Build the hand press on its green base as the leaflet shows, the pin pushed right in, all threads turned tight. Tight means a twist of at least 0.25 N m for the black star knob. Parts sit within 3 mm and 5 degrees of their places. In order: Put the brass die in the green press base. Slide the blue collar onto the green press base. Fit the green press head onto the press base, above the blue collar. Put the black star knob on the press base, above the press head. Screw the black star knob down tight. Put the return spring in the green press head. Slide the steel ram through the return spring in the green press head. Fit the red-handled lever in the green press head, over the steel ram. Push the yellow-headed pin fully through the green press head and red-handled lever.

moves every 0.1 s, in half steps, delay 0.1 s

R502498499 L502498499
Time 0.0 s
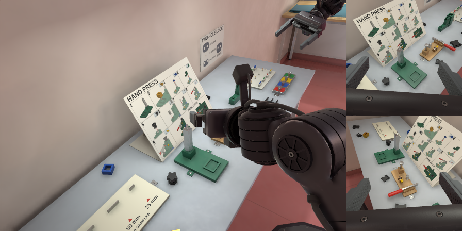C537 R604590478419545463451484586110e707575443 L518584358485548587599513510110e561589242

B504503495
B514511481
R497500497 L497502497 B526521465
B535528453
B539531449
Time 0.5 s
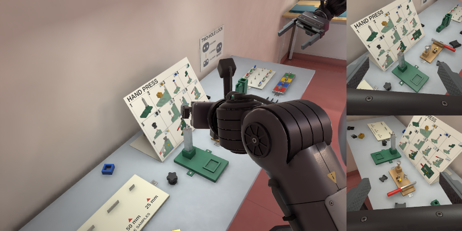C537 R606591478416545469458484589110e705575437 L511583364491548587599514503110e547589244

B537530451
B529524460
B517514476
hold
hold
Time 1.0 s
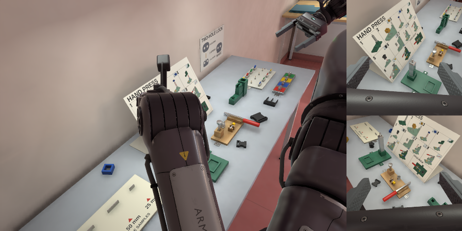C537 R602590476413546481471484594110e696575419 L491584377504548588599512489110e509589255

hold
hold
hold
hold
hold
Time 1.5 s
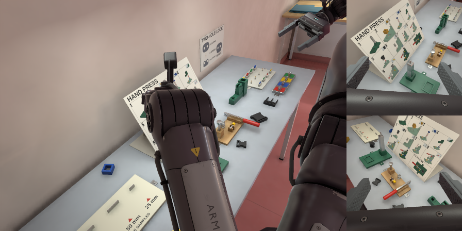C537 R603591477413545481471484594110e697575420 L493584377504548588599513489110e510589255

hold
hold
hold
hold
L500502500
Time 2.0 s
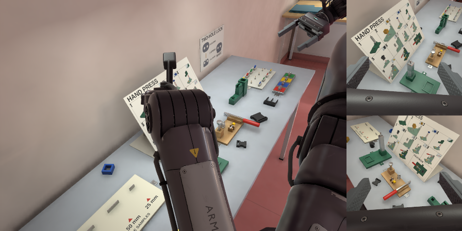C537 R604591476413545481471484594110e697575420 L493584377504548588599513489110e510589255

L502504501498500499500
L504508501
L503512503498502501500e495498505
L503518505496502501500e493492504
L503522505494502500500e490488506
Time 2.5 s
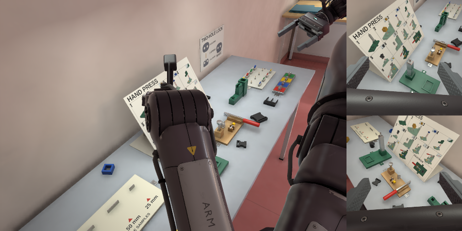C537 R604591476413545481471484594110e697575420 L494586378504550587598513488110e509588255

L503526505492502500500e491488504
L503530505492502500500e490486506
L503536505492502500500e493484502
L501540502490502499500e494480500
L501544498487500501500e494478500
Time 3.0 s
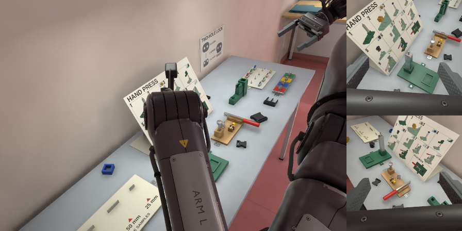C537 R603591476413545481471484594110e697575420 L494595380506557582598511485110e507584256

L497548495487500501500e493478502
L496552493485498500500e496478499
L494554486485496500500e496478501
L491558481485496500500e499476498
L488560474484496500500e501478496
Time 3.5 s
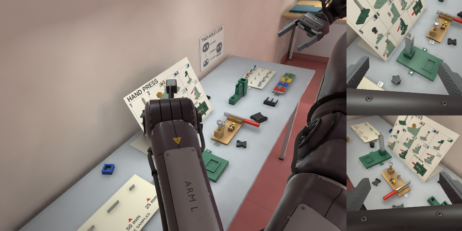C537 R603591476413545481471484594110e697575420 L493610379505567574598509485110e506578256

L486560469484494500500e504478493
L485562463484492500500e507480491
L484560458484490500500e510484492
L484560454484490500500
L483558450484490500500
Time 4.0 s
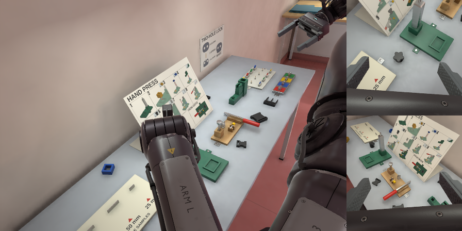C537 R603591476413545481471484594110e697575420 L488627370500578563599507491110e507572254

Re499500504 L484556446485488500500e514484487
L488554445486488498500e514488485
L488554439486486498500e518492486
Re499506504 L494552440486488496500e518494486
L496546445488488497500e516496488
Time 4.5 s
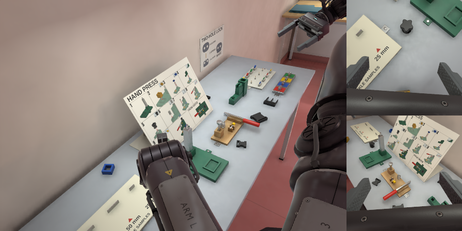C537 R603591476413545481471484594110e697576420 L484643355495586551600505501110e511568251

Re500492500 L498542448490488497500e518496488
L501542451491488495500e516500486
L502536455493490496500e516500488
L505534458493492496500e513502491
L506528464494492498500e512500493
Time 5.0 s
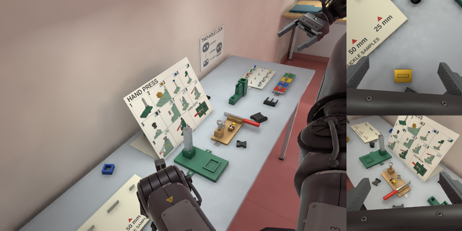C537 R603591476413545481471484594110e697576420 L484654341493590543599502512110e516567247

L507526469494492498500e510502492
L507520473495494496500e507504496
L506514479497496497500e508502494
L507512483499496498500
L505508491
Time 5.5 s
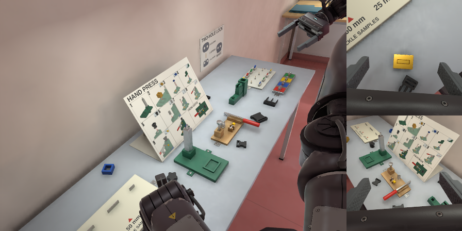C537 R603591476413545481471484594110e697576420 L485660334493592539598500518110e519567246

L504504495
hold
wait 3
L503498497
hold
hold
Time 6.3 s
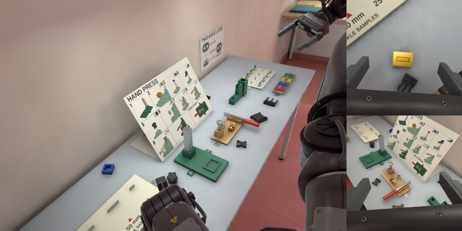C537 R603591476413545481471484594110e697576420 L485661333493592539598500518110e520567245

hold
L501514498500500500460
L501528498499498502460
L501532498499498502460
L501528498
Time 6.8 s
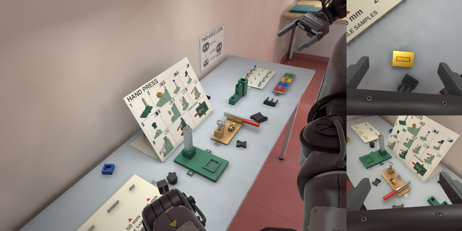C537 R603591476413545481471484594110e697576420 L485665333492592538598500519110e519567246

L501516498
L501504498500500500465
L502500499
hold
hold
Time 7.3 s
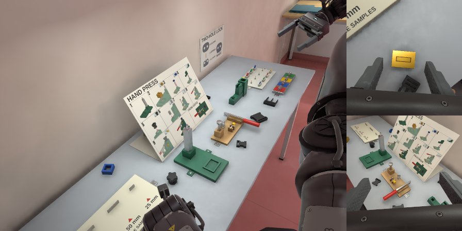C537 R603591476413545481471484594110e697576420 L485668333492592538598500519066e517568247

hold
L499512502
L498528506
L498536508
L498534508500502500500
L500530506
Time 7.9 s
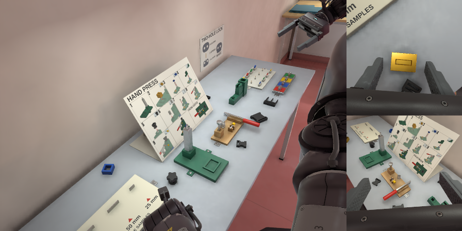C537 R603591476413545481471484594110e697576420 L485673335492592538598500519066e514570249

L499522504
hold
hold
L502500499500500500460
L502500499500500500460
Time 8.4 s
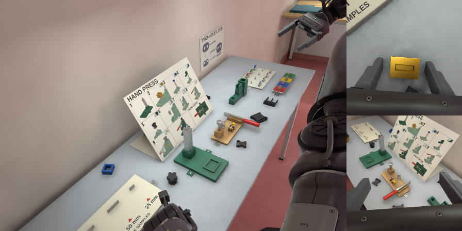C537 R603591476413545481471484594110e697576420 L484678336493592538598500518066e511572251

L501500498500500500460
L501498498
hold
L502498499500500500460
L501500498500500500490
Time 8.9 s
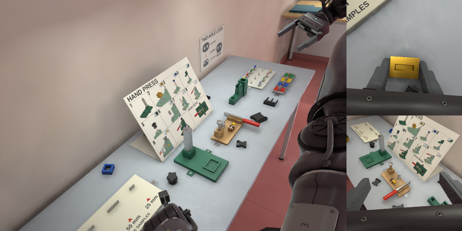C537 R603591476413545481471484594110e697576420 L485678336493592538598500518044e511572251

L501500498500500500490
L501500498500500500490
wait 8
L502480501500498500500
L506458508500496500500
L518440534502490501500
L532434558502482501500
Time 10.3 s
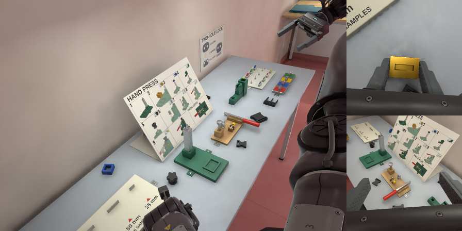C537 R603590476413545481471484594110e697576420 L485673337492592538598500521044e512571250

L540436573500476500500
L542442580500474500500
L544450583500474500500
L546458583500472500500e418526594
L549470584502470501500e415524622
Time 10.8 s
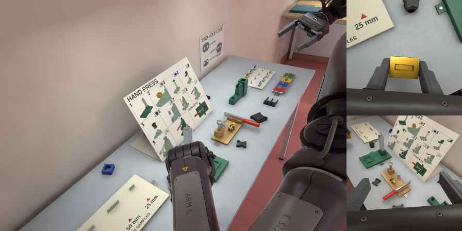C537 R603591476413545481471484594110e697576420 L497657359483592535590500543044e502576260

L551484587502470501500e420526648
L552502589501470498500e434520673
L552514591501472498500e455496687
L551526587500472500500e478480687
L550536582500472500500e501470679
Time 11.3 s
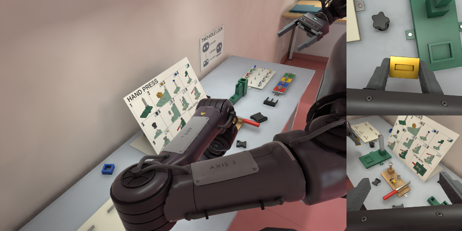C537 R603591477413545481471484594110e697576420 L510657384475592529575500566044e483580302

L549540578502474501500e525464667
L545538570502476501500e539470644
L531534546501484498500e537482593
L517530521502492499500e518496547
L507518504
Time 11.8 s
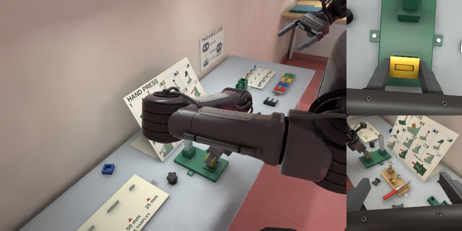C537 R604591477413545481471484594110e697575420 L520669402469592523560501580044e489573343

hold
hold
hold
hold
hold
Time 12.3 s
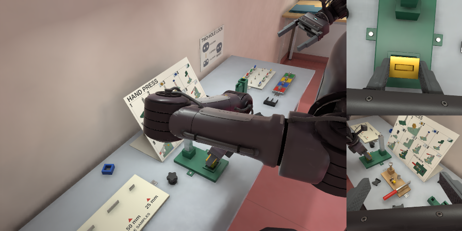C537 R604591477413545481471484594110e697576420 L521670402469592524560500580044e490573345

L499504498498500499500
L499510496
L501512496
L501510498500500500500
L501510498
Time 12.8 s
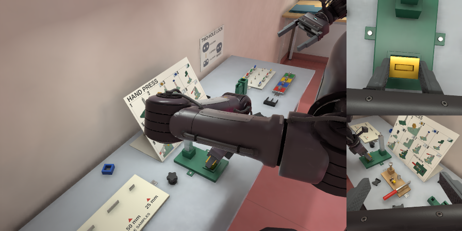C537 R603591477413545481471484594110e697576420 L521673402469592523560500580044e490575345

L502510499
L501512498
L501502498
hold
hold
L501502498500500500518
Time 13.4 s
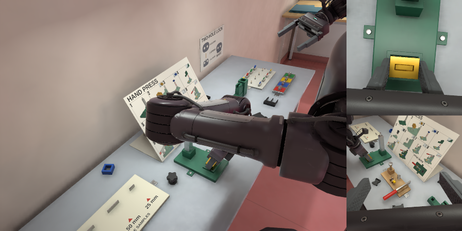C537 R604591477413545481471484594110e697576420 L521674402469592522560501580044e491576346

hold
hold
hold
hold
hold
L501494496
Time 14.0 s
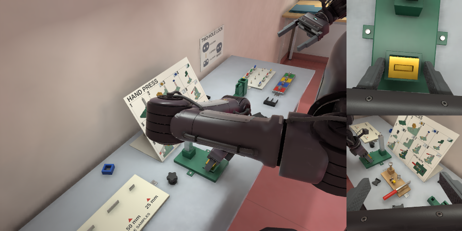C537 R604591477413545481471484594110e697576420 L521675402469592522560501580062e491576346

L501478496
L500462494
L482454489502496501500e494450490
L456456486501492502500e491442481
L425472486501488504500e484462460
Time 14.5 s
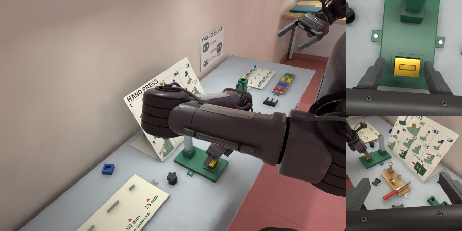C537 R604591477413545481471484594110e697576420 L518667401468592522558500581062e490570344

L402488486501484504500
L392494487503484505500
L389496488502484507500
L392496493502484507500e488504459
L393494498502484507500e491510466
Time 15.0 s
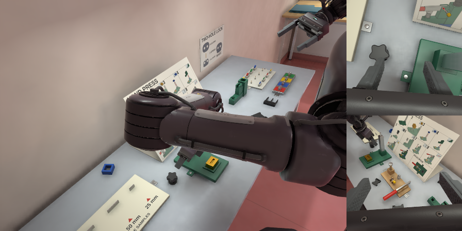C537 R603591476413545481471484594110e697576420 L490664398461590518545502589062e485564331

L394494502502484507500e495506482
L393496504502482507500e500500492
L394496508505482505500e499504504
L394494510504484507500e501504511
L393494512502484507500
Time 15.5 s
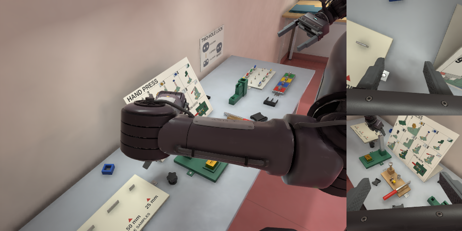C537 R603591477413545481471484594110e697576420 L460663400453587513530502595062e483566326

L394494515502484507500
L396496515502484507500
L397498513503484505500
L408504512503486505500
L423516510503488505500
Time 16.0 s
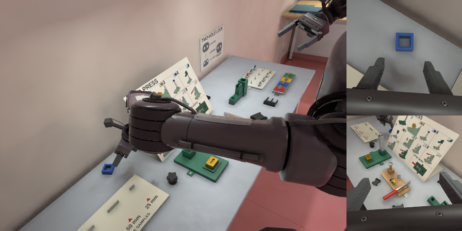C537 R603591477413545481471484594110e697576420 L430662404447585507514501599062e485569334

L455530504503492505500
L483534502
L496522499
L501506498
hold
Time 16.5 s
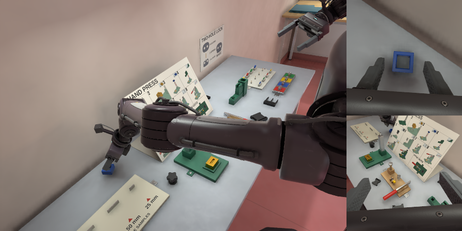C537 R604591477413545481471484594110e697576420 L421669406445583505510500600062e489577342

L503500497
hold
hold
L497514497
L492528498
L490536497
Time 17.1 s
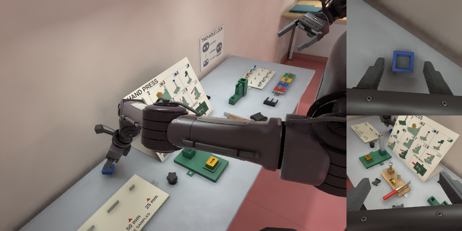C537 R604591477413545481471484594110e697576420 L421670406444583505510500600062e489578342

L490536497
L492530498
L494520498
L497508497
L501500496
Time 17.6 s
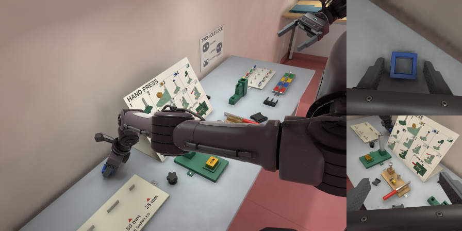C537 R603591477413545481471484594110e697576420 L418679406445583505510500600062e492586346

hold
L501498496500500500460
L501498498500500500460
L502498499500500500460
L501498496
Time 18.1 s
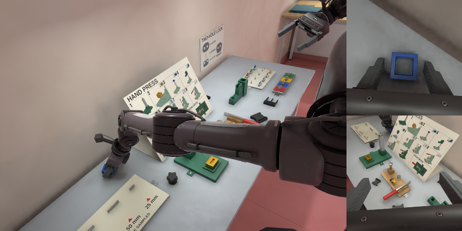C537 R604591476413545481471484594110e697576420 L418680406445583505510500600062e493586347

hold
L501498496500500500460
L501498496500500500460
hold
hold
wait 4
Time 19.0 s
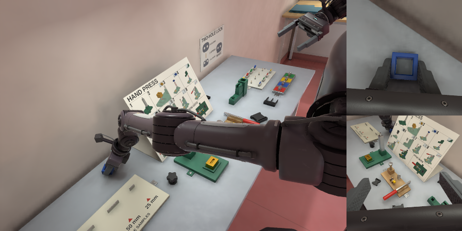C537 R603591477413545481471484594110e697576420 L418680406445583505510501600039e493586347

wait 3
L504476495
L509452496
L526428497502504501500e474438466
L549418495501510498500
L571424492501514498500
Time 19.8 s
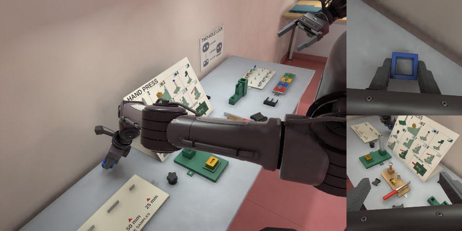C537 R603591477413545481471484594110e697576420 L422668406444583507512500599039e489578341

L587438493500516500500
L595446493500518500500
L597448494500518500500
L597450495498518499500
L598450498499518498500e502462484
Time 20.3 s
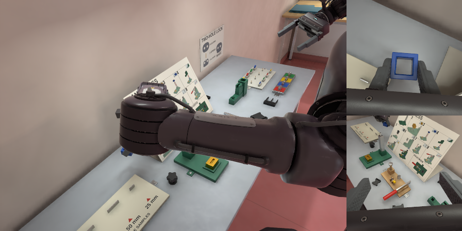C537 R604591477413545481471484594110e697576420 L447651404446583516528500596039e484563326

L599452500501518498500
L600454505500518500500
L598456512500518500500
L600460519498520499500
L600464529498520499500e516474542
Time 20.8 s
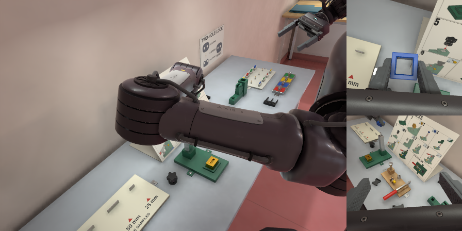C537 R604591476413545481471484594110e697576420 L474638406450583525545500589039e485554324

L598468537501518498500e527456553
L591472539501516498500e532454557
L579478536500514500500e537456556
L553496525500510500500e528472541
L526512509500506500500e512496524
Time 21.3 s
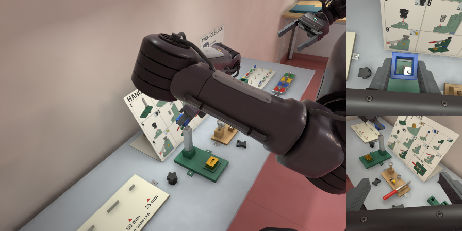C537 R604591477413545481471484594110e697576420 L498631417454583532558500581039e492543337

L508512500e503504511
L502504499
hold
hold
L499514498
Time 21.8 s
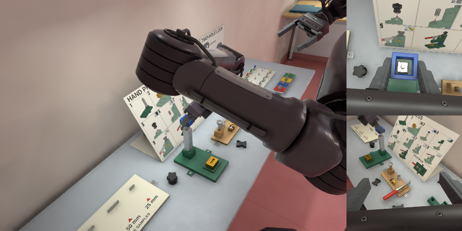C537 R603591476413545481471484594110e697576420 L500634418455583533560500580039e494542341

L497528497
L497530495502500501500
L499524498
L501522496
L501524496
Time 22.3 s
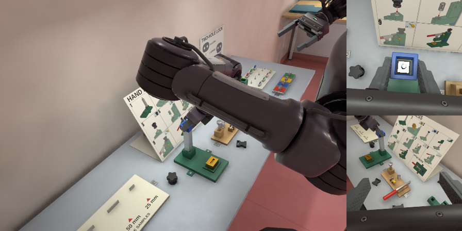C537 R603591477413545481471484594110e697576420 L500641418455583533560500580039e493546342

L501542498
L501562498
L501574498
L501574498
L501562496e503536519
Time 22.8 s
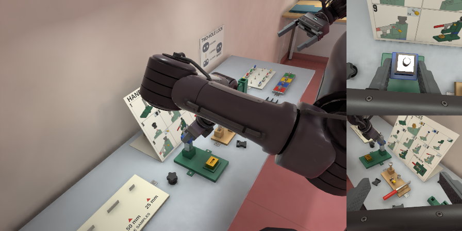C537 R603591477413545481471484594110e697576420 L500656418455583533559500580039e493554346

L501546496e503526513
L501532496e503520511
L501522498
L501510498
hold
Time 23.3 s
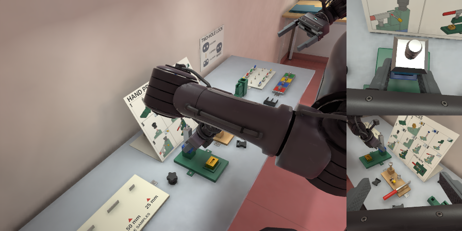C537 R604591477413545481471484594110e697576420 L500667418455583533560500580039e493562350

hold
L501500496500500500519
hold
hold
hold
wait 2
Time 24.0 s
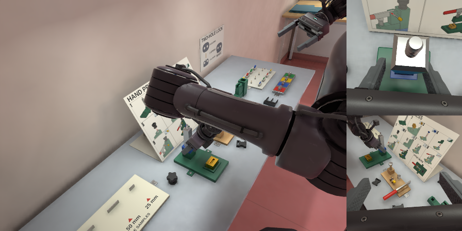C537 R604591477413545481471484594110e697576420 L500667417455583533560500580058e493562350

L505492495
L516482488
L523470475501500498503
L530460458497500495500
L521462437492502490500
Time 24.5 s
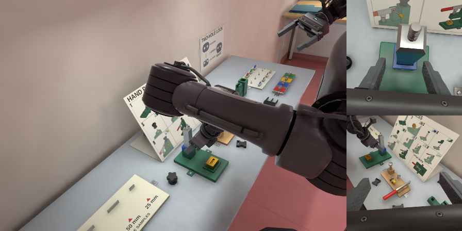C537 R604591477413545481471484594110e697576420 L504663414456584533560500580058e493560348

L500474415486500484500
L477482409482500476500e468472404
L457488414480500474500e471478393
L442492424481500472500e481486397
L431492435479502471500
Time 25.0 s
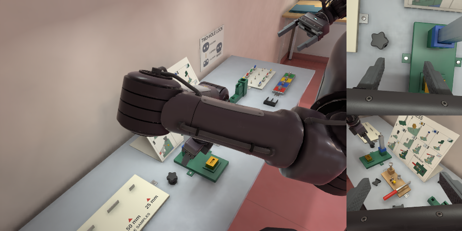C537 R603591476413545481471484594110e697576420 L499657392473594520560500580061e486552327

L423490448479502471500
L419490455480500474500
L428490466483500479500
L448492477488500484500
L471496486492500492500
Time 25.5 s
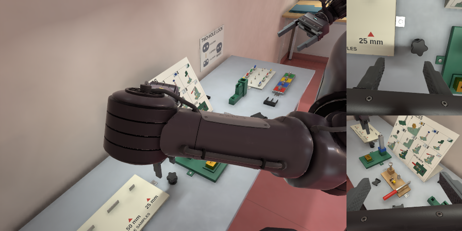C537 R603591477413545481471484594110e697576420 L478654380497600503561500579061e484551312

L490498491497500497500
hold
hold
hold
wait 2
L500502500
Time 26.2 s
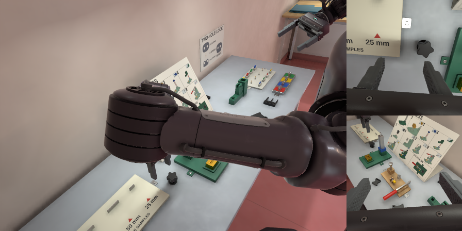C537 R604591477413545481471484594110e697576420 L476654379500600500561500579061e484551312

hold
hold
hold
hold
R498502499496502499500
R493506502491504495500
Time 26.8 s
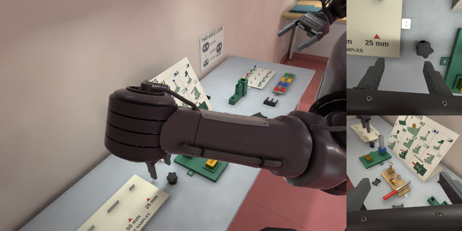C537 R603591477413545481471485594110e697576420 L476654379500600500561500579061e484552313

R488512505485506494500
R483518510480508490500
R478524513474510489500
R473530513469514485500e486504544
R469536514466516480500e480506550
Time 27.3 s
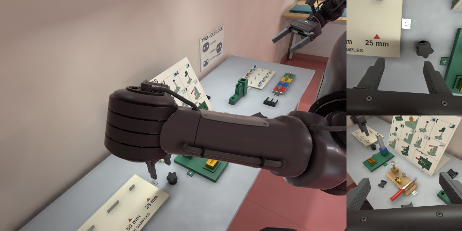C537 R599596480415548478478506597110e695575426 L476654379500600500561500579061e484552313

R465542515461518477500e474498555
R460548516457522474500e471496559
R458554516457524467500e462498562
R457560513456528463500e458498563
R458564511457532459500e454494562
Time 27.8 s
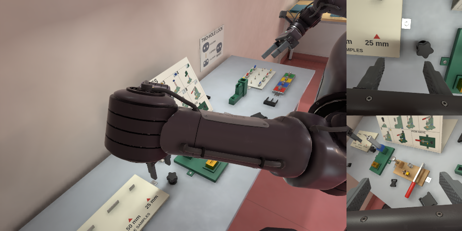C537 R588610485425560472504547588110e688575441 L476655379500600500561500579061e484552313

R459566512458534455500e445490564
R462568510461538452500e441488565
R464570511466540449500e434484561
R470568510473544447500e430482558
R474568512479548447500
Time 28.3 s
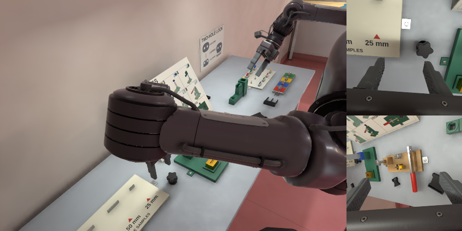C537 R577630489446579470557561556110e673572458 L476654379500600500561500579061e484551313

R479562517486550446500
R486558519492550446500e419478544
R492550523500552448500e418472535
R494540529509554453500e419476530
R499530533516552457500e419476523
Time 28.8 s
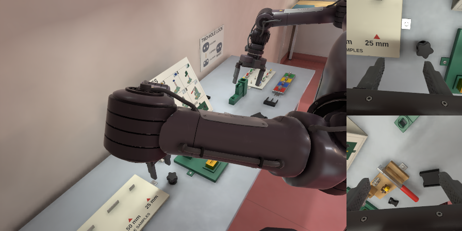C537 R572647495479596481596524512110e652567470 L476655379500600500561500579061e484552312

R501522535519550460500e418474519
R500512539524548465500e420474513
R500504539529544471500e423476508
R499496541531540477500e431478504
R499490541532536482500e438480500
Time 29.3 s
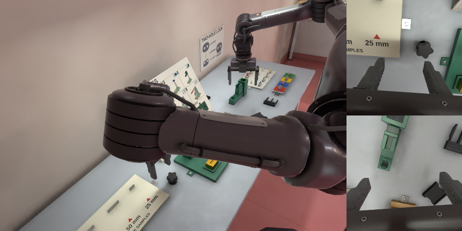C537 R572651507509599505594493468110e632560475 L476654379500600500561500579061e484551312

R500486537531532486500e443480497
R497484532530528490500e447486496
R496480528527524493500e454488496
R496482522522518494500e458490495
R497484518518512497500e468494495
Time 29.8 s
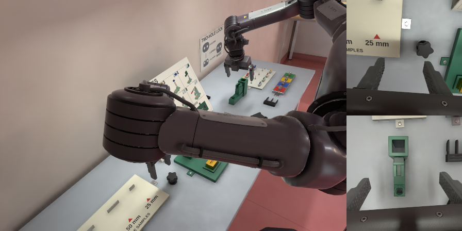C537 R571647517524593527581496441110e619555474 L476654379500600500561500579061e484551312

R499488512513508497500e476496496
R501492504508506500500 L501498498
hold
R501498498500500500500
hold
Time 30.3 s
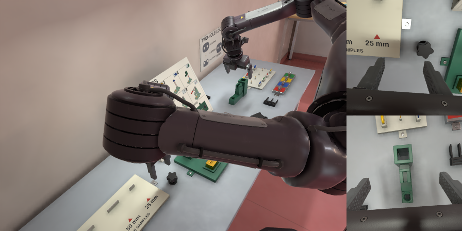C537 R571645519527590533577500436110e615554473 L476654379500600500561500579061e484551312

hold
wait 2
R503498497
R504496495
hold
hold
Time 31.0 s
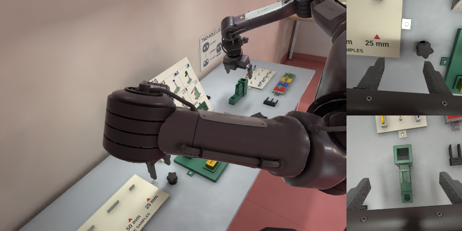C537 R571645519528590533577500436110e615554473 L476654379500600500561500579061e484551312

hold
R501514498500500500460
R501528498500500500460
R503532497500500500460
R501528498
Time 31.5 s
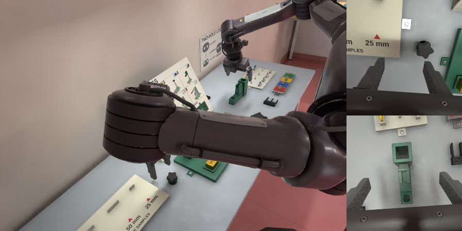C537 R571650519528590533577500436107e614555474 L476654379500600500561500579061e484551312

R501516498500500500460
R501504496500500500468
R501498496
hold
hold
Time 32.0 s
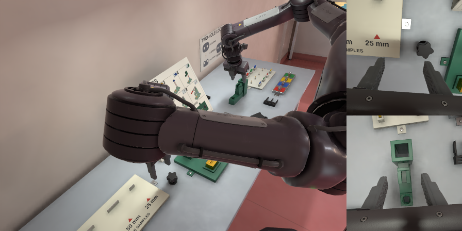C537 R571653519528590533577500436053e613557474 L476654379500600500561500579061e484551312

hold
R504516501
R507534506502500501500
R510548509
R509552511
R508546508e489534501
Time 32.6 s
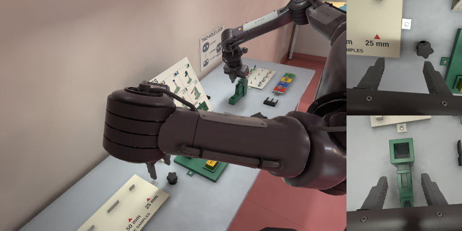C537 R572660521528590533577500436053e612560474 L476654379500600500561500579061e484551312

R507536506e489532501
R507528504e494526500
R506520502e494522500
R504510499
hold
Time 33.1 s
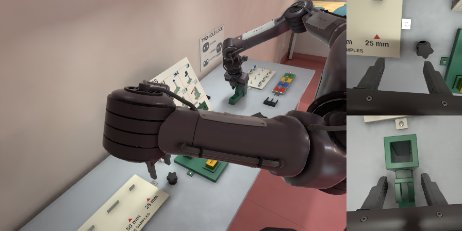C537 R574670523528590533577500436053e612568475 L476654379500600500561500579061e484551312

hold
R501498498500500500460
R502498499500500500460
R503498497500500500460
hold
R501496498502500501460
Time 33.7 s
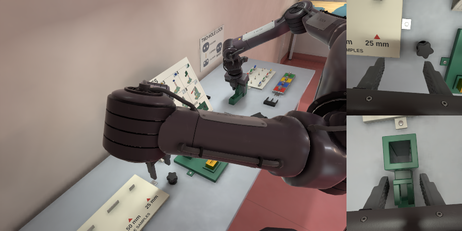C537 R574671523528590533577500436041e612568475 L476654379500600500561500579061e484551312

R501496498502500501466
R501498498500500500500
hold
hold
hold
R500478494500498500500
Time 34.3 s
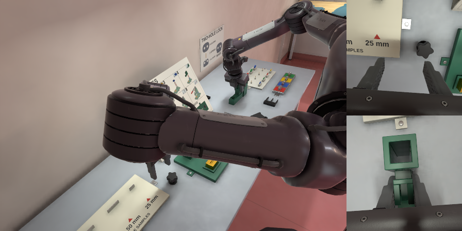C537 R574671523528590534577500436023e612568475 L476654379500600500561500579061e484551312

R497456489500494500500
R490442476502482501500
R483436458502468501500
R475436439500454500500
R468440429500446500500
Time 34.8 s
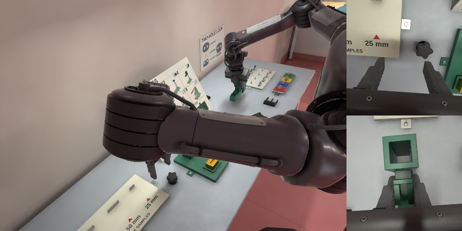C537 R571661518522590537585501448023e618562475 L476654379500600500561500579061e484551312

R463444423501444498500
R460446420501446498500e518472495
R455450413500450500500e505476495
R452454410500454500500e493478496
R450458410500458500500e476478496
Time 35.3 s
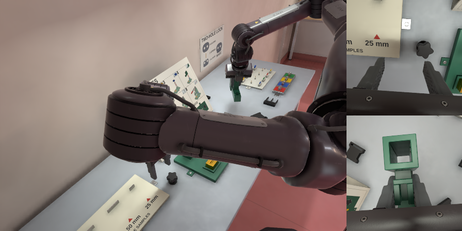C537 R561646497501590543600500497023e627555474 L476654379500600500561500579061e484551312

R448462409500464500500e464478494
R446466409500466500500e453474491
R444468408500468500500e443472488
R444470408499472502500e437460481
R446472409499474502500e431456473
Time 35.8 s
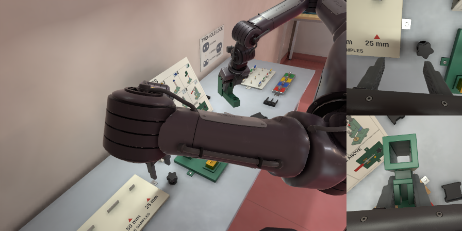C537 R546637473486590541595500533023e618548472 L476654379500600500561500579061e484551312

R446472409502474501500e429466472
R444472408502474501500e429464464
R446474409500476500500e432458454
R446472410500476500500e436466455
R446472410499474502500e439478456
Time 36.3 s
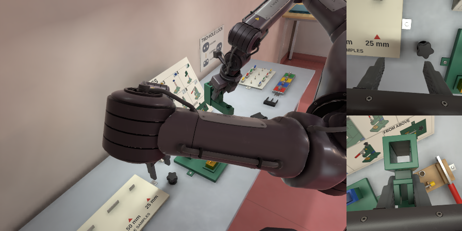C537 R530631448476590536584500555023e599537463 L476655379500600500561500579061e484552312

R448472409499474502500
R448472411499476502500
R448474411500476500500
R452476416500476500500
R460480427499480502500e462492458
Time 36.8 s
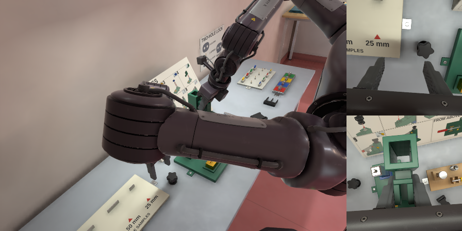C537 R514624423468590529568500574023e583532450 L476654379500600500561500579061e484551312

R474494451501486502500
R488506476501492502500
R498508493
hold
hold
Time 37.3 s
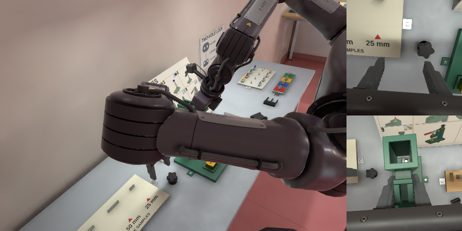C537 R507625411465590525559500581023e576532444 L475655379500600500561500579061e484551313

hold
hold
hold
R506494502
hold
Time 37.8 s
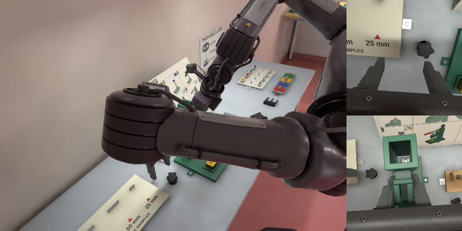C537 R507625411465590525559500581023e576532444 L476655379500600500561500579061e484551312

hold
R504496501
hold
hold
R504510501
R503526503502502501500
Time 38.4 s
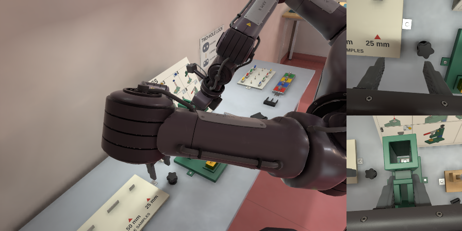C537 R507625411465590525559500581023e576532444 L476655379500600500561500579061e484551312

R503528503
R504522501
R504518499
R504518499
R504530499
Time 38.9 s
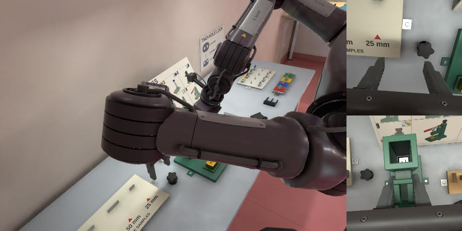C537 R507632412465590527559499580023e573536444 L476654379500600500561500579061e484551312

R502550501
R502554501
R504554499e481530495
R504546499e483526493
R504536499e488526499
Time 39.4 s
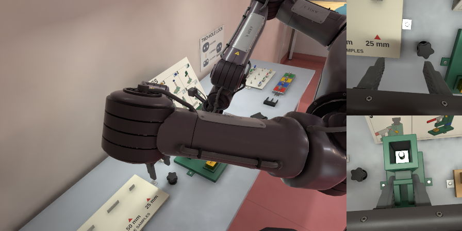C537 R507647412465590527560499580023e568543443 L475655379500600500561500579061e484551312

R504526499e490518497
R504518499
R504506499
hold
hold
R504502499500500500518
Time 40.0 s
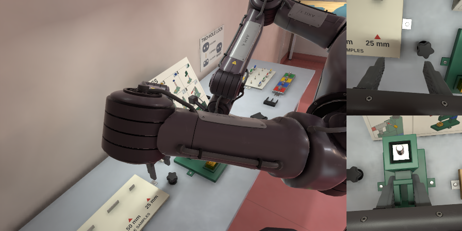C537 R507653412465590527560500580023e566547442 L476654379500600500561500579061e484551312

hold
hold
hold
R502498501
hold
R504488499
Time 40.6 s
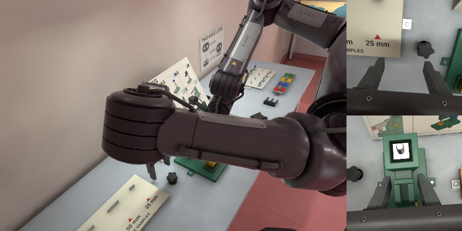C537 R507654412465590527560500580041e566548442 L476655379500600500561500579061e484551312

R507472498
R512454495 L507504504
R514438494 L515516514
R519424493 L524530527
R525408492e536446504 L531546540
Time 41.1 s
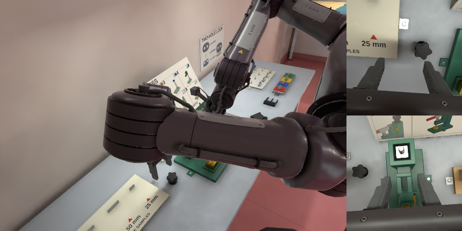C537 R509642410465590527559500580041e569542443 L477657381500600500561500579061e484552314

R534402497500498500495 L531546540e502524554
R546408504e559438510 L525534530
R560438516499498498500e566446516 L516518519
R571482530e565476534 L509508507
R572522547499496498500e557508551
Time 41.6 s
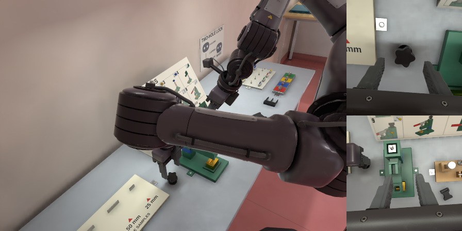C537 R521621412465590525558500581036e584526446 L483667389500600500561500579061e484558325

R565550557499496498500e550534561
R557564563499496498500e548554567
R552568568499496498500e555558565
R542566574499496498500e565554557
R532562579498496499500e574566554
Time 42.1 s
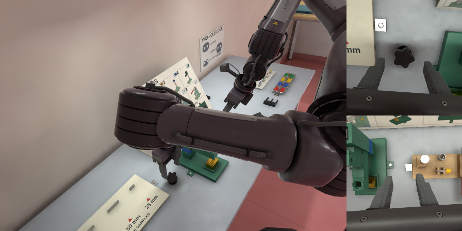C537 R537636430466591523555500584036e599535462 L483667389500600500561500579061e484558325

R523560583500496500500e583588554
R516560585501496498500e580590543
R514564585499496498500e572576526
R510568575e560568516 L501498498
R508564554500498500500e535558510
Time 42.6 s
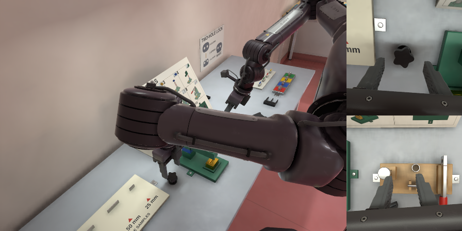C537 R543655453466592520552500585036e621556474 L483667389500600500561500579061e484558325

R505552526e509538505
R500534506
hold
R499500496
hold
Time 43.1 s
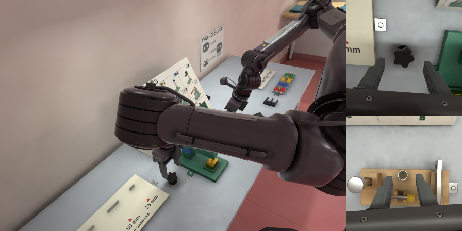C537 R543665459466592520551500586036e626565476 L483667389500600500561500579061e484558325

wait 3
R499498496
hold
hold
R501498498
hold
L501500498
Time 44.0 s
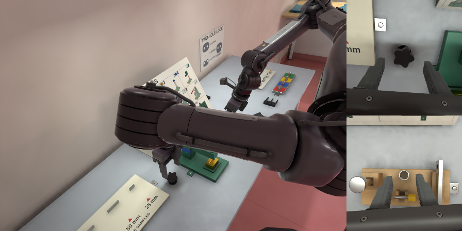C537 R543665458466592520551500586036e626565476 L483667389500600500561500579061e484558325

L501512496
L503526497500502500500
L503536497
L501536498
L501530498
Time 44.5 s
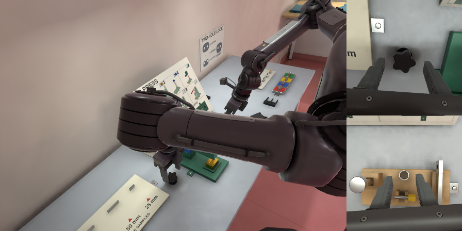C537 R543665458466592520551500586036e625565476 L483673389500600500561500579061e484561327

L502520499
L502510499
L501502498
hold
L501498498500500500460
L501498498500500500460
L501498498500500500460
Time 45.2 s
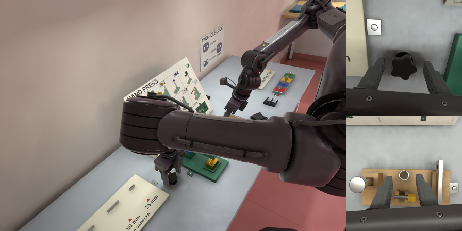C537 R543665458466592520551500586036e625565476 L483677389500600500561500579061e484564328

hold
L501498498500500500460
L501498498500500500490
L501500498500500500490
L501500498500500500490
hold
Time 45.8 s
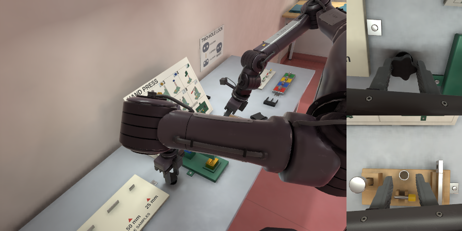C537 R543665458466592520551500586036e625565476 L483677389500600500561500579038e484564328

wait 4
L503476497
L502452499
L503424503500494500500
L508404508500486500500e507450491
L512398518500478500500
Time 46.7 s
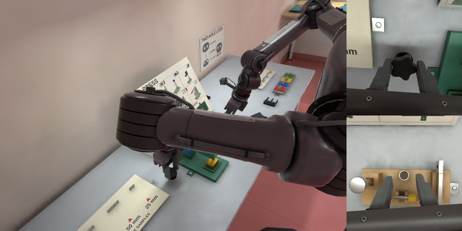C537 R543665458466592520551500586036e625565476 L484668389500600500560500580038e484559325

L516406523500470500500
L519422528500464500500
L519438530500464500500
L521448531500464500500
L520452532500462500500e518474534
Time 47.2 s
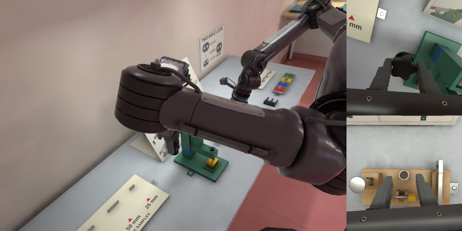C537 R543665458466592520551500586036e625565476 L488644396500600500535500594038e486549326

L522458533500462500500e523468537
L523460535500464500500e525468538
L525466538501464498500e526474542
L526472542501462498500e523486544
L527478545500462500500e523494546
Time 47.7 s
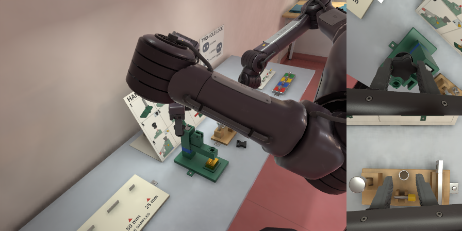C537 R543665459466592520551500586036e626565476 L494633407500600500499500600038e492541335

L529482545500464500500e529490547
L522498533502474501500e522496539
L514510518502484501500
L505510505
hold
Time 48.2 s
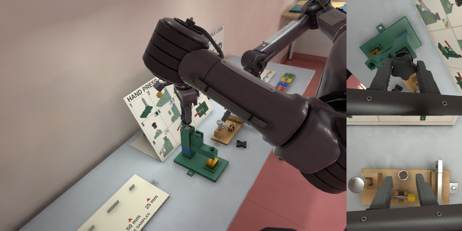C537 R543665459466592520551501586036e625565476 L500631418500600500471500596038e498540345

L501500496500500500500
hold
hold
L501504496
L500510494499498502500
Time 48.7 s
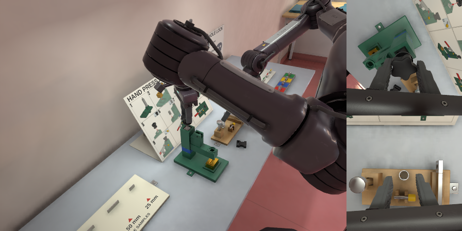C537 R543665459466592520551500586036e625565476 L500631418500600500470500596038e498540345

L498514493
L500514494
L501508496
hold
hold
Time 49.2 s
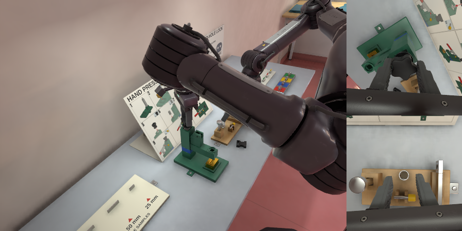C537 R543665459466592520551500586036e625565476 L500635417499600500470500595038e497542346

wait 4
L501498496
hold
hold
L501506496
L501512496498508499500
L501510496498544499500
L503502497500582500500
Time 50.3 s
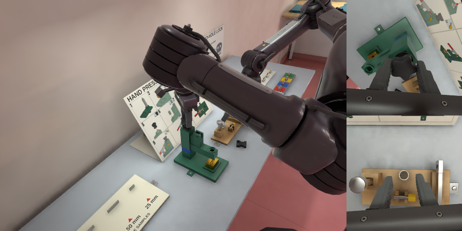C537 R543665459466592520551500586036e625565476 L500636417499600499476501597038e497542346

L504502495500600500500
L504502495500604500500e519474507
L504502495500604500500
L504502495500604500500
L504502495500602500500
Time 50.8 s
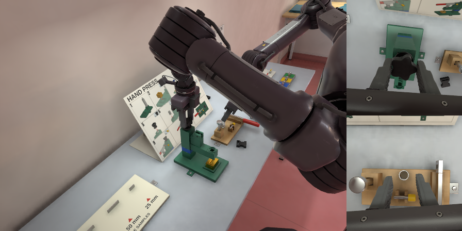C537 R543665459466592520551500586036e625565476 L500636417499600500565500576038e501536347

L504502495500604500500
L502502494500604500500e512490508
L502502494500602500500e501502504
L502502494500602500500e497508503
L502502494500604500500e499506504
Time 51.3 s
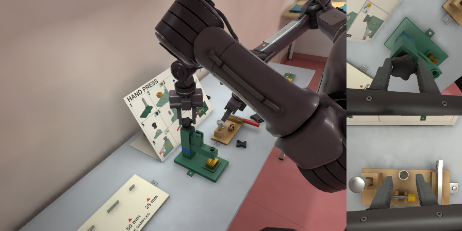C537 R543665459466592520551500586036e625565476 L501636417500600501599500489038e504532347

L502502494500604500500e499504504
L502502494500602500500e498504506
L502502494500602500500e500504506
L502502494500604500500e500506506
L502502494500604500500
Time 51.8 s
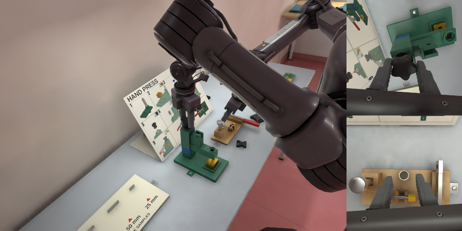C537 R543665459466592520551500586036e625565476 L500636417500600501545500411038e504531347

L501502496500596500500
L501502496500558500500
L501502496500520500500
hold
hold
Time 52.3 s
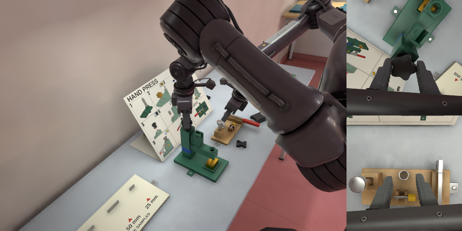C537 R543665459466592520551500586036e625565476 L500636417501600500491500400038e506529348

L501502496500500500513
hold
hold
hold
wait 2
L501498496500492500500
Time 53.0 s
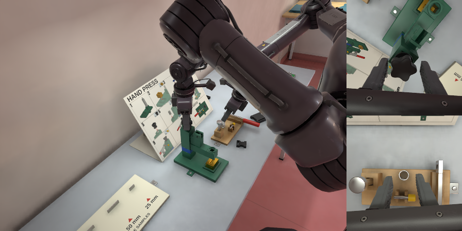C537 R543665459466592520551500586036e625565476 L500637417501600500491500400051e506529348

L503498497500456500500
L501498498502416501500
L501500498500398500500
L501500496500396500500
L501500498500394500500
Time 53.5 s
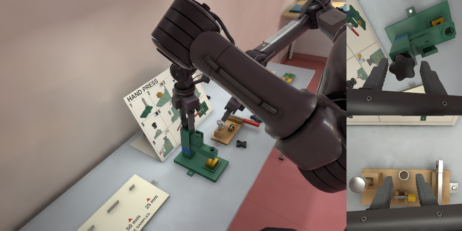C537 R543665459466592520551500586036e625565476 L501637417501600500552500415051e503533347

L501498498500394500500
L501498498500396500500
L501498498500396500500
L501500498500396500500
L501500498500396500500
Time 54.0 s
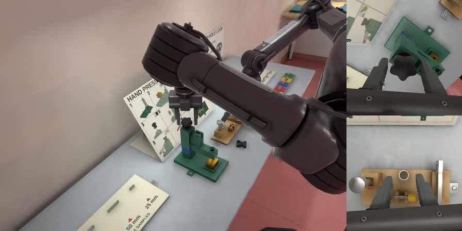C537 R543665459466592520551500586036e625565476 L500637417500600501600500499051e497541346

L501500496500396500500e495518505
L499498496499396502500e503502505
L499498496499396502500e506496508
L501498496500396500500e503502505
L501498496500396500500e501504504
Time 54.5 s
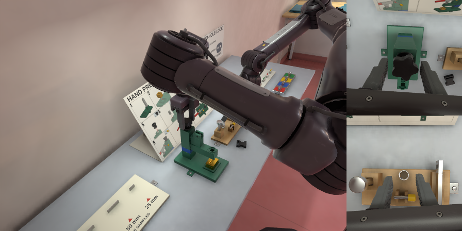C537 R543665459466592520551500586036e625565476 L500637417499600500554501584051e496544346

L501500496500394500500e501504504
L501500498502394501500e503500505
L501500496500396500500e503502505
L501498496500396500500e503500505
L501498496500396500500e501504504
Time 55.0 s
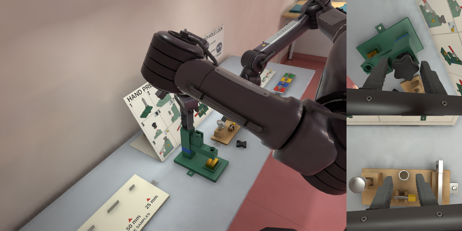C537 R543665459466592520551500586036e625565476 L500637417500600499458501591051e496544346

L501498496500396500500e501504504
L501500496500394500500e503500505
L502498499500394500500e501502504
L502498499500396500500e501504504
L501500496500396500500e499506502
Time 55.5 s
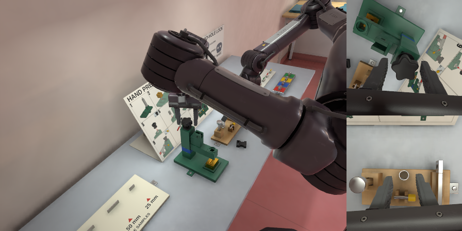C537 R543665459466592520551500586036e625565476 L501637417500600499401500512051e496544346

L501500496500394500500e499504502
L501498498502394501500e499506504
L502498499502402501500
L501498498500440500500
hold
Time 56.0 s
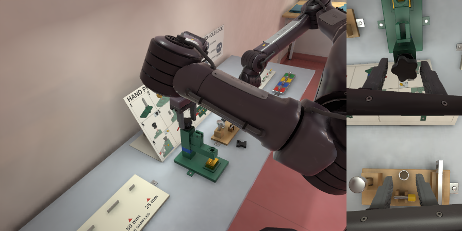C537 R543665459466592520551500586036e625565476 L501637417500600500432500427051e495546345

L503500497500498500500
L503500497500500500460
L501498496500500500460
L499498496500500500460
hold
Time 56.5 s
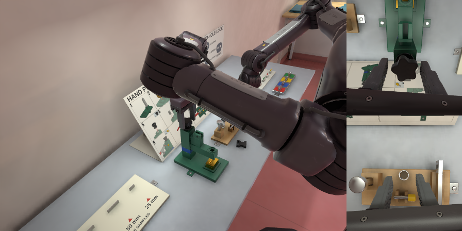C537 R543665459466592520551500586036e625565476 L501637417500600499434500424045e495547346

L501500498500500500461
hold
hold
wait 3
L501500496502546501500e506488502
L501500496502590501500
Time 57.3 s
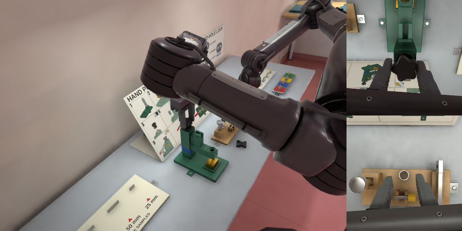C537 R543665458466592520551500586036e625565476 L501637417500600499434500424038e495547346

L501500496500604500500
L501500496500606500500e517474507
L501500496500604500500
L501500496500604500500
L501500496500606500500e518476509
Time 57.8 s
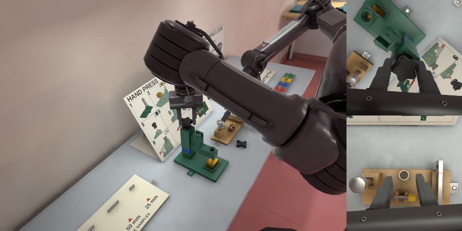C537 R543665458466592520551500586036e625565476 L500637417500600499400500509038e498540346

L501500496500606500500
L503500497500604500500e522474510
L503500497500604500500
L503500497500606500500e512492508
L503500497500606500500e501506504
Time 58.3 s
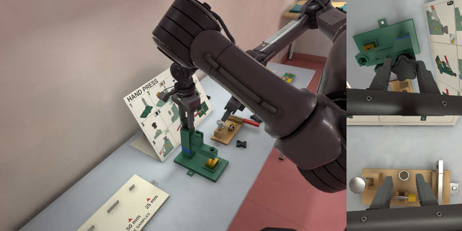C537 R543665459466592520551500586036e625565476 L500637417499600500454500589038e504532348

L503500497500604500500e497508503
L503500497500604500500e498506506
L503500497500606500500e500504506
L504500495500606500500e500504506
L504500495500604500500e501504504
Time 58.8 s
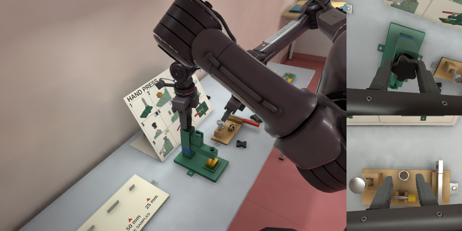C537 R543665459466592520551500586036e626565476 L500637417499600500552500586038e504532347

L504500495500604500500e500506506
L504500495499606502500e496508505
L504500495500604500500e496510505
L504500495500604500500e502504507
L502500494499606502500e502502507
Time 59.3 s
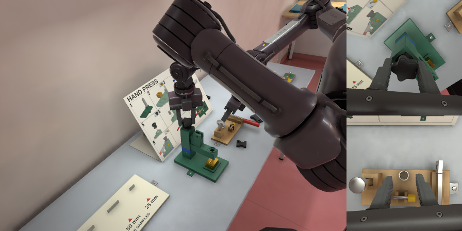C537 R543665459466592520551500586036e625565476 L500637417500600501600500502038e503533347

L502500494499606502500e498506506
L502500494500604500500e500506506
L502500494500604500500e502504507
L502500494499604502500e502504507
L502500494500604500500
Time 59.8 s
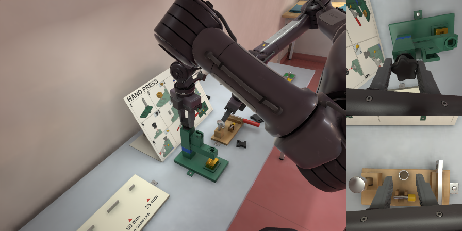C537 R543665459466592520551500586036e625565476 L500637418501600501555500416038e504532348

L502500494500596500500e514492510
L499500496499560502500
L499500496500520500500
hold
hold
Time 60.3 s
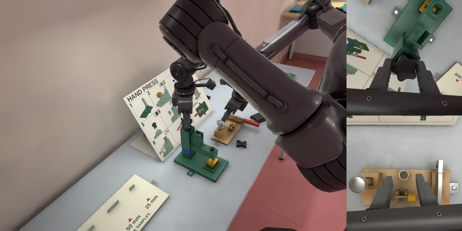C537 R543665459466592520551500586036e625565476 L501637417501600500491500400038e506530348

L499500496500500500513
hold
hold
hold
hold
hold
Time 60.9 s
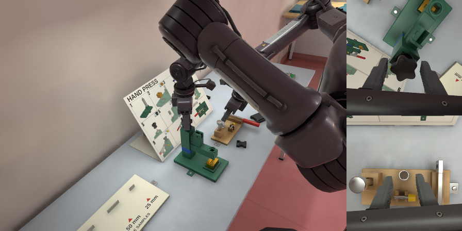C537 R543665459466592520551500586036e625565476 L500637417501600500491500400051e506530348

L502498499500476500500
L501498498502432501500
L499498496502404501500
L499498496500396500500
L499498496500396500500
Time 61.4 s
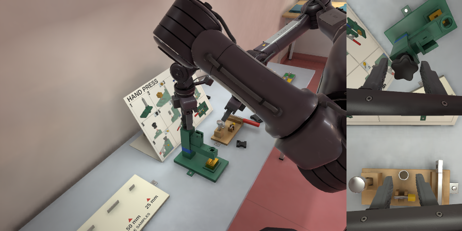C537 R543665459466592520551500586036e625565476 L500637417500600501534501406051e502534347

L501498496500396500500
L501500496500396500500
L501500496500396500500
L501498496500394500500
L501498496500396500500
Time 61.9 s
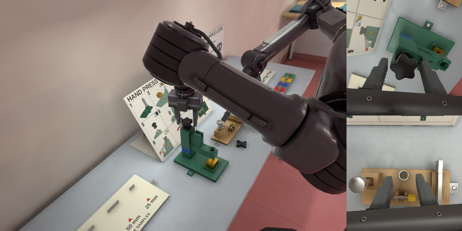C537 R543665459466592520551500586036e625565476 L500637417500600501598500479051e497541345

L501500498500396500500e496514505
L501500498500396500500e502504507
L501498496500396500500e502502507
L501498496500394500500e502504507
L501498498500394500500e505498505
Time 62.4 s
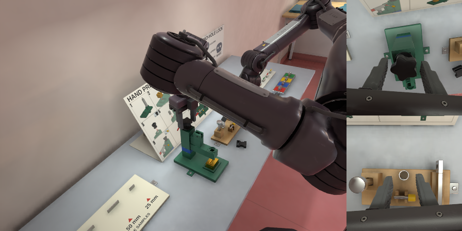C537 R543665459466592520551500586036e625565476 L500637417500600500570500571051e495545346

L501500496500396500500e502504507
L501498496500396500500e503500505
L501498496500396500500
L501498498500396500500e502502507
L501500498500394500500e505496505
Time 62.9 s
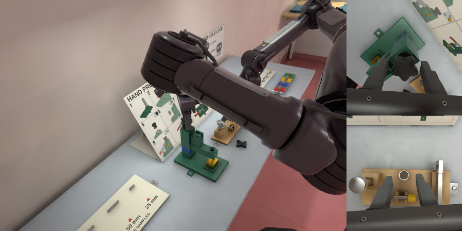C537 R543665459466592520551500586036e625565476 L500637417500600499477500597051e495545346

L501498496499394502500e503500505
L501500496500396500500e501506504
L501500496500396500500e499504502
L499498496500396500500e501500502
L501498496500396500500e499504502
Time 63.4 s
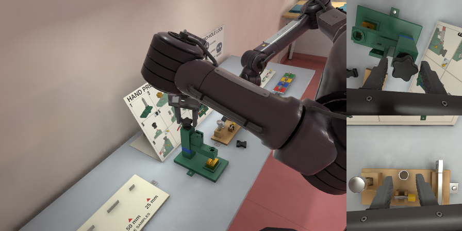C537 R543665459466592520551500586036e625565476 L500637417500600499405500532051e496545346

L501498496500394500500e499504502
L501498496500394500500e498506499
L501498496502396501500
L501500496502420501500
L499500496500462500500
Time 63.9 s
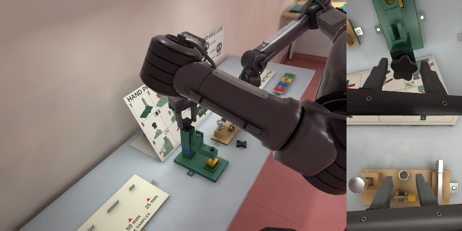C537 R543665459466592520551500586036e625565476 L500637417500600500423500437051e495547345

hold
hold
L503498497500502500460
L503498497500500500460
L501498496500500500460
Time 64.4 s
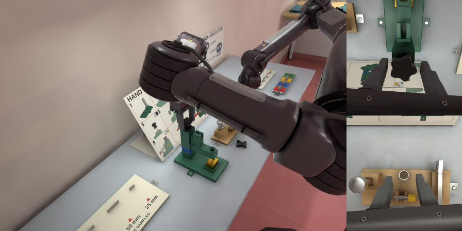C537 R543665459466592520551500586036e625565476 L500637417500600500434500425051e494548345

hold
L501500498500500500460
L499500498500500500490
L499500498500500500490
L499500498500500500490
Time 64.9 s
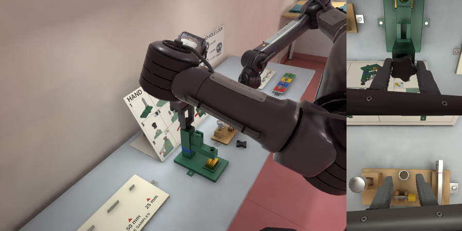C537 R543665458466592520551500586036e625565476 L500637417500600500434500425038e494548345

hold
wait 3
L499500498500544500500e507486504
L499500498500590500500
L501500498500604500500
L501500498500606500500e516476509
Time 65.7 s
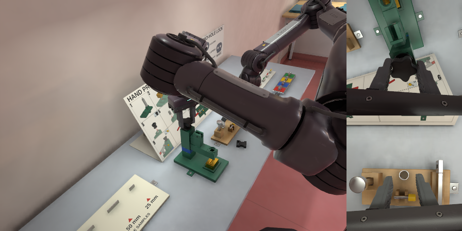C537 R543665458466592520551500586036e625565476 L500637417500600499409500459038e495545346

L500500500500606500500
L502500501500604500500e520474510
L502500499500604500500
L502500499500606500500
L504500499500606500500e522476512
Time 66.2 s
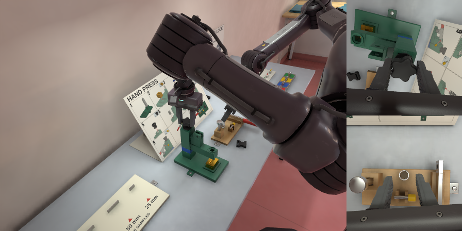C537 R543665459466592520551500586036e625565476 L500637417500600500417500556038e500538347

L504500499500606500500
L505500497500604500500e514488510
L505500497500604500500e505500505
L505500495498606499500e505500505
L505500495500606500500e503502505
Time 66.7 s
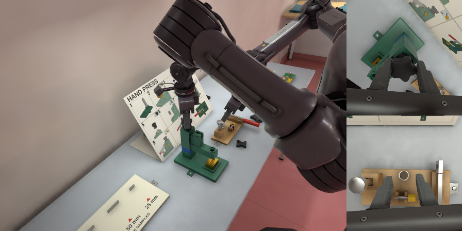C537 R543665459466592520551500586036e625565476 L500637417499600500503500600038e504533348

L505500495500604500500e499504504
L506500493500606500500e502502507
L506500493500606500500e501502504
L504500493500604500500e499506504
L504500493500604500500e499506504
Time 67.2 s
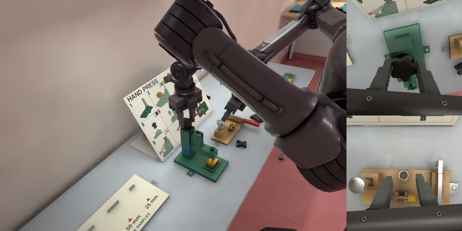C537 R543665459466592520551500586036e626565476 L500637418500600501587500550038e504532348

L504500493499606502500e499506504
L502500492499606502500e497506503
L502500492500604500500e501502504
L500500492500604500500e503502505
L500500492499604502500e499506504
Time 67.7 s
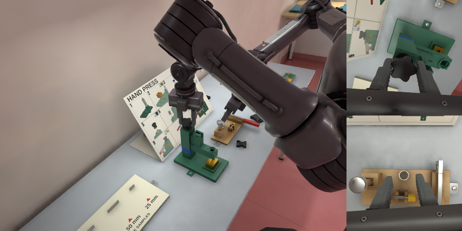C537 R543665459466592520551500586036e625565476 L501637417500600501589500453038e504532347

L500500492500604500500e495508503
L500500494500604500500e503500505
L500500494500606500500
L498500493500598500500
L499500496499560502500
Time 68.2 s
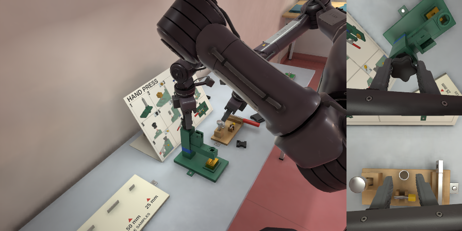C537 R543665458466592520551500586036e625565476 L501637417501600500508500400038e505531348

hold
L499500496500502500500
hold
L499500496500500500513
hold
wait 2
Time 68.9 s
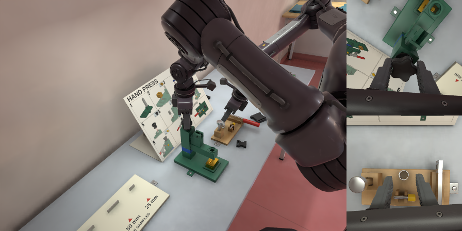C537 R543665459466592520551500586036e625565476 L501637417501600500491500400038e507529348

hold
hold
L501498498500492500500
L502498499500454500500
L502498499500416500500
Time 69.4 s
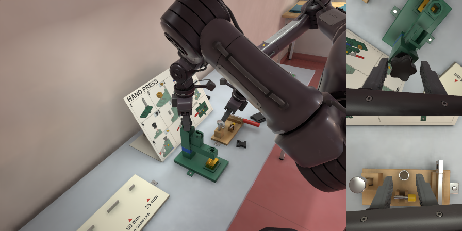C537 R543665459466592520551500586036e625565476 L500637417501600500493500400051e507529348

L501498498502400501500
L501498496500396500500
L501498496500394500500
L501498498500394500500
L501500498500396500500
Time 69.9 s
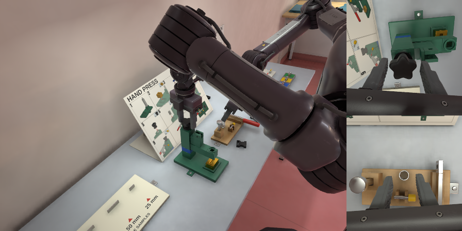C537 R543665459466592520551500586036e625565476 L500637417500600501576500434051e500536346

L501500498500396500500
L501498498500396500500
L501498498500396500500
L501500498499396502500e493522504
L501500496499396502500e500508506
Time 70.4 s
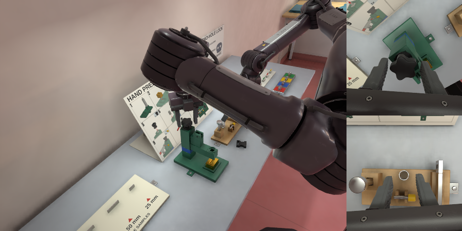C537 R543665459466592520551500586036e625565476 L500637417500600500596500529051e496544345

L501498496500396500500e503502505
L501498496500394500500e503500505
L499498496500394500500e501504504
L499498496500396500500e501504504
L501500498502396501500e503500505
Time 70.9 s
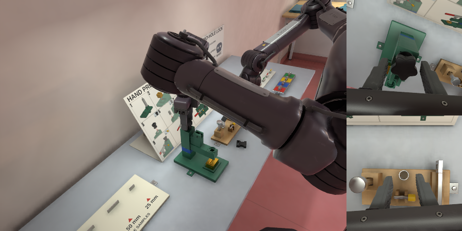C537 R543665459466592520551500586036e625565476 L500637417500600499526501596051e496545346

L501498498502394501500e503500505
L501498496500396500500e503502505
L501498496500396500500e500506506
L503500497500394500500e503500505
L503500497500394500500e503500505
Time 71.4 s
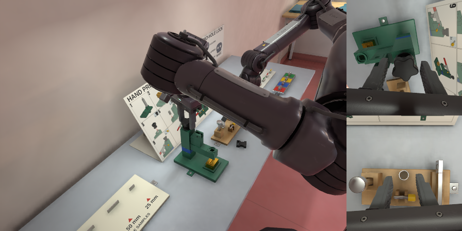C537 R543665459466592520551500586036e625565476 L500637417500600499433500574051e496545346

L501498496500396500500e503502505
L501498496500396500500e499506504
L501498498500394500500e499504502
L501500498500394500500
L502500499500396500500e499506502
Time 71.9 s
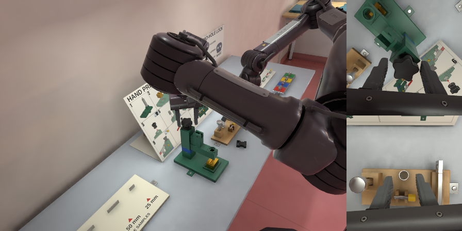C537 R543665459466592520551500586036e625565476 L501637417500600499402500482051e496545346

L501498498502404501500
L501498498502440501500e499504502
L501500496
L501498496500498500500
L501498496500500500460
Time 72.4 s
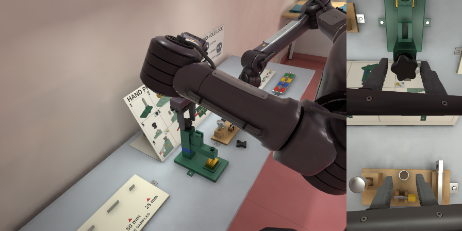C537 R543665459466592520551500586036e625565476 L501637417500600500434500425051e495546346

L501498496500500500460
L501498496500500500460
hold
hold
L501500498500500500462
hold
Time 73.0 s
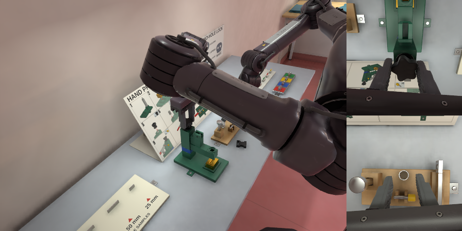C537 R543665459466592520551500586036e625565476 L501637417500600500434500425038e495546346

hold
hold
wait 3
L501500496500544500500
L501500496500590500500
L501500496500604500500e514476508
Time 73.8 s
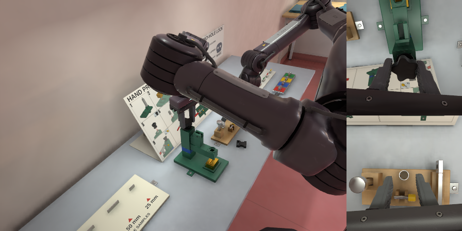C537 R543665459466592520551500586036e625565476 L501637417500600500418500442037e495546346

L501500496500606500500
L501500496500606500500
L501500496500604500500e520474510
L501500496500604500500
L501500496500606500500
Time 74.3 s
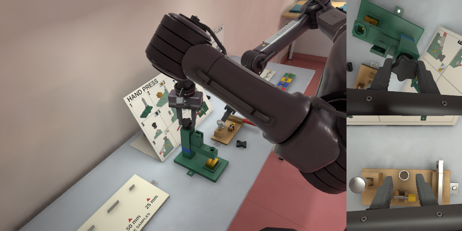C537 R543665459466592520551500586036e625565476 L500637417500600500408500538037e499538347

L503500497500606500500
L503500497500604500500
L503500497500606500500e512492508
L503500497500606500500e505500505
L503500497500604500500e499506504
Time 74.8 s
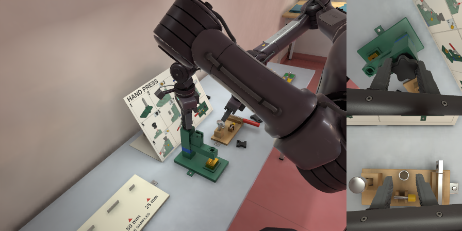C537 R543665459466592520551500586036e625565476 L500637417500600500483500599037e504533348

L503500497500604500500e497508503
L503500497500606500500e497506503
L503500497500606500500e499504504
L504500495500604500500e499504504
L504500495500604500500e501504504
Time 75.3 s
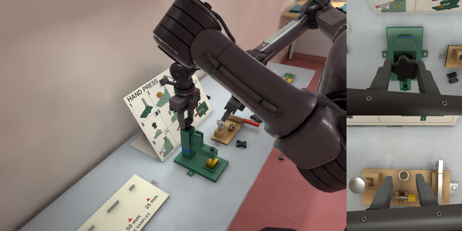C537 R543665459466592520551500586036e626565476 L500637417499600500575500567037e503533348

L504500495500606500500e501504504
L504500495500606500500e497508503
L504500495500604500500e501504504
L502500494500604500500e503502505
L502500494500604500500e498506506
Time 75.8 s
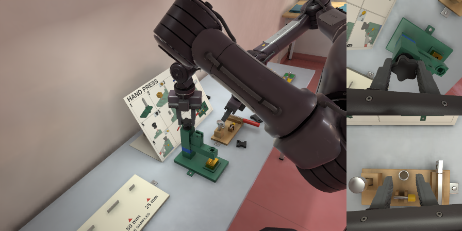C537 R543665459466592520551500586036e626565476 L500637418500600501596500472037e504533348

L502500494500604500500e496508505
L502500494500604500500e498506506
L502500494500604500500e500506506
L502500494500606500500
L502500494500598500500
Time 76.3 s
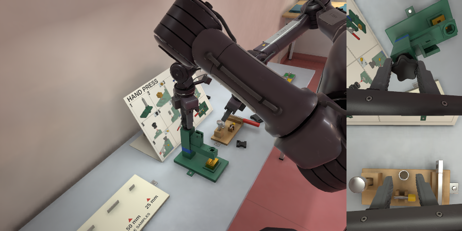C537 R543665459466592520551500586036e625565476 L500637418501600500528500404037e504533348

L500500494500560500500
L499500496500520500500
hold
hold
L499500496500498500514
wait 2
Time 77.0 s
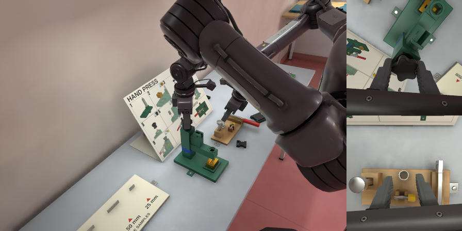C537 R543665459466592520551500586036e625565476 L501637417501600500491500400037e506530349

hold
hold
hold
L501498498500476500500
L501498498500434500500
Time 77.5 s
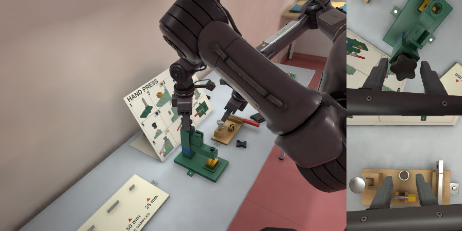C537 R543665459466592520551500586036e625565476 L500638417501600500494500400051e506530349

L501498496500404500500
L501498496500396500500
L499498496499396502500
L499498496499396502500
L501500496502396501500
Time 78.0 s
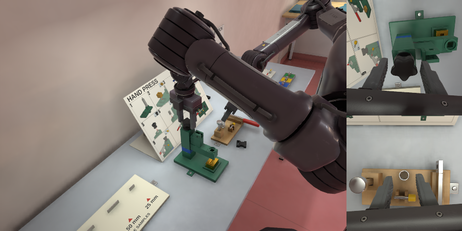C537 R543665459466592520551500586036e625565476 L500637417500600500575500434051e501536347

L501500496502396501500
L501498496500394500500
L501498498500394500500
L501500498500396500500
L501500496500396500500e499510504
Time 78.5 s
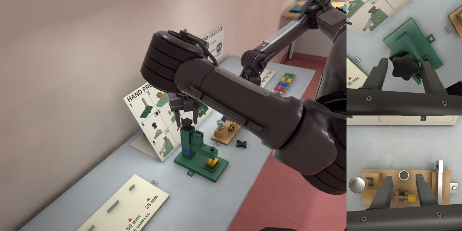C537 R543665459466592520551500586036e625565476 L500637417499600500596500529051e496544346

L501498496500396500500e503500505
L503498497500396500500e505496505
L501498498500396500500e505498505
L501498498500396500500e503502505
L501498498500396500500e501504504
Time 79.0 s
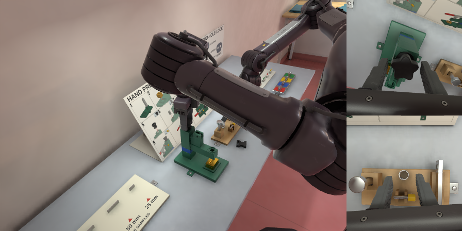C537 R543665459466592520551500586036e625565476 L500637417500600500527500596051e496545346

L501500496500394500500e501504504
L501500496500394500500e503500505
L501498496500396500500e501502504
L501498496500396500500e503500505
L499500496500394500500e501504504
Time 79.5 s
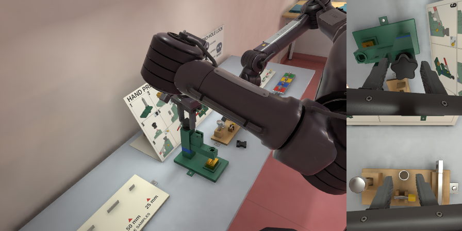C537 R543665459466592520551500586036e625565476 L500637417500600499432501574051e496545346

L499498496500396500500e501504504
L501498496500396500500e501502504
L501498496500394500500e501502504
L501500496500396500500e499504502
L501500496500396500500e499506502
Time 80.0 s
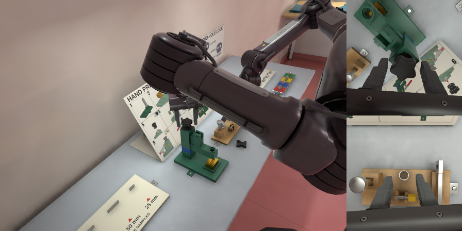C537 R543665459466592520551500586036e625565476 L500637417501600499402500482051e495545346

L501498496500396500500
L501498496500418500500
L499500496500462500500
hold
hold
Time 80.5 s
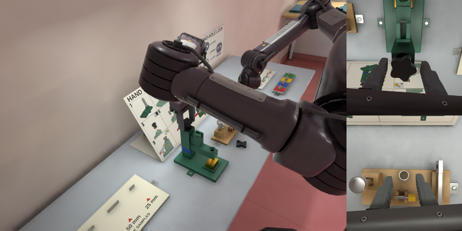C537 R543665459466592520551500586036e625565476 L500638417501600500434500425051e494548345

L503498497500500500460
L503498497500500500460
L501498498500500500460
hold
hold
L501500496502500501460
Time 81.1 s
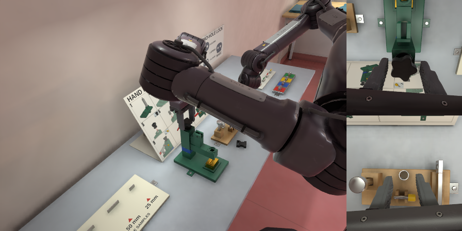C537 R543665459466592520551500586036e625565476 L500637417501600499434500425042e494548345

L501500496502500501490
L501500496500500500490
L501500496500500500490
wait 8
L501500496500544500500e509486507
L501500496500586500500
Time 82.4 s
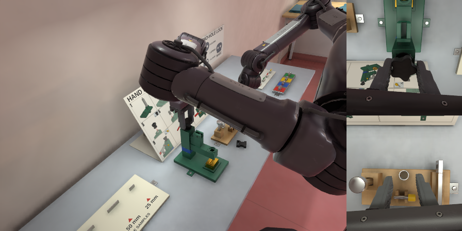C537 R543665459466592520551500586036e625565476 L500637417500600500431500428037e494548345

L501500498500598500500
L501500498500600500500e516476509
L501500498500600500500
L501500498500600500500
L503500497500600500500e518476509
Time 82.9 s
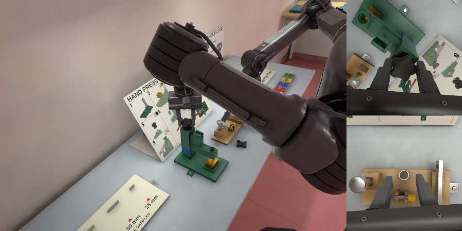C537 R543665459466592520551500586036e625565476 L500638417500600499401500514037e498541346

L503500497500600500500
L503500497500600500500
L503500497500598500500e523478513
L503500497500600500500e516486511
L503500497500600500500e507496506
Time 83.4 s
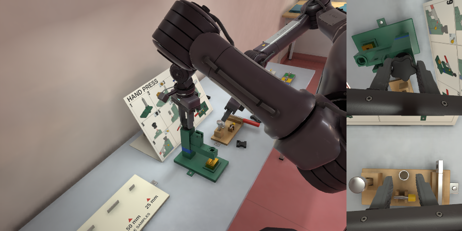C537 R543665459466592520551500586036e625565476 L500638417500600500454500589037e503534348

L503500497500600500500e505500505
L504500495500600500500e503502505
L504500495500600500500e501504504
L504500495500600500500e499504504
L504500495500600500500e499504504
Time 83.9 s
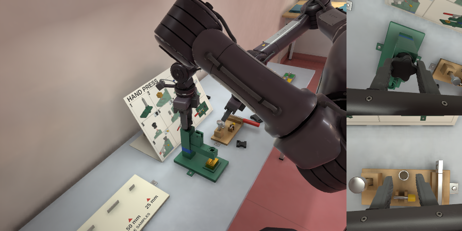C537 R543665459466592520551500586036e625565476 L500638417499600500547500588037e504533348

L504500495500598500500e499504504
L504500495500598500500e499506504
L504500495500600500500e499504502
L502500494500600500500e499504502
L502500494500600500500e498504501
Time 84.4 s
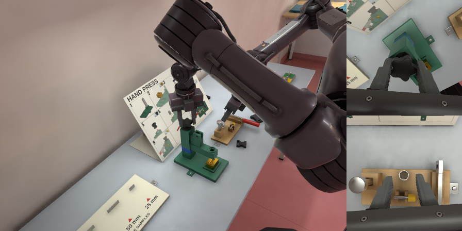C537 R543665459466592520551500586036e625565476 L500638417500600500599500512037e504533348

L502500494500600500500e498504501
L502500494500592500500e501502504
L502500494500558500500
hold
L503500497500506500500
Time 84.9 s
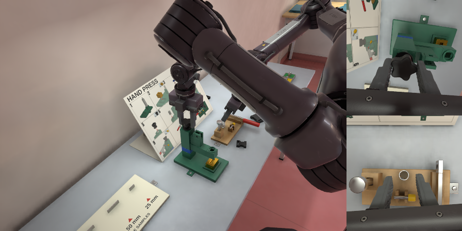C537 R543665459466592520551500586036e625565476 L500638417500600501583500444038e504532347

hold
L503500497500504500519
hold
hold
hold
hold
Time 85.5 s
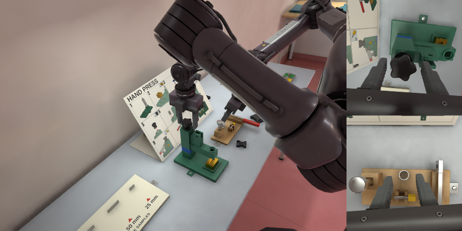C537 R543665459466592520551500586036e625565476 L501638417500600500582500443057e504532348

hold
R499500498 L499494498
R496512499 L501478496
R496526501 L499462496500498500503
R494534500502498501500 L491452487502490499500
R492536500 L482454474506480500500
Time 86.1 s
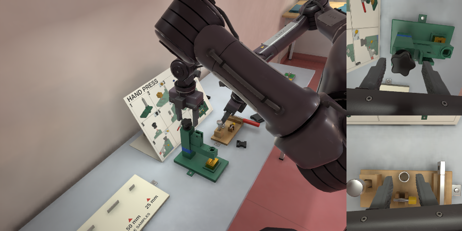C537 R542668459466592520552500586036e624567476 L501634417500600500582500443057e505530346

R492530500e487524503 L471474461509468498500
R496520501500500500478e498524501 L462498450511458497500
R498510499e496512499 L452512441513450497500
Re496504499 L447516436515444498500e448540409
L446516431516442500500e454546404
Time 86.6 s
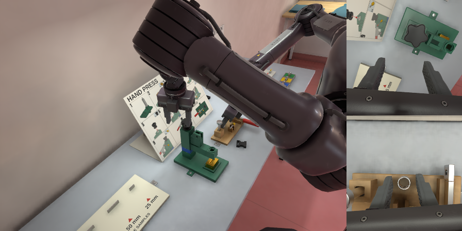C537 R541675460466592520551500586033e621571476 L491629406500600510596503473060e497529329

L445516429516442500500e465548401
L442516430516442502500e475550408
L440518430514440504500
L442516430513440506500
L442516430514442508500e498548423
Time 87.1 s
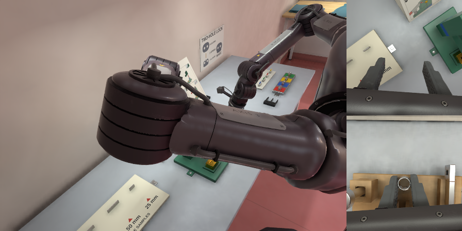C537 R540675459466592520551500586019e622572476 L475634387489597522595503530060e488542301

L440516430514442510500e501554428
L441516428514442510500e507552436
L440514430514442510500e511544445
L442514430512442509500
L456512442509454507500
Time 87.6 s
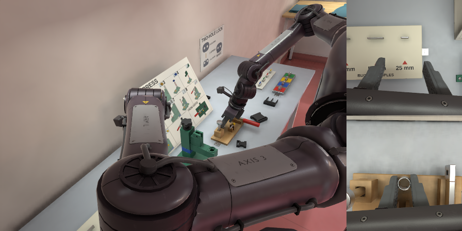C537 R540675459466592520551500586019e622572476 L458639368468592523563502578060e490555280

L470508459507468506500
L483502479503482505500
hold
hold
hold
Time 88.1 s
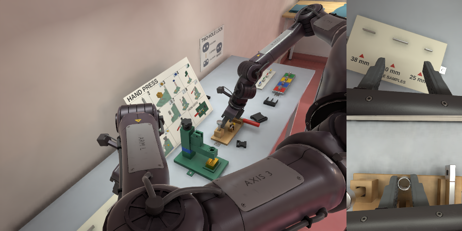C537 R540675459466592520551500586019e622572476 L450641358458589518540500592060e492559275

hold
R502498499
hold
R504498501 L504500501
hold
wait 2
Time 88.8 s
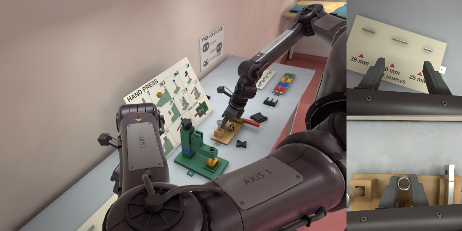C537 R541675460466592520551500586019e622572476 L450641358458589518540500591060e492559275

R502480499 L502498499
R501458498
R498434491
R497416482
R492412469
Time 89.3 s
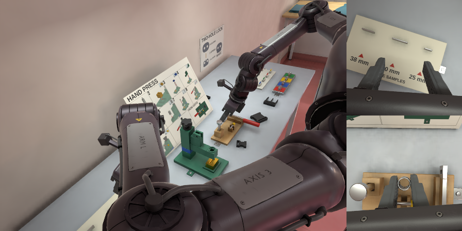C537 R540664458466592520551500586019e624569476 L450641359458589518540500591060e492559275

R484420452
R477436433e436464493
R474450420e419460486
R472464413
R471476411
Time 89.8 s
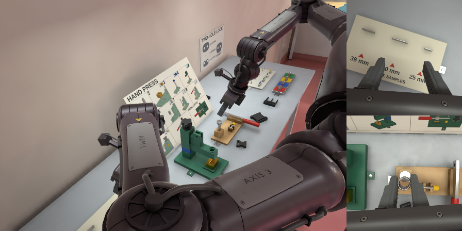C537 R534646442466592520551500586019e613559474 L450641358458589518540500591060e492559275

R470486407e395470459
R470496407e394466446
R470504407e399468437
R471512409e406476428
R473516416e417496432
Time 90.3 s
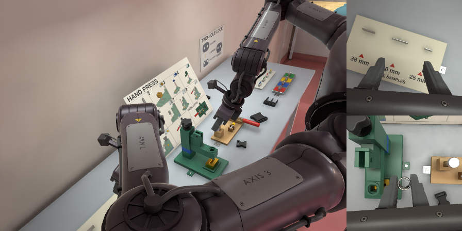C537 R525645416466592520551500586019e585550461 L450641358458589518540500591060e492559275

R477518425e433512442
R487520451
R496522476499500502500
R500514492
hold
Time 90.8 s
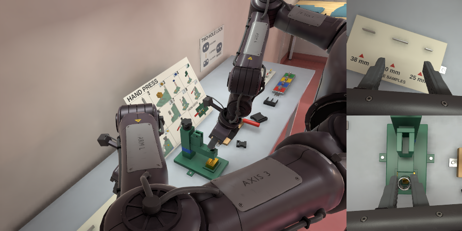C537 R520650401466592520551500586019e569552448 L450641358458589518540500591060e491559275

hold
hold
R503502503
R503506505
R503506503498500499500
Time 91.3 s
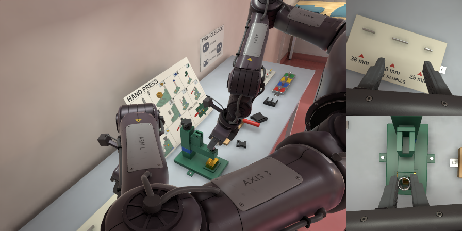C537 R520651402466592520551500586019e568552448 L450641358458589518540500591060e492559275

R504506501
R504506501
R502506499
R502504499
R502504501
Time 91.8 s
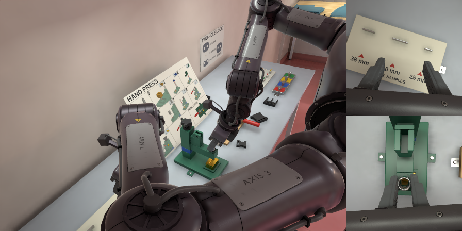C537 R520653402466592519551500586019e568554448 L450641358458589518540500591060e492559275

hold
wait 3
R504500501500500500517
hold
hold
hold
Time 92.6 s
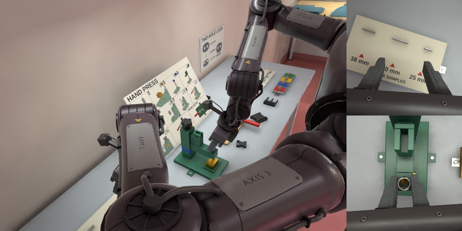C537 R520654402466592520551500586027e568554448 L450641358458589518540500591060e492559275

hold
hold
R502490499
R505474497
R515462500500500500508e511466499
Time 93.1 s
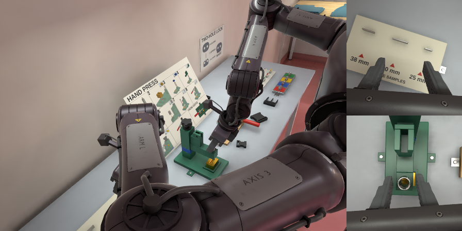C537 R520652402466592520551500586036e568554448 L450641358458589518540500591060e492559275

R529456508501498498500e523444500
R543466524499496496500e540456521
R558490545498492493500e560484552
R559510566496490493500e577506569
R546516581496488493500e591526577
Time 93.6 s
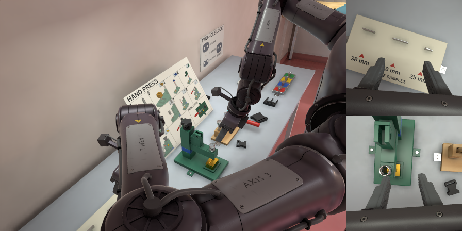C537 R531645409469593517547499588044e578544453 L450641358458589518540500591060e492559275

R530518587496488493500e594528567
R518518592496488491500
R506514591496488491500
R500512589496488493500
R498510576497490495500
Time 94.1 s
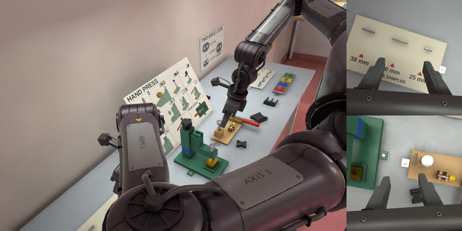C537 R536650434475596510536500593044e602550470 L450641358458589518540500591060e492559275

R499508556499494496500
R500504531501496498500
R501500511
hold
hold
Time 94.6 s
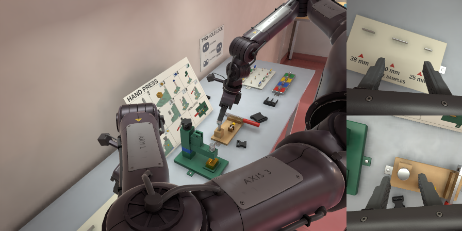C537 R536652445477597508532500595044e610552472 L450641358458589518540500591060e492559275

hold
R498514499
R496528501
R496536501
R496536499500500500500e480514499
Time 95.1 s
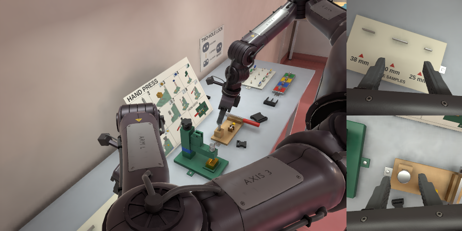C537 R535656445477597508532500595044e608554472 L450641358458589518540500591060e492559275

R498530499e480510497
R500520500
R500508500
R502502501
hold
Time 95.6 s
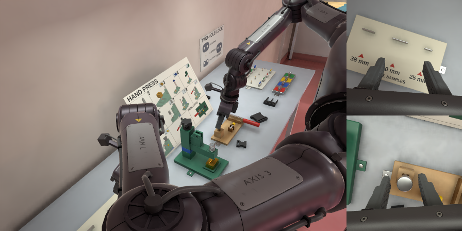C537 R534662445477597508532500595044e605556472 L450641358458589518540500591060e492559275

R504500499500500500473
hold
R502498501
hold
hold
hold
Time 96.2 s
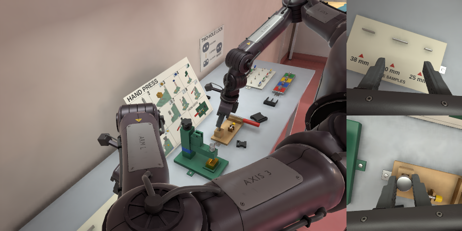C537 R534662445477597508532500595023e605557472 L450641358458589518540500591060e492559275

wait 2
R502482499
R502462499
R500442494
R497430482
R490430454
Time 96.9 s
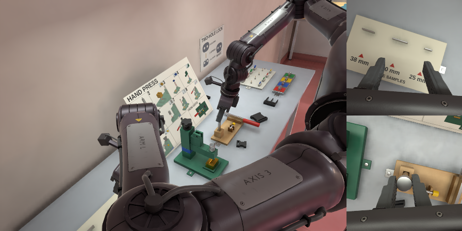C537 R534653444477597508532500595023e607553472 L450641358458589518540500591060e492559275

R480438428e451462474
R474448412e435462466
R473454403
R473456401
R472456405
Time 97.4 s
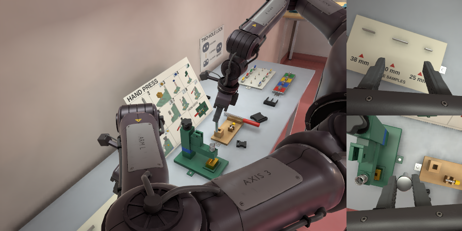C537 R527637422477597508532500595023e595543464 L450641358458589518540500592060e492559275

R476460413
R479468424
R487488449e464490465
R495506474e479498480
R500508492
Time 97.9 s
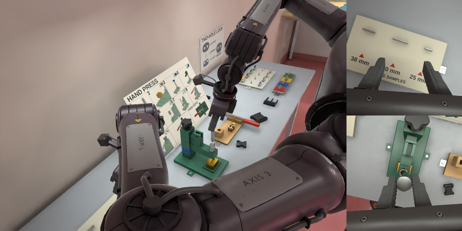C537 R521631402477597508532500595023e580538452 L450641358458589518540500591060e492559275

hold
hold
hold
hold
hold
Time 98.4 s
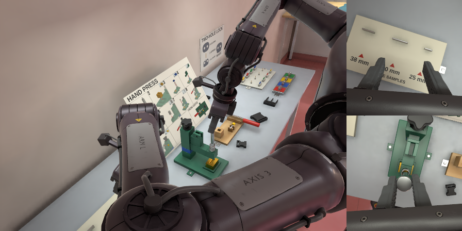C537 R520631401477597508532500595023e578539451 L450641358458589518540500591060e492559275

hold
R503500503
hold
hold
hold
R504504499499500504500
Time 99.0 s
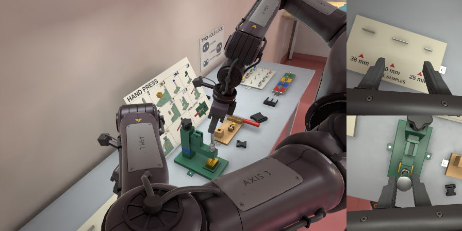C537 R520632402477597508532500595023e579539451 L450641358458589518540500591060e492559275

R504512499496500505500
R504514501
R504516501499500502500
R502524501
R502530499
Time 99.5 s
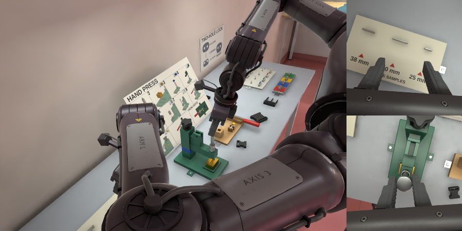C537 R521636402475597506532502595023e579541453 L450641358458589518540500591060e492559275

R502524499
R504520501
R504522501
R502526501
R502532501
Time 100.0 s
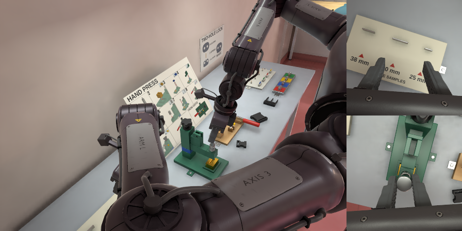C537 R521643402475597506532502595023e576545453 L450641358458589518540500591060e492559275

R504532499
R502526499
R502516501
R504508501
hold
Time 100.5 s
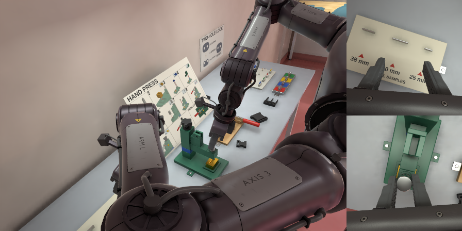C537 R520651402475597506532502595023e574550452 L450641358458589518540500591060e492559275

hold
hold
R502498501500500500519
hold
hold
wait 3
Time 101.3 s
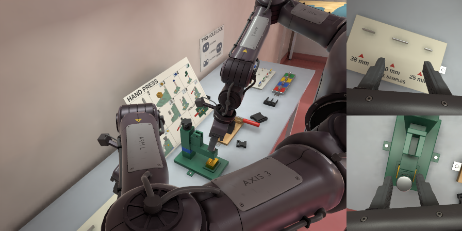C537 R520651402475597506532502595042e574550452 L450641358458589518540500591060e492559275

R504490499
R506474500
R512460508500502500490
R521456520e530468512
R532472542501506502500e543478526
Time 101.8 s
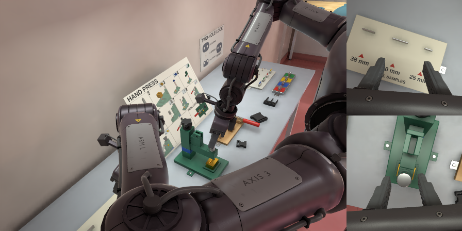C537 R521646402475597507532502595042e576547453 L450641358458589518540500591060e492559275

R542502567503510505500e555500542
R547522586503512505500
R548528590503512503500
R548530590503512503500
R548528588503512505500
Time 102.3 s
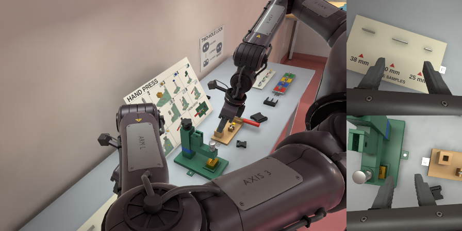C537 R532646421472596511541501591032e593547465 L450641359458589518540500591060e492559275

R550528588505512505500e588522535
R550528588505512505500e593534530
R548528588503512505500e603552526
R548530588503512505500e609560518
R548528590505512504500e604554506
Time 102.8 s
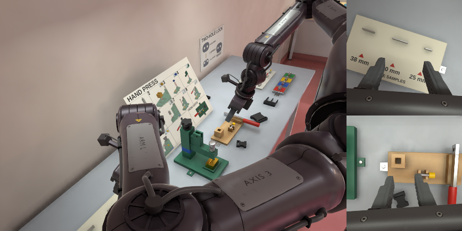C537 R545655445470594517551501586032e619556474 L450641358458589518540500591060e492559275

R547526587505512504500e597550495
R542524574503510505500
R531518554501508502500
R518508532
R508502510502502501500
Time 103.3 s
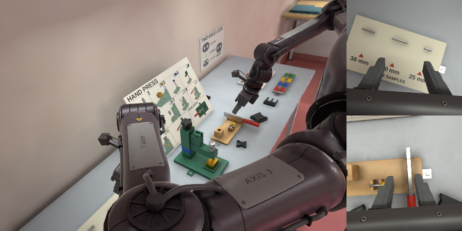C537 R557662467469592523559500581032e644568473 L451641359458589518540500591060e492559275

hold
R501498498
hold
R498506499
R496520501
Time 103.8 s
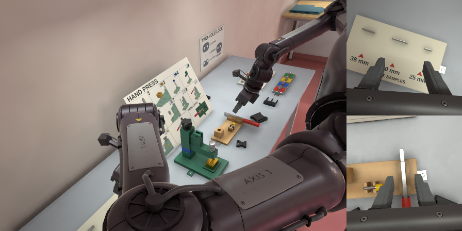C537 R557662469469592524560500580032e645568473 L450641358458589518540500591060e492559275

R493532502
R491536502498500501500
R494534500e486518505
R498526501
R499514502
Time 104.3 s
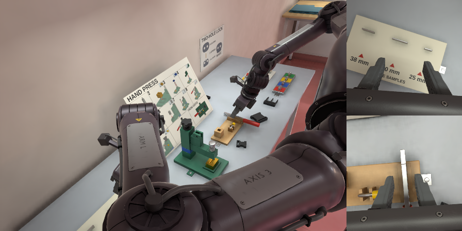C537 R555671469468592522560501580032e641571474 L450641359458589518540500591060e492559275

R500504500
hold
hold
R502500501500500500468
hold
R502498499
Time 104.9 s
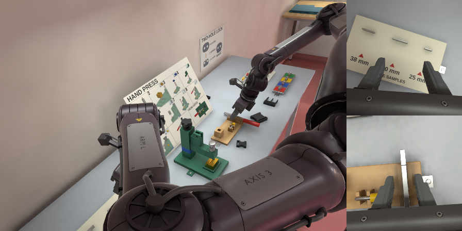C537 R555673470468592523560501580032e641572474 L450641358458589518540500591060e492559275

hold
L502498499
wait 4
R501498498
R499498496
hold
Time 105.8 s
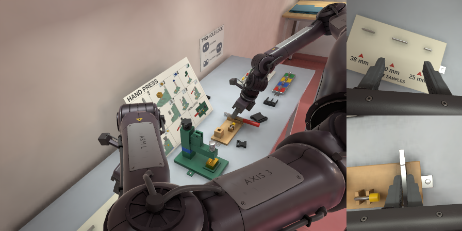C537 R555673470468592523560501580008e641572474 L451641359458589518540500591060e492559275

hold
R497476495
R495456488
R482442466499500502500
R470440444
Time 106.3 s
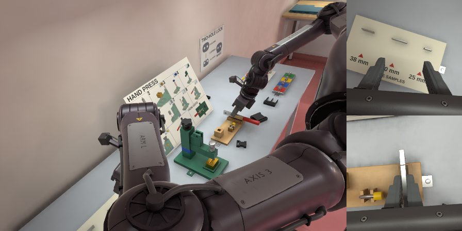C537 R554668469468592522560501580008e641571474 L451641359458589518540500591060e492559275

R459448424
R452456416
R452460412e388476500
R452460410e378472489
R452460412e380470477
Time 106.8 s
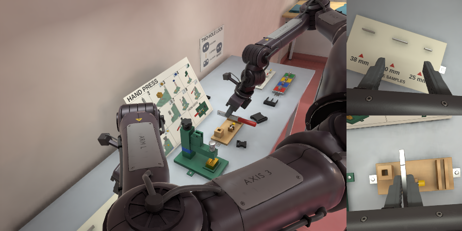C537 R543655449468592523560501580008e620566476 L450641359458589518540500592060e492559275

R453460413e381460463
R452458412e386436448
R452458412e394418432
R455460413e408424421
R455460413e423434417
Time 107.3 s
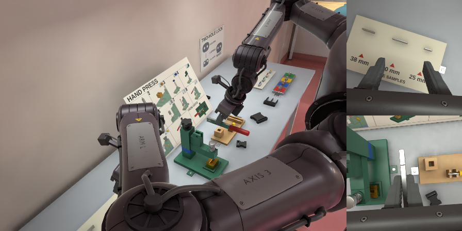C537 R529644424468592523560501580008e588550464 L450641358458589518540500591060e492559275

R458464420e436456422
R465470430e452468433
R477488454e467480447
R489506478e480492468
R498510493e489500487
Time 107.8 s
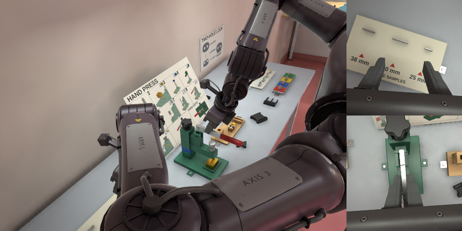C537 R518636404468592523560500580008e572537444 L450641358458589518540500591060e492559275

hold
hold
R504498499
hold
R502498501502500501500
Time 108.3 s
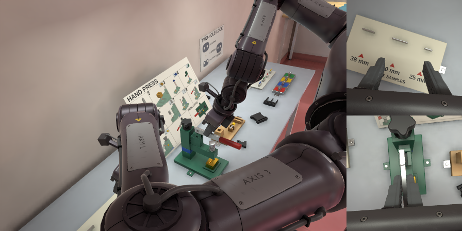C537 R517638404468592523560501580008e571537442 L450641358458589518540500591060e492559275

R503500503
R507502506500500500500
R509504507
R507506504
R504504499
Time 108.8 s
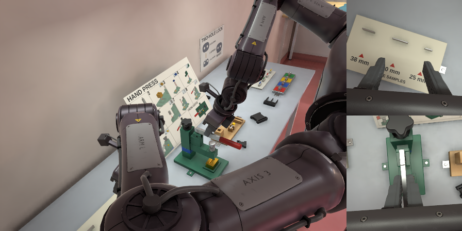C537 R517639404468592523560500580008e571537443 L450641358458589518540500591060e492559275

R501502496
R500504494
hold
R499500498
hold
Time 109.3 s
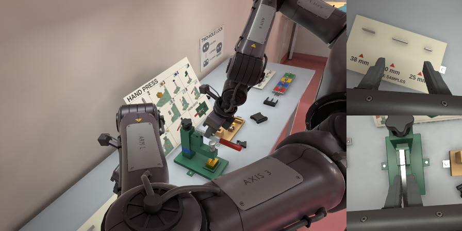C537 R517640404469592524560500580008e570538442 L450641358458589518540500591060e492559275

R501498498
R502500499
R504500501
hold
hold
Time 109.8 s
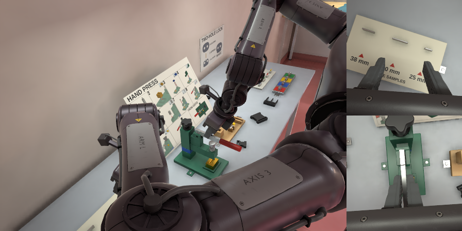C537 R517640404468592523560500580008e570538442 L450641358458589518540500591060e492559275

hold
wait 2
R506498502
R505498504
hold
hold
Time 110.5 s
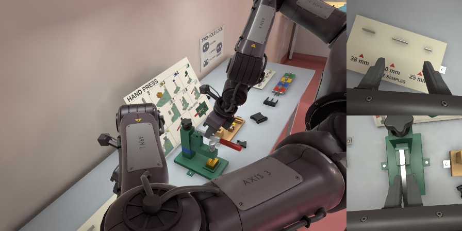C537 R518640404468592523560501580008e571538443 L450641358458589518540500591060e492559275

hold
R504508501
R504516501
R503516503
R501510504
R503504503
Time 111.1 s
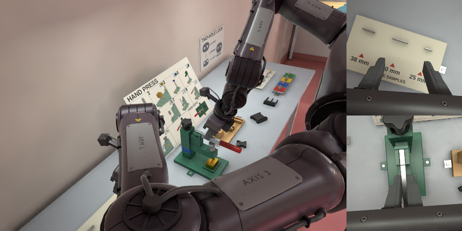C537 R517643404468592523560501580008e570540443 L450641358458589518540500591060e492559275

hold
hold
R503500503500500500518
hold
hold
R504498501500502500500
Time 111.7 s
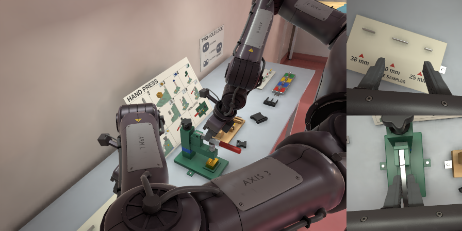C537 R517644405468592523559501581017e570541443 L450641358458589518540500591060e492559275

R502498499
hold
R504488499
R507470498
R515460504502494499500
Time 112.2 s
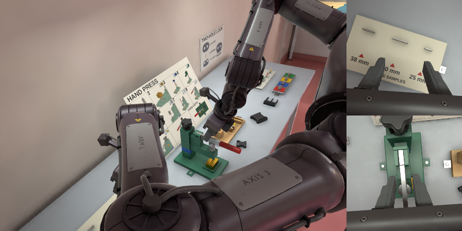C537 R518642405468592523560501580026e570540443 L450641358458589518540500591060e492559275

R528462520505482497503
R536476537508470494500
R541496553513462491500
R547512565515454490500e559492543
R551520572517448490500e570496548
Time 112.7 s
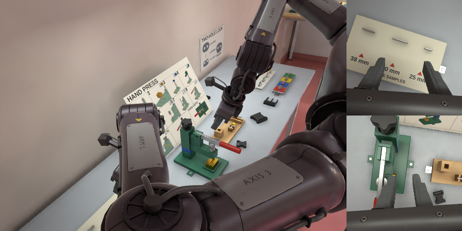C537 R526637414467592522537491592026e581535450 L450641358458589518540500591060e492559275

R554526575517444490500
R553532571518444488500
R549538570520444489500e575546558
R548542567520444489500e590576566
R548548565518444488500e604592560
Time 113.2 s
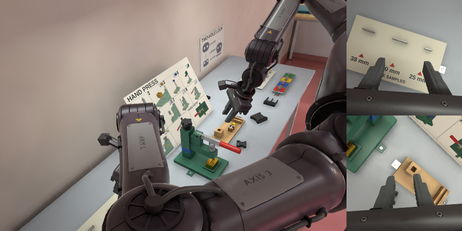C537 R539646434466592520484473595029e602539465 L450641358458589518540500591060e492559275

R548548567518444488500e611590543
R548550567520444489500e613584525
R547552565520444489500e608578509
R541546555517450490500e587562499
R532534542512462493500e561538496
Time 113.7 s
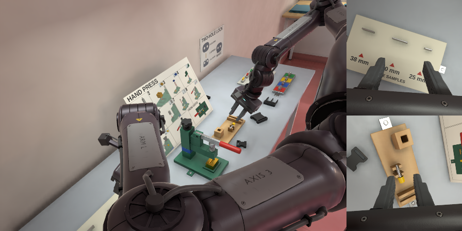C537 R552660452466592518437463568029e632563475 L451641358458589518540500591060e492559275

R518520526507476496500
hold
R502500499
hold
hold
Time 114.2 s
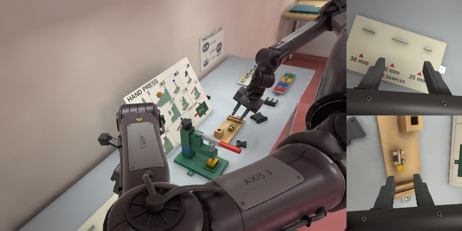C537 R555664457466592517426462556029e642568474 L450641358458589518540500591060e492559275

hold
hold
R499500498
hold
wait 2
R500508500489496501500
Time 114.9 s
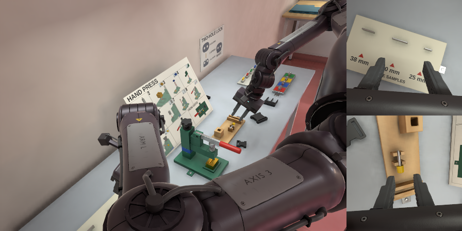C537 R555664456466592517426462556029e641568474 L450641358458589518540500591060e492559275

R498520501478492504500
R495534505478492504500
R493542504484494504500
R492536500491496504500
R494526498
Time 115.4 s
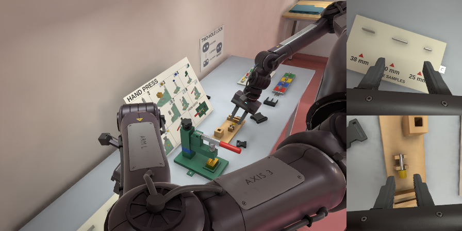C537 R554671457463593502424469557029e643571473 L451641359458589518540500591060e492559275

R499512498
R501502498
hold
R502500499500500500472
hold
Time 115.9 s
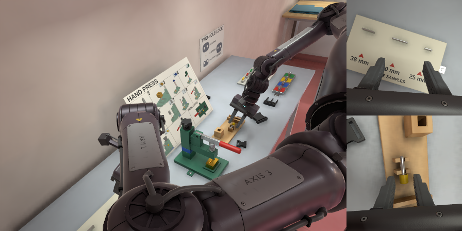C537 R553675457462593500424469557029e642572474 L451641358458589518540500591060e492559275

hold
hold
hold
hold
hold
hold
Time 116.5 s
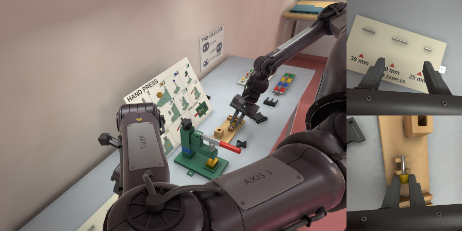C537 R553675457462593500424469557013e642572474 L451641359458589518540500591060e492559275

hold
hold
R501480498
R497460495
R482446481
R466442464
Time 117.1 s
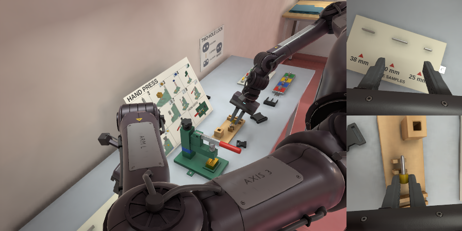C537 R552669456462593500424469558013e643571473 L451641359458589518540500591060e492559275

R452446449
R442456439e412476511
R439460436e401474506
R439458436e405474499
R439458436500498500500
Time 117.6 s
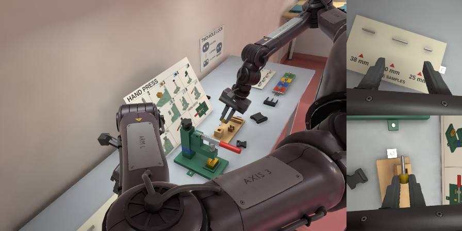C537 R537656441463593500424469557013e626565476 L450641359458589518540500591060e492559275

R441458434
R443460437
R446464441499500502500
R460482456
R477498469
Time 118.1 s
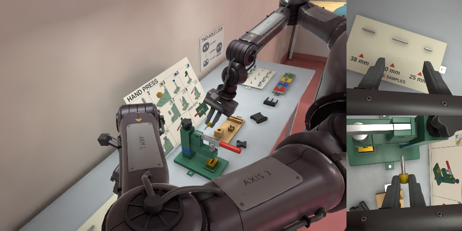C537 R520646424462593500424469557013e601559471 L450641358458589518540500591060e492559275

R490502485
hold
hold
hold
hold
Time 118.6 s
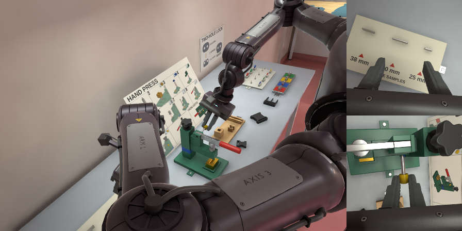C537 R518646421462593499424469557013e596559469 L450641358458589518540500591060e492559275

hold
hold
R504498501
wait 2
R504500501
hold
R501500498
R497500495500498500500
R496500493
R496500491500498500500
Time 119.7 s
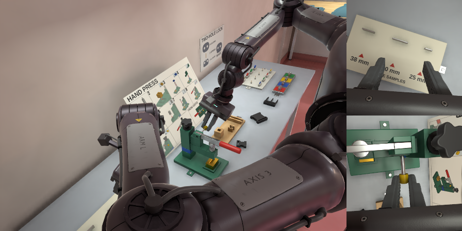C537 R517647421462593499423469556013e595559469 L450641358458589518540500591060e492559275

R496498491
R497496489499500502500
R492496483497500503500
R489494478
R486494475e484494491
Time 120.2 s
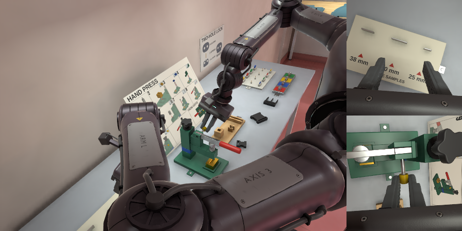C537 R516647419462593499423469556013e593559468 L451641359458589518541500591060e492559275

R483496472
R481496470
R483496471
R486496475
hold
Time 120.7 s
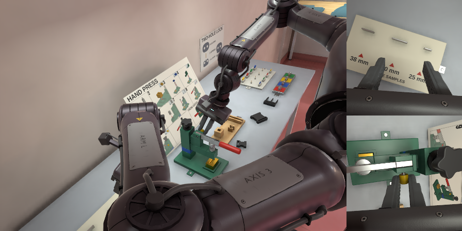C537 R513647415462593500423469556013e589558466 L451641359458589518540500591060e492559275

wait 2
R494496486
R492496483
hold
R493496488
R498498493498498501500
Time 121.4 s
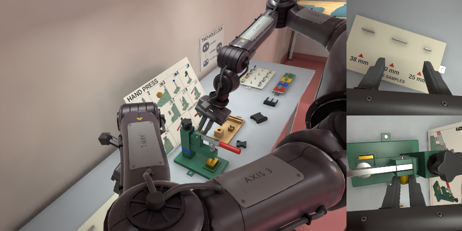C537 R513647415462593500423469556013e587558465 L451641359458589518540500591060e492559275

R502500499499498502514
R504500501
hold
hold
hold
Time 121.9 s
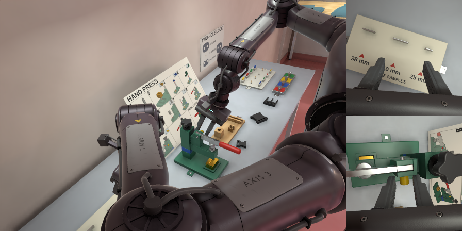C537 R513647414462592499423469556027e588558466 L450641358458589518540500592060e492559275

hold
hold
hold
R507484504
R516466509
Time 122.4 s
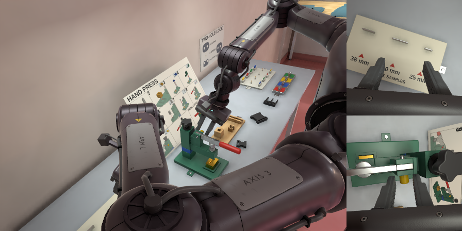C537 R513647415462592499423469556027e589558466 L450641358458589518540500591060e492559275

R526442511495500503500
R532428513488500507540
R533426509482500514540
R531432502476500518540
R527440499474500520540
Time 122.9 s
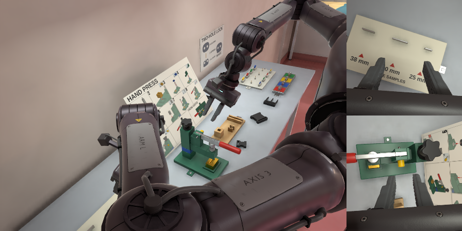C537 R520629417455589489426469559027e604554471 L451641358458589518540500591060e492559275

R524450496474500520539
R518460495474500518500
R514468495479500515500
R509482498489500509500
hold
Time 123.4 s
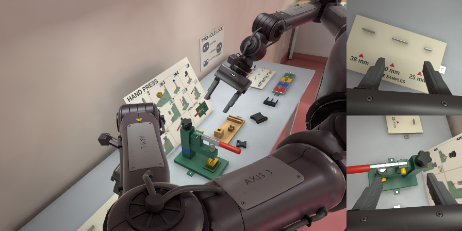C537 R525618417441576472431471566070e629560475 L451641358458589518540500591060e492559275

hold
hold
hold
R504500499
R505500497
R502500499
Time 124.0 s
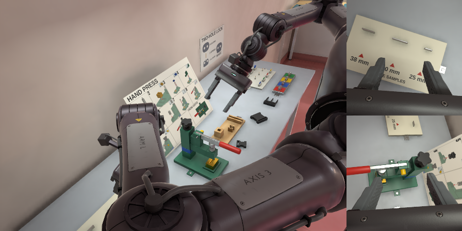C537 R525618417441575471431471566070e631561475 L450641358458589518540500591060e492559275

hold
hold
hold
hold
hold
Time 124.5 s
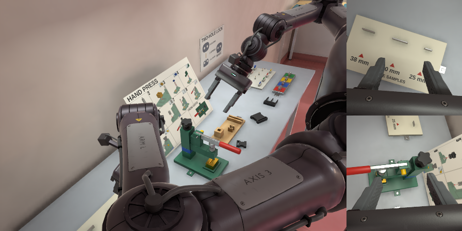C537 R525618417441575471431471566070e630561475 L450641358458589518540500591060e492559275

hold
hold
hold
hold
hold
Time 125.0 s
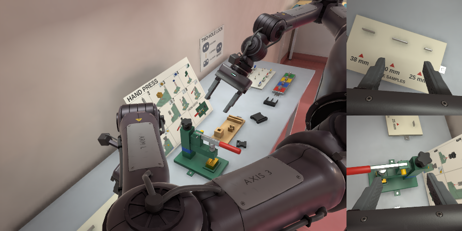C537 R525618417441575471431471566070e630561475 L450641358458589518540500591060e492559275

done
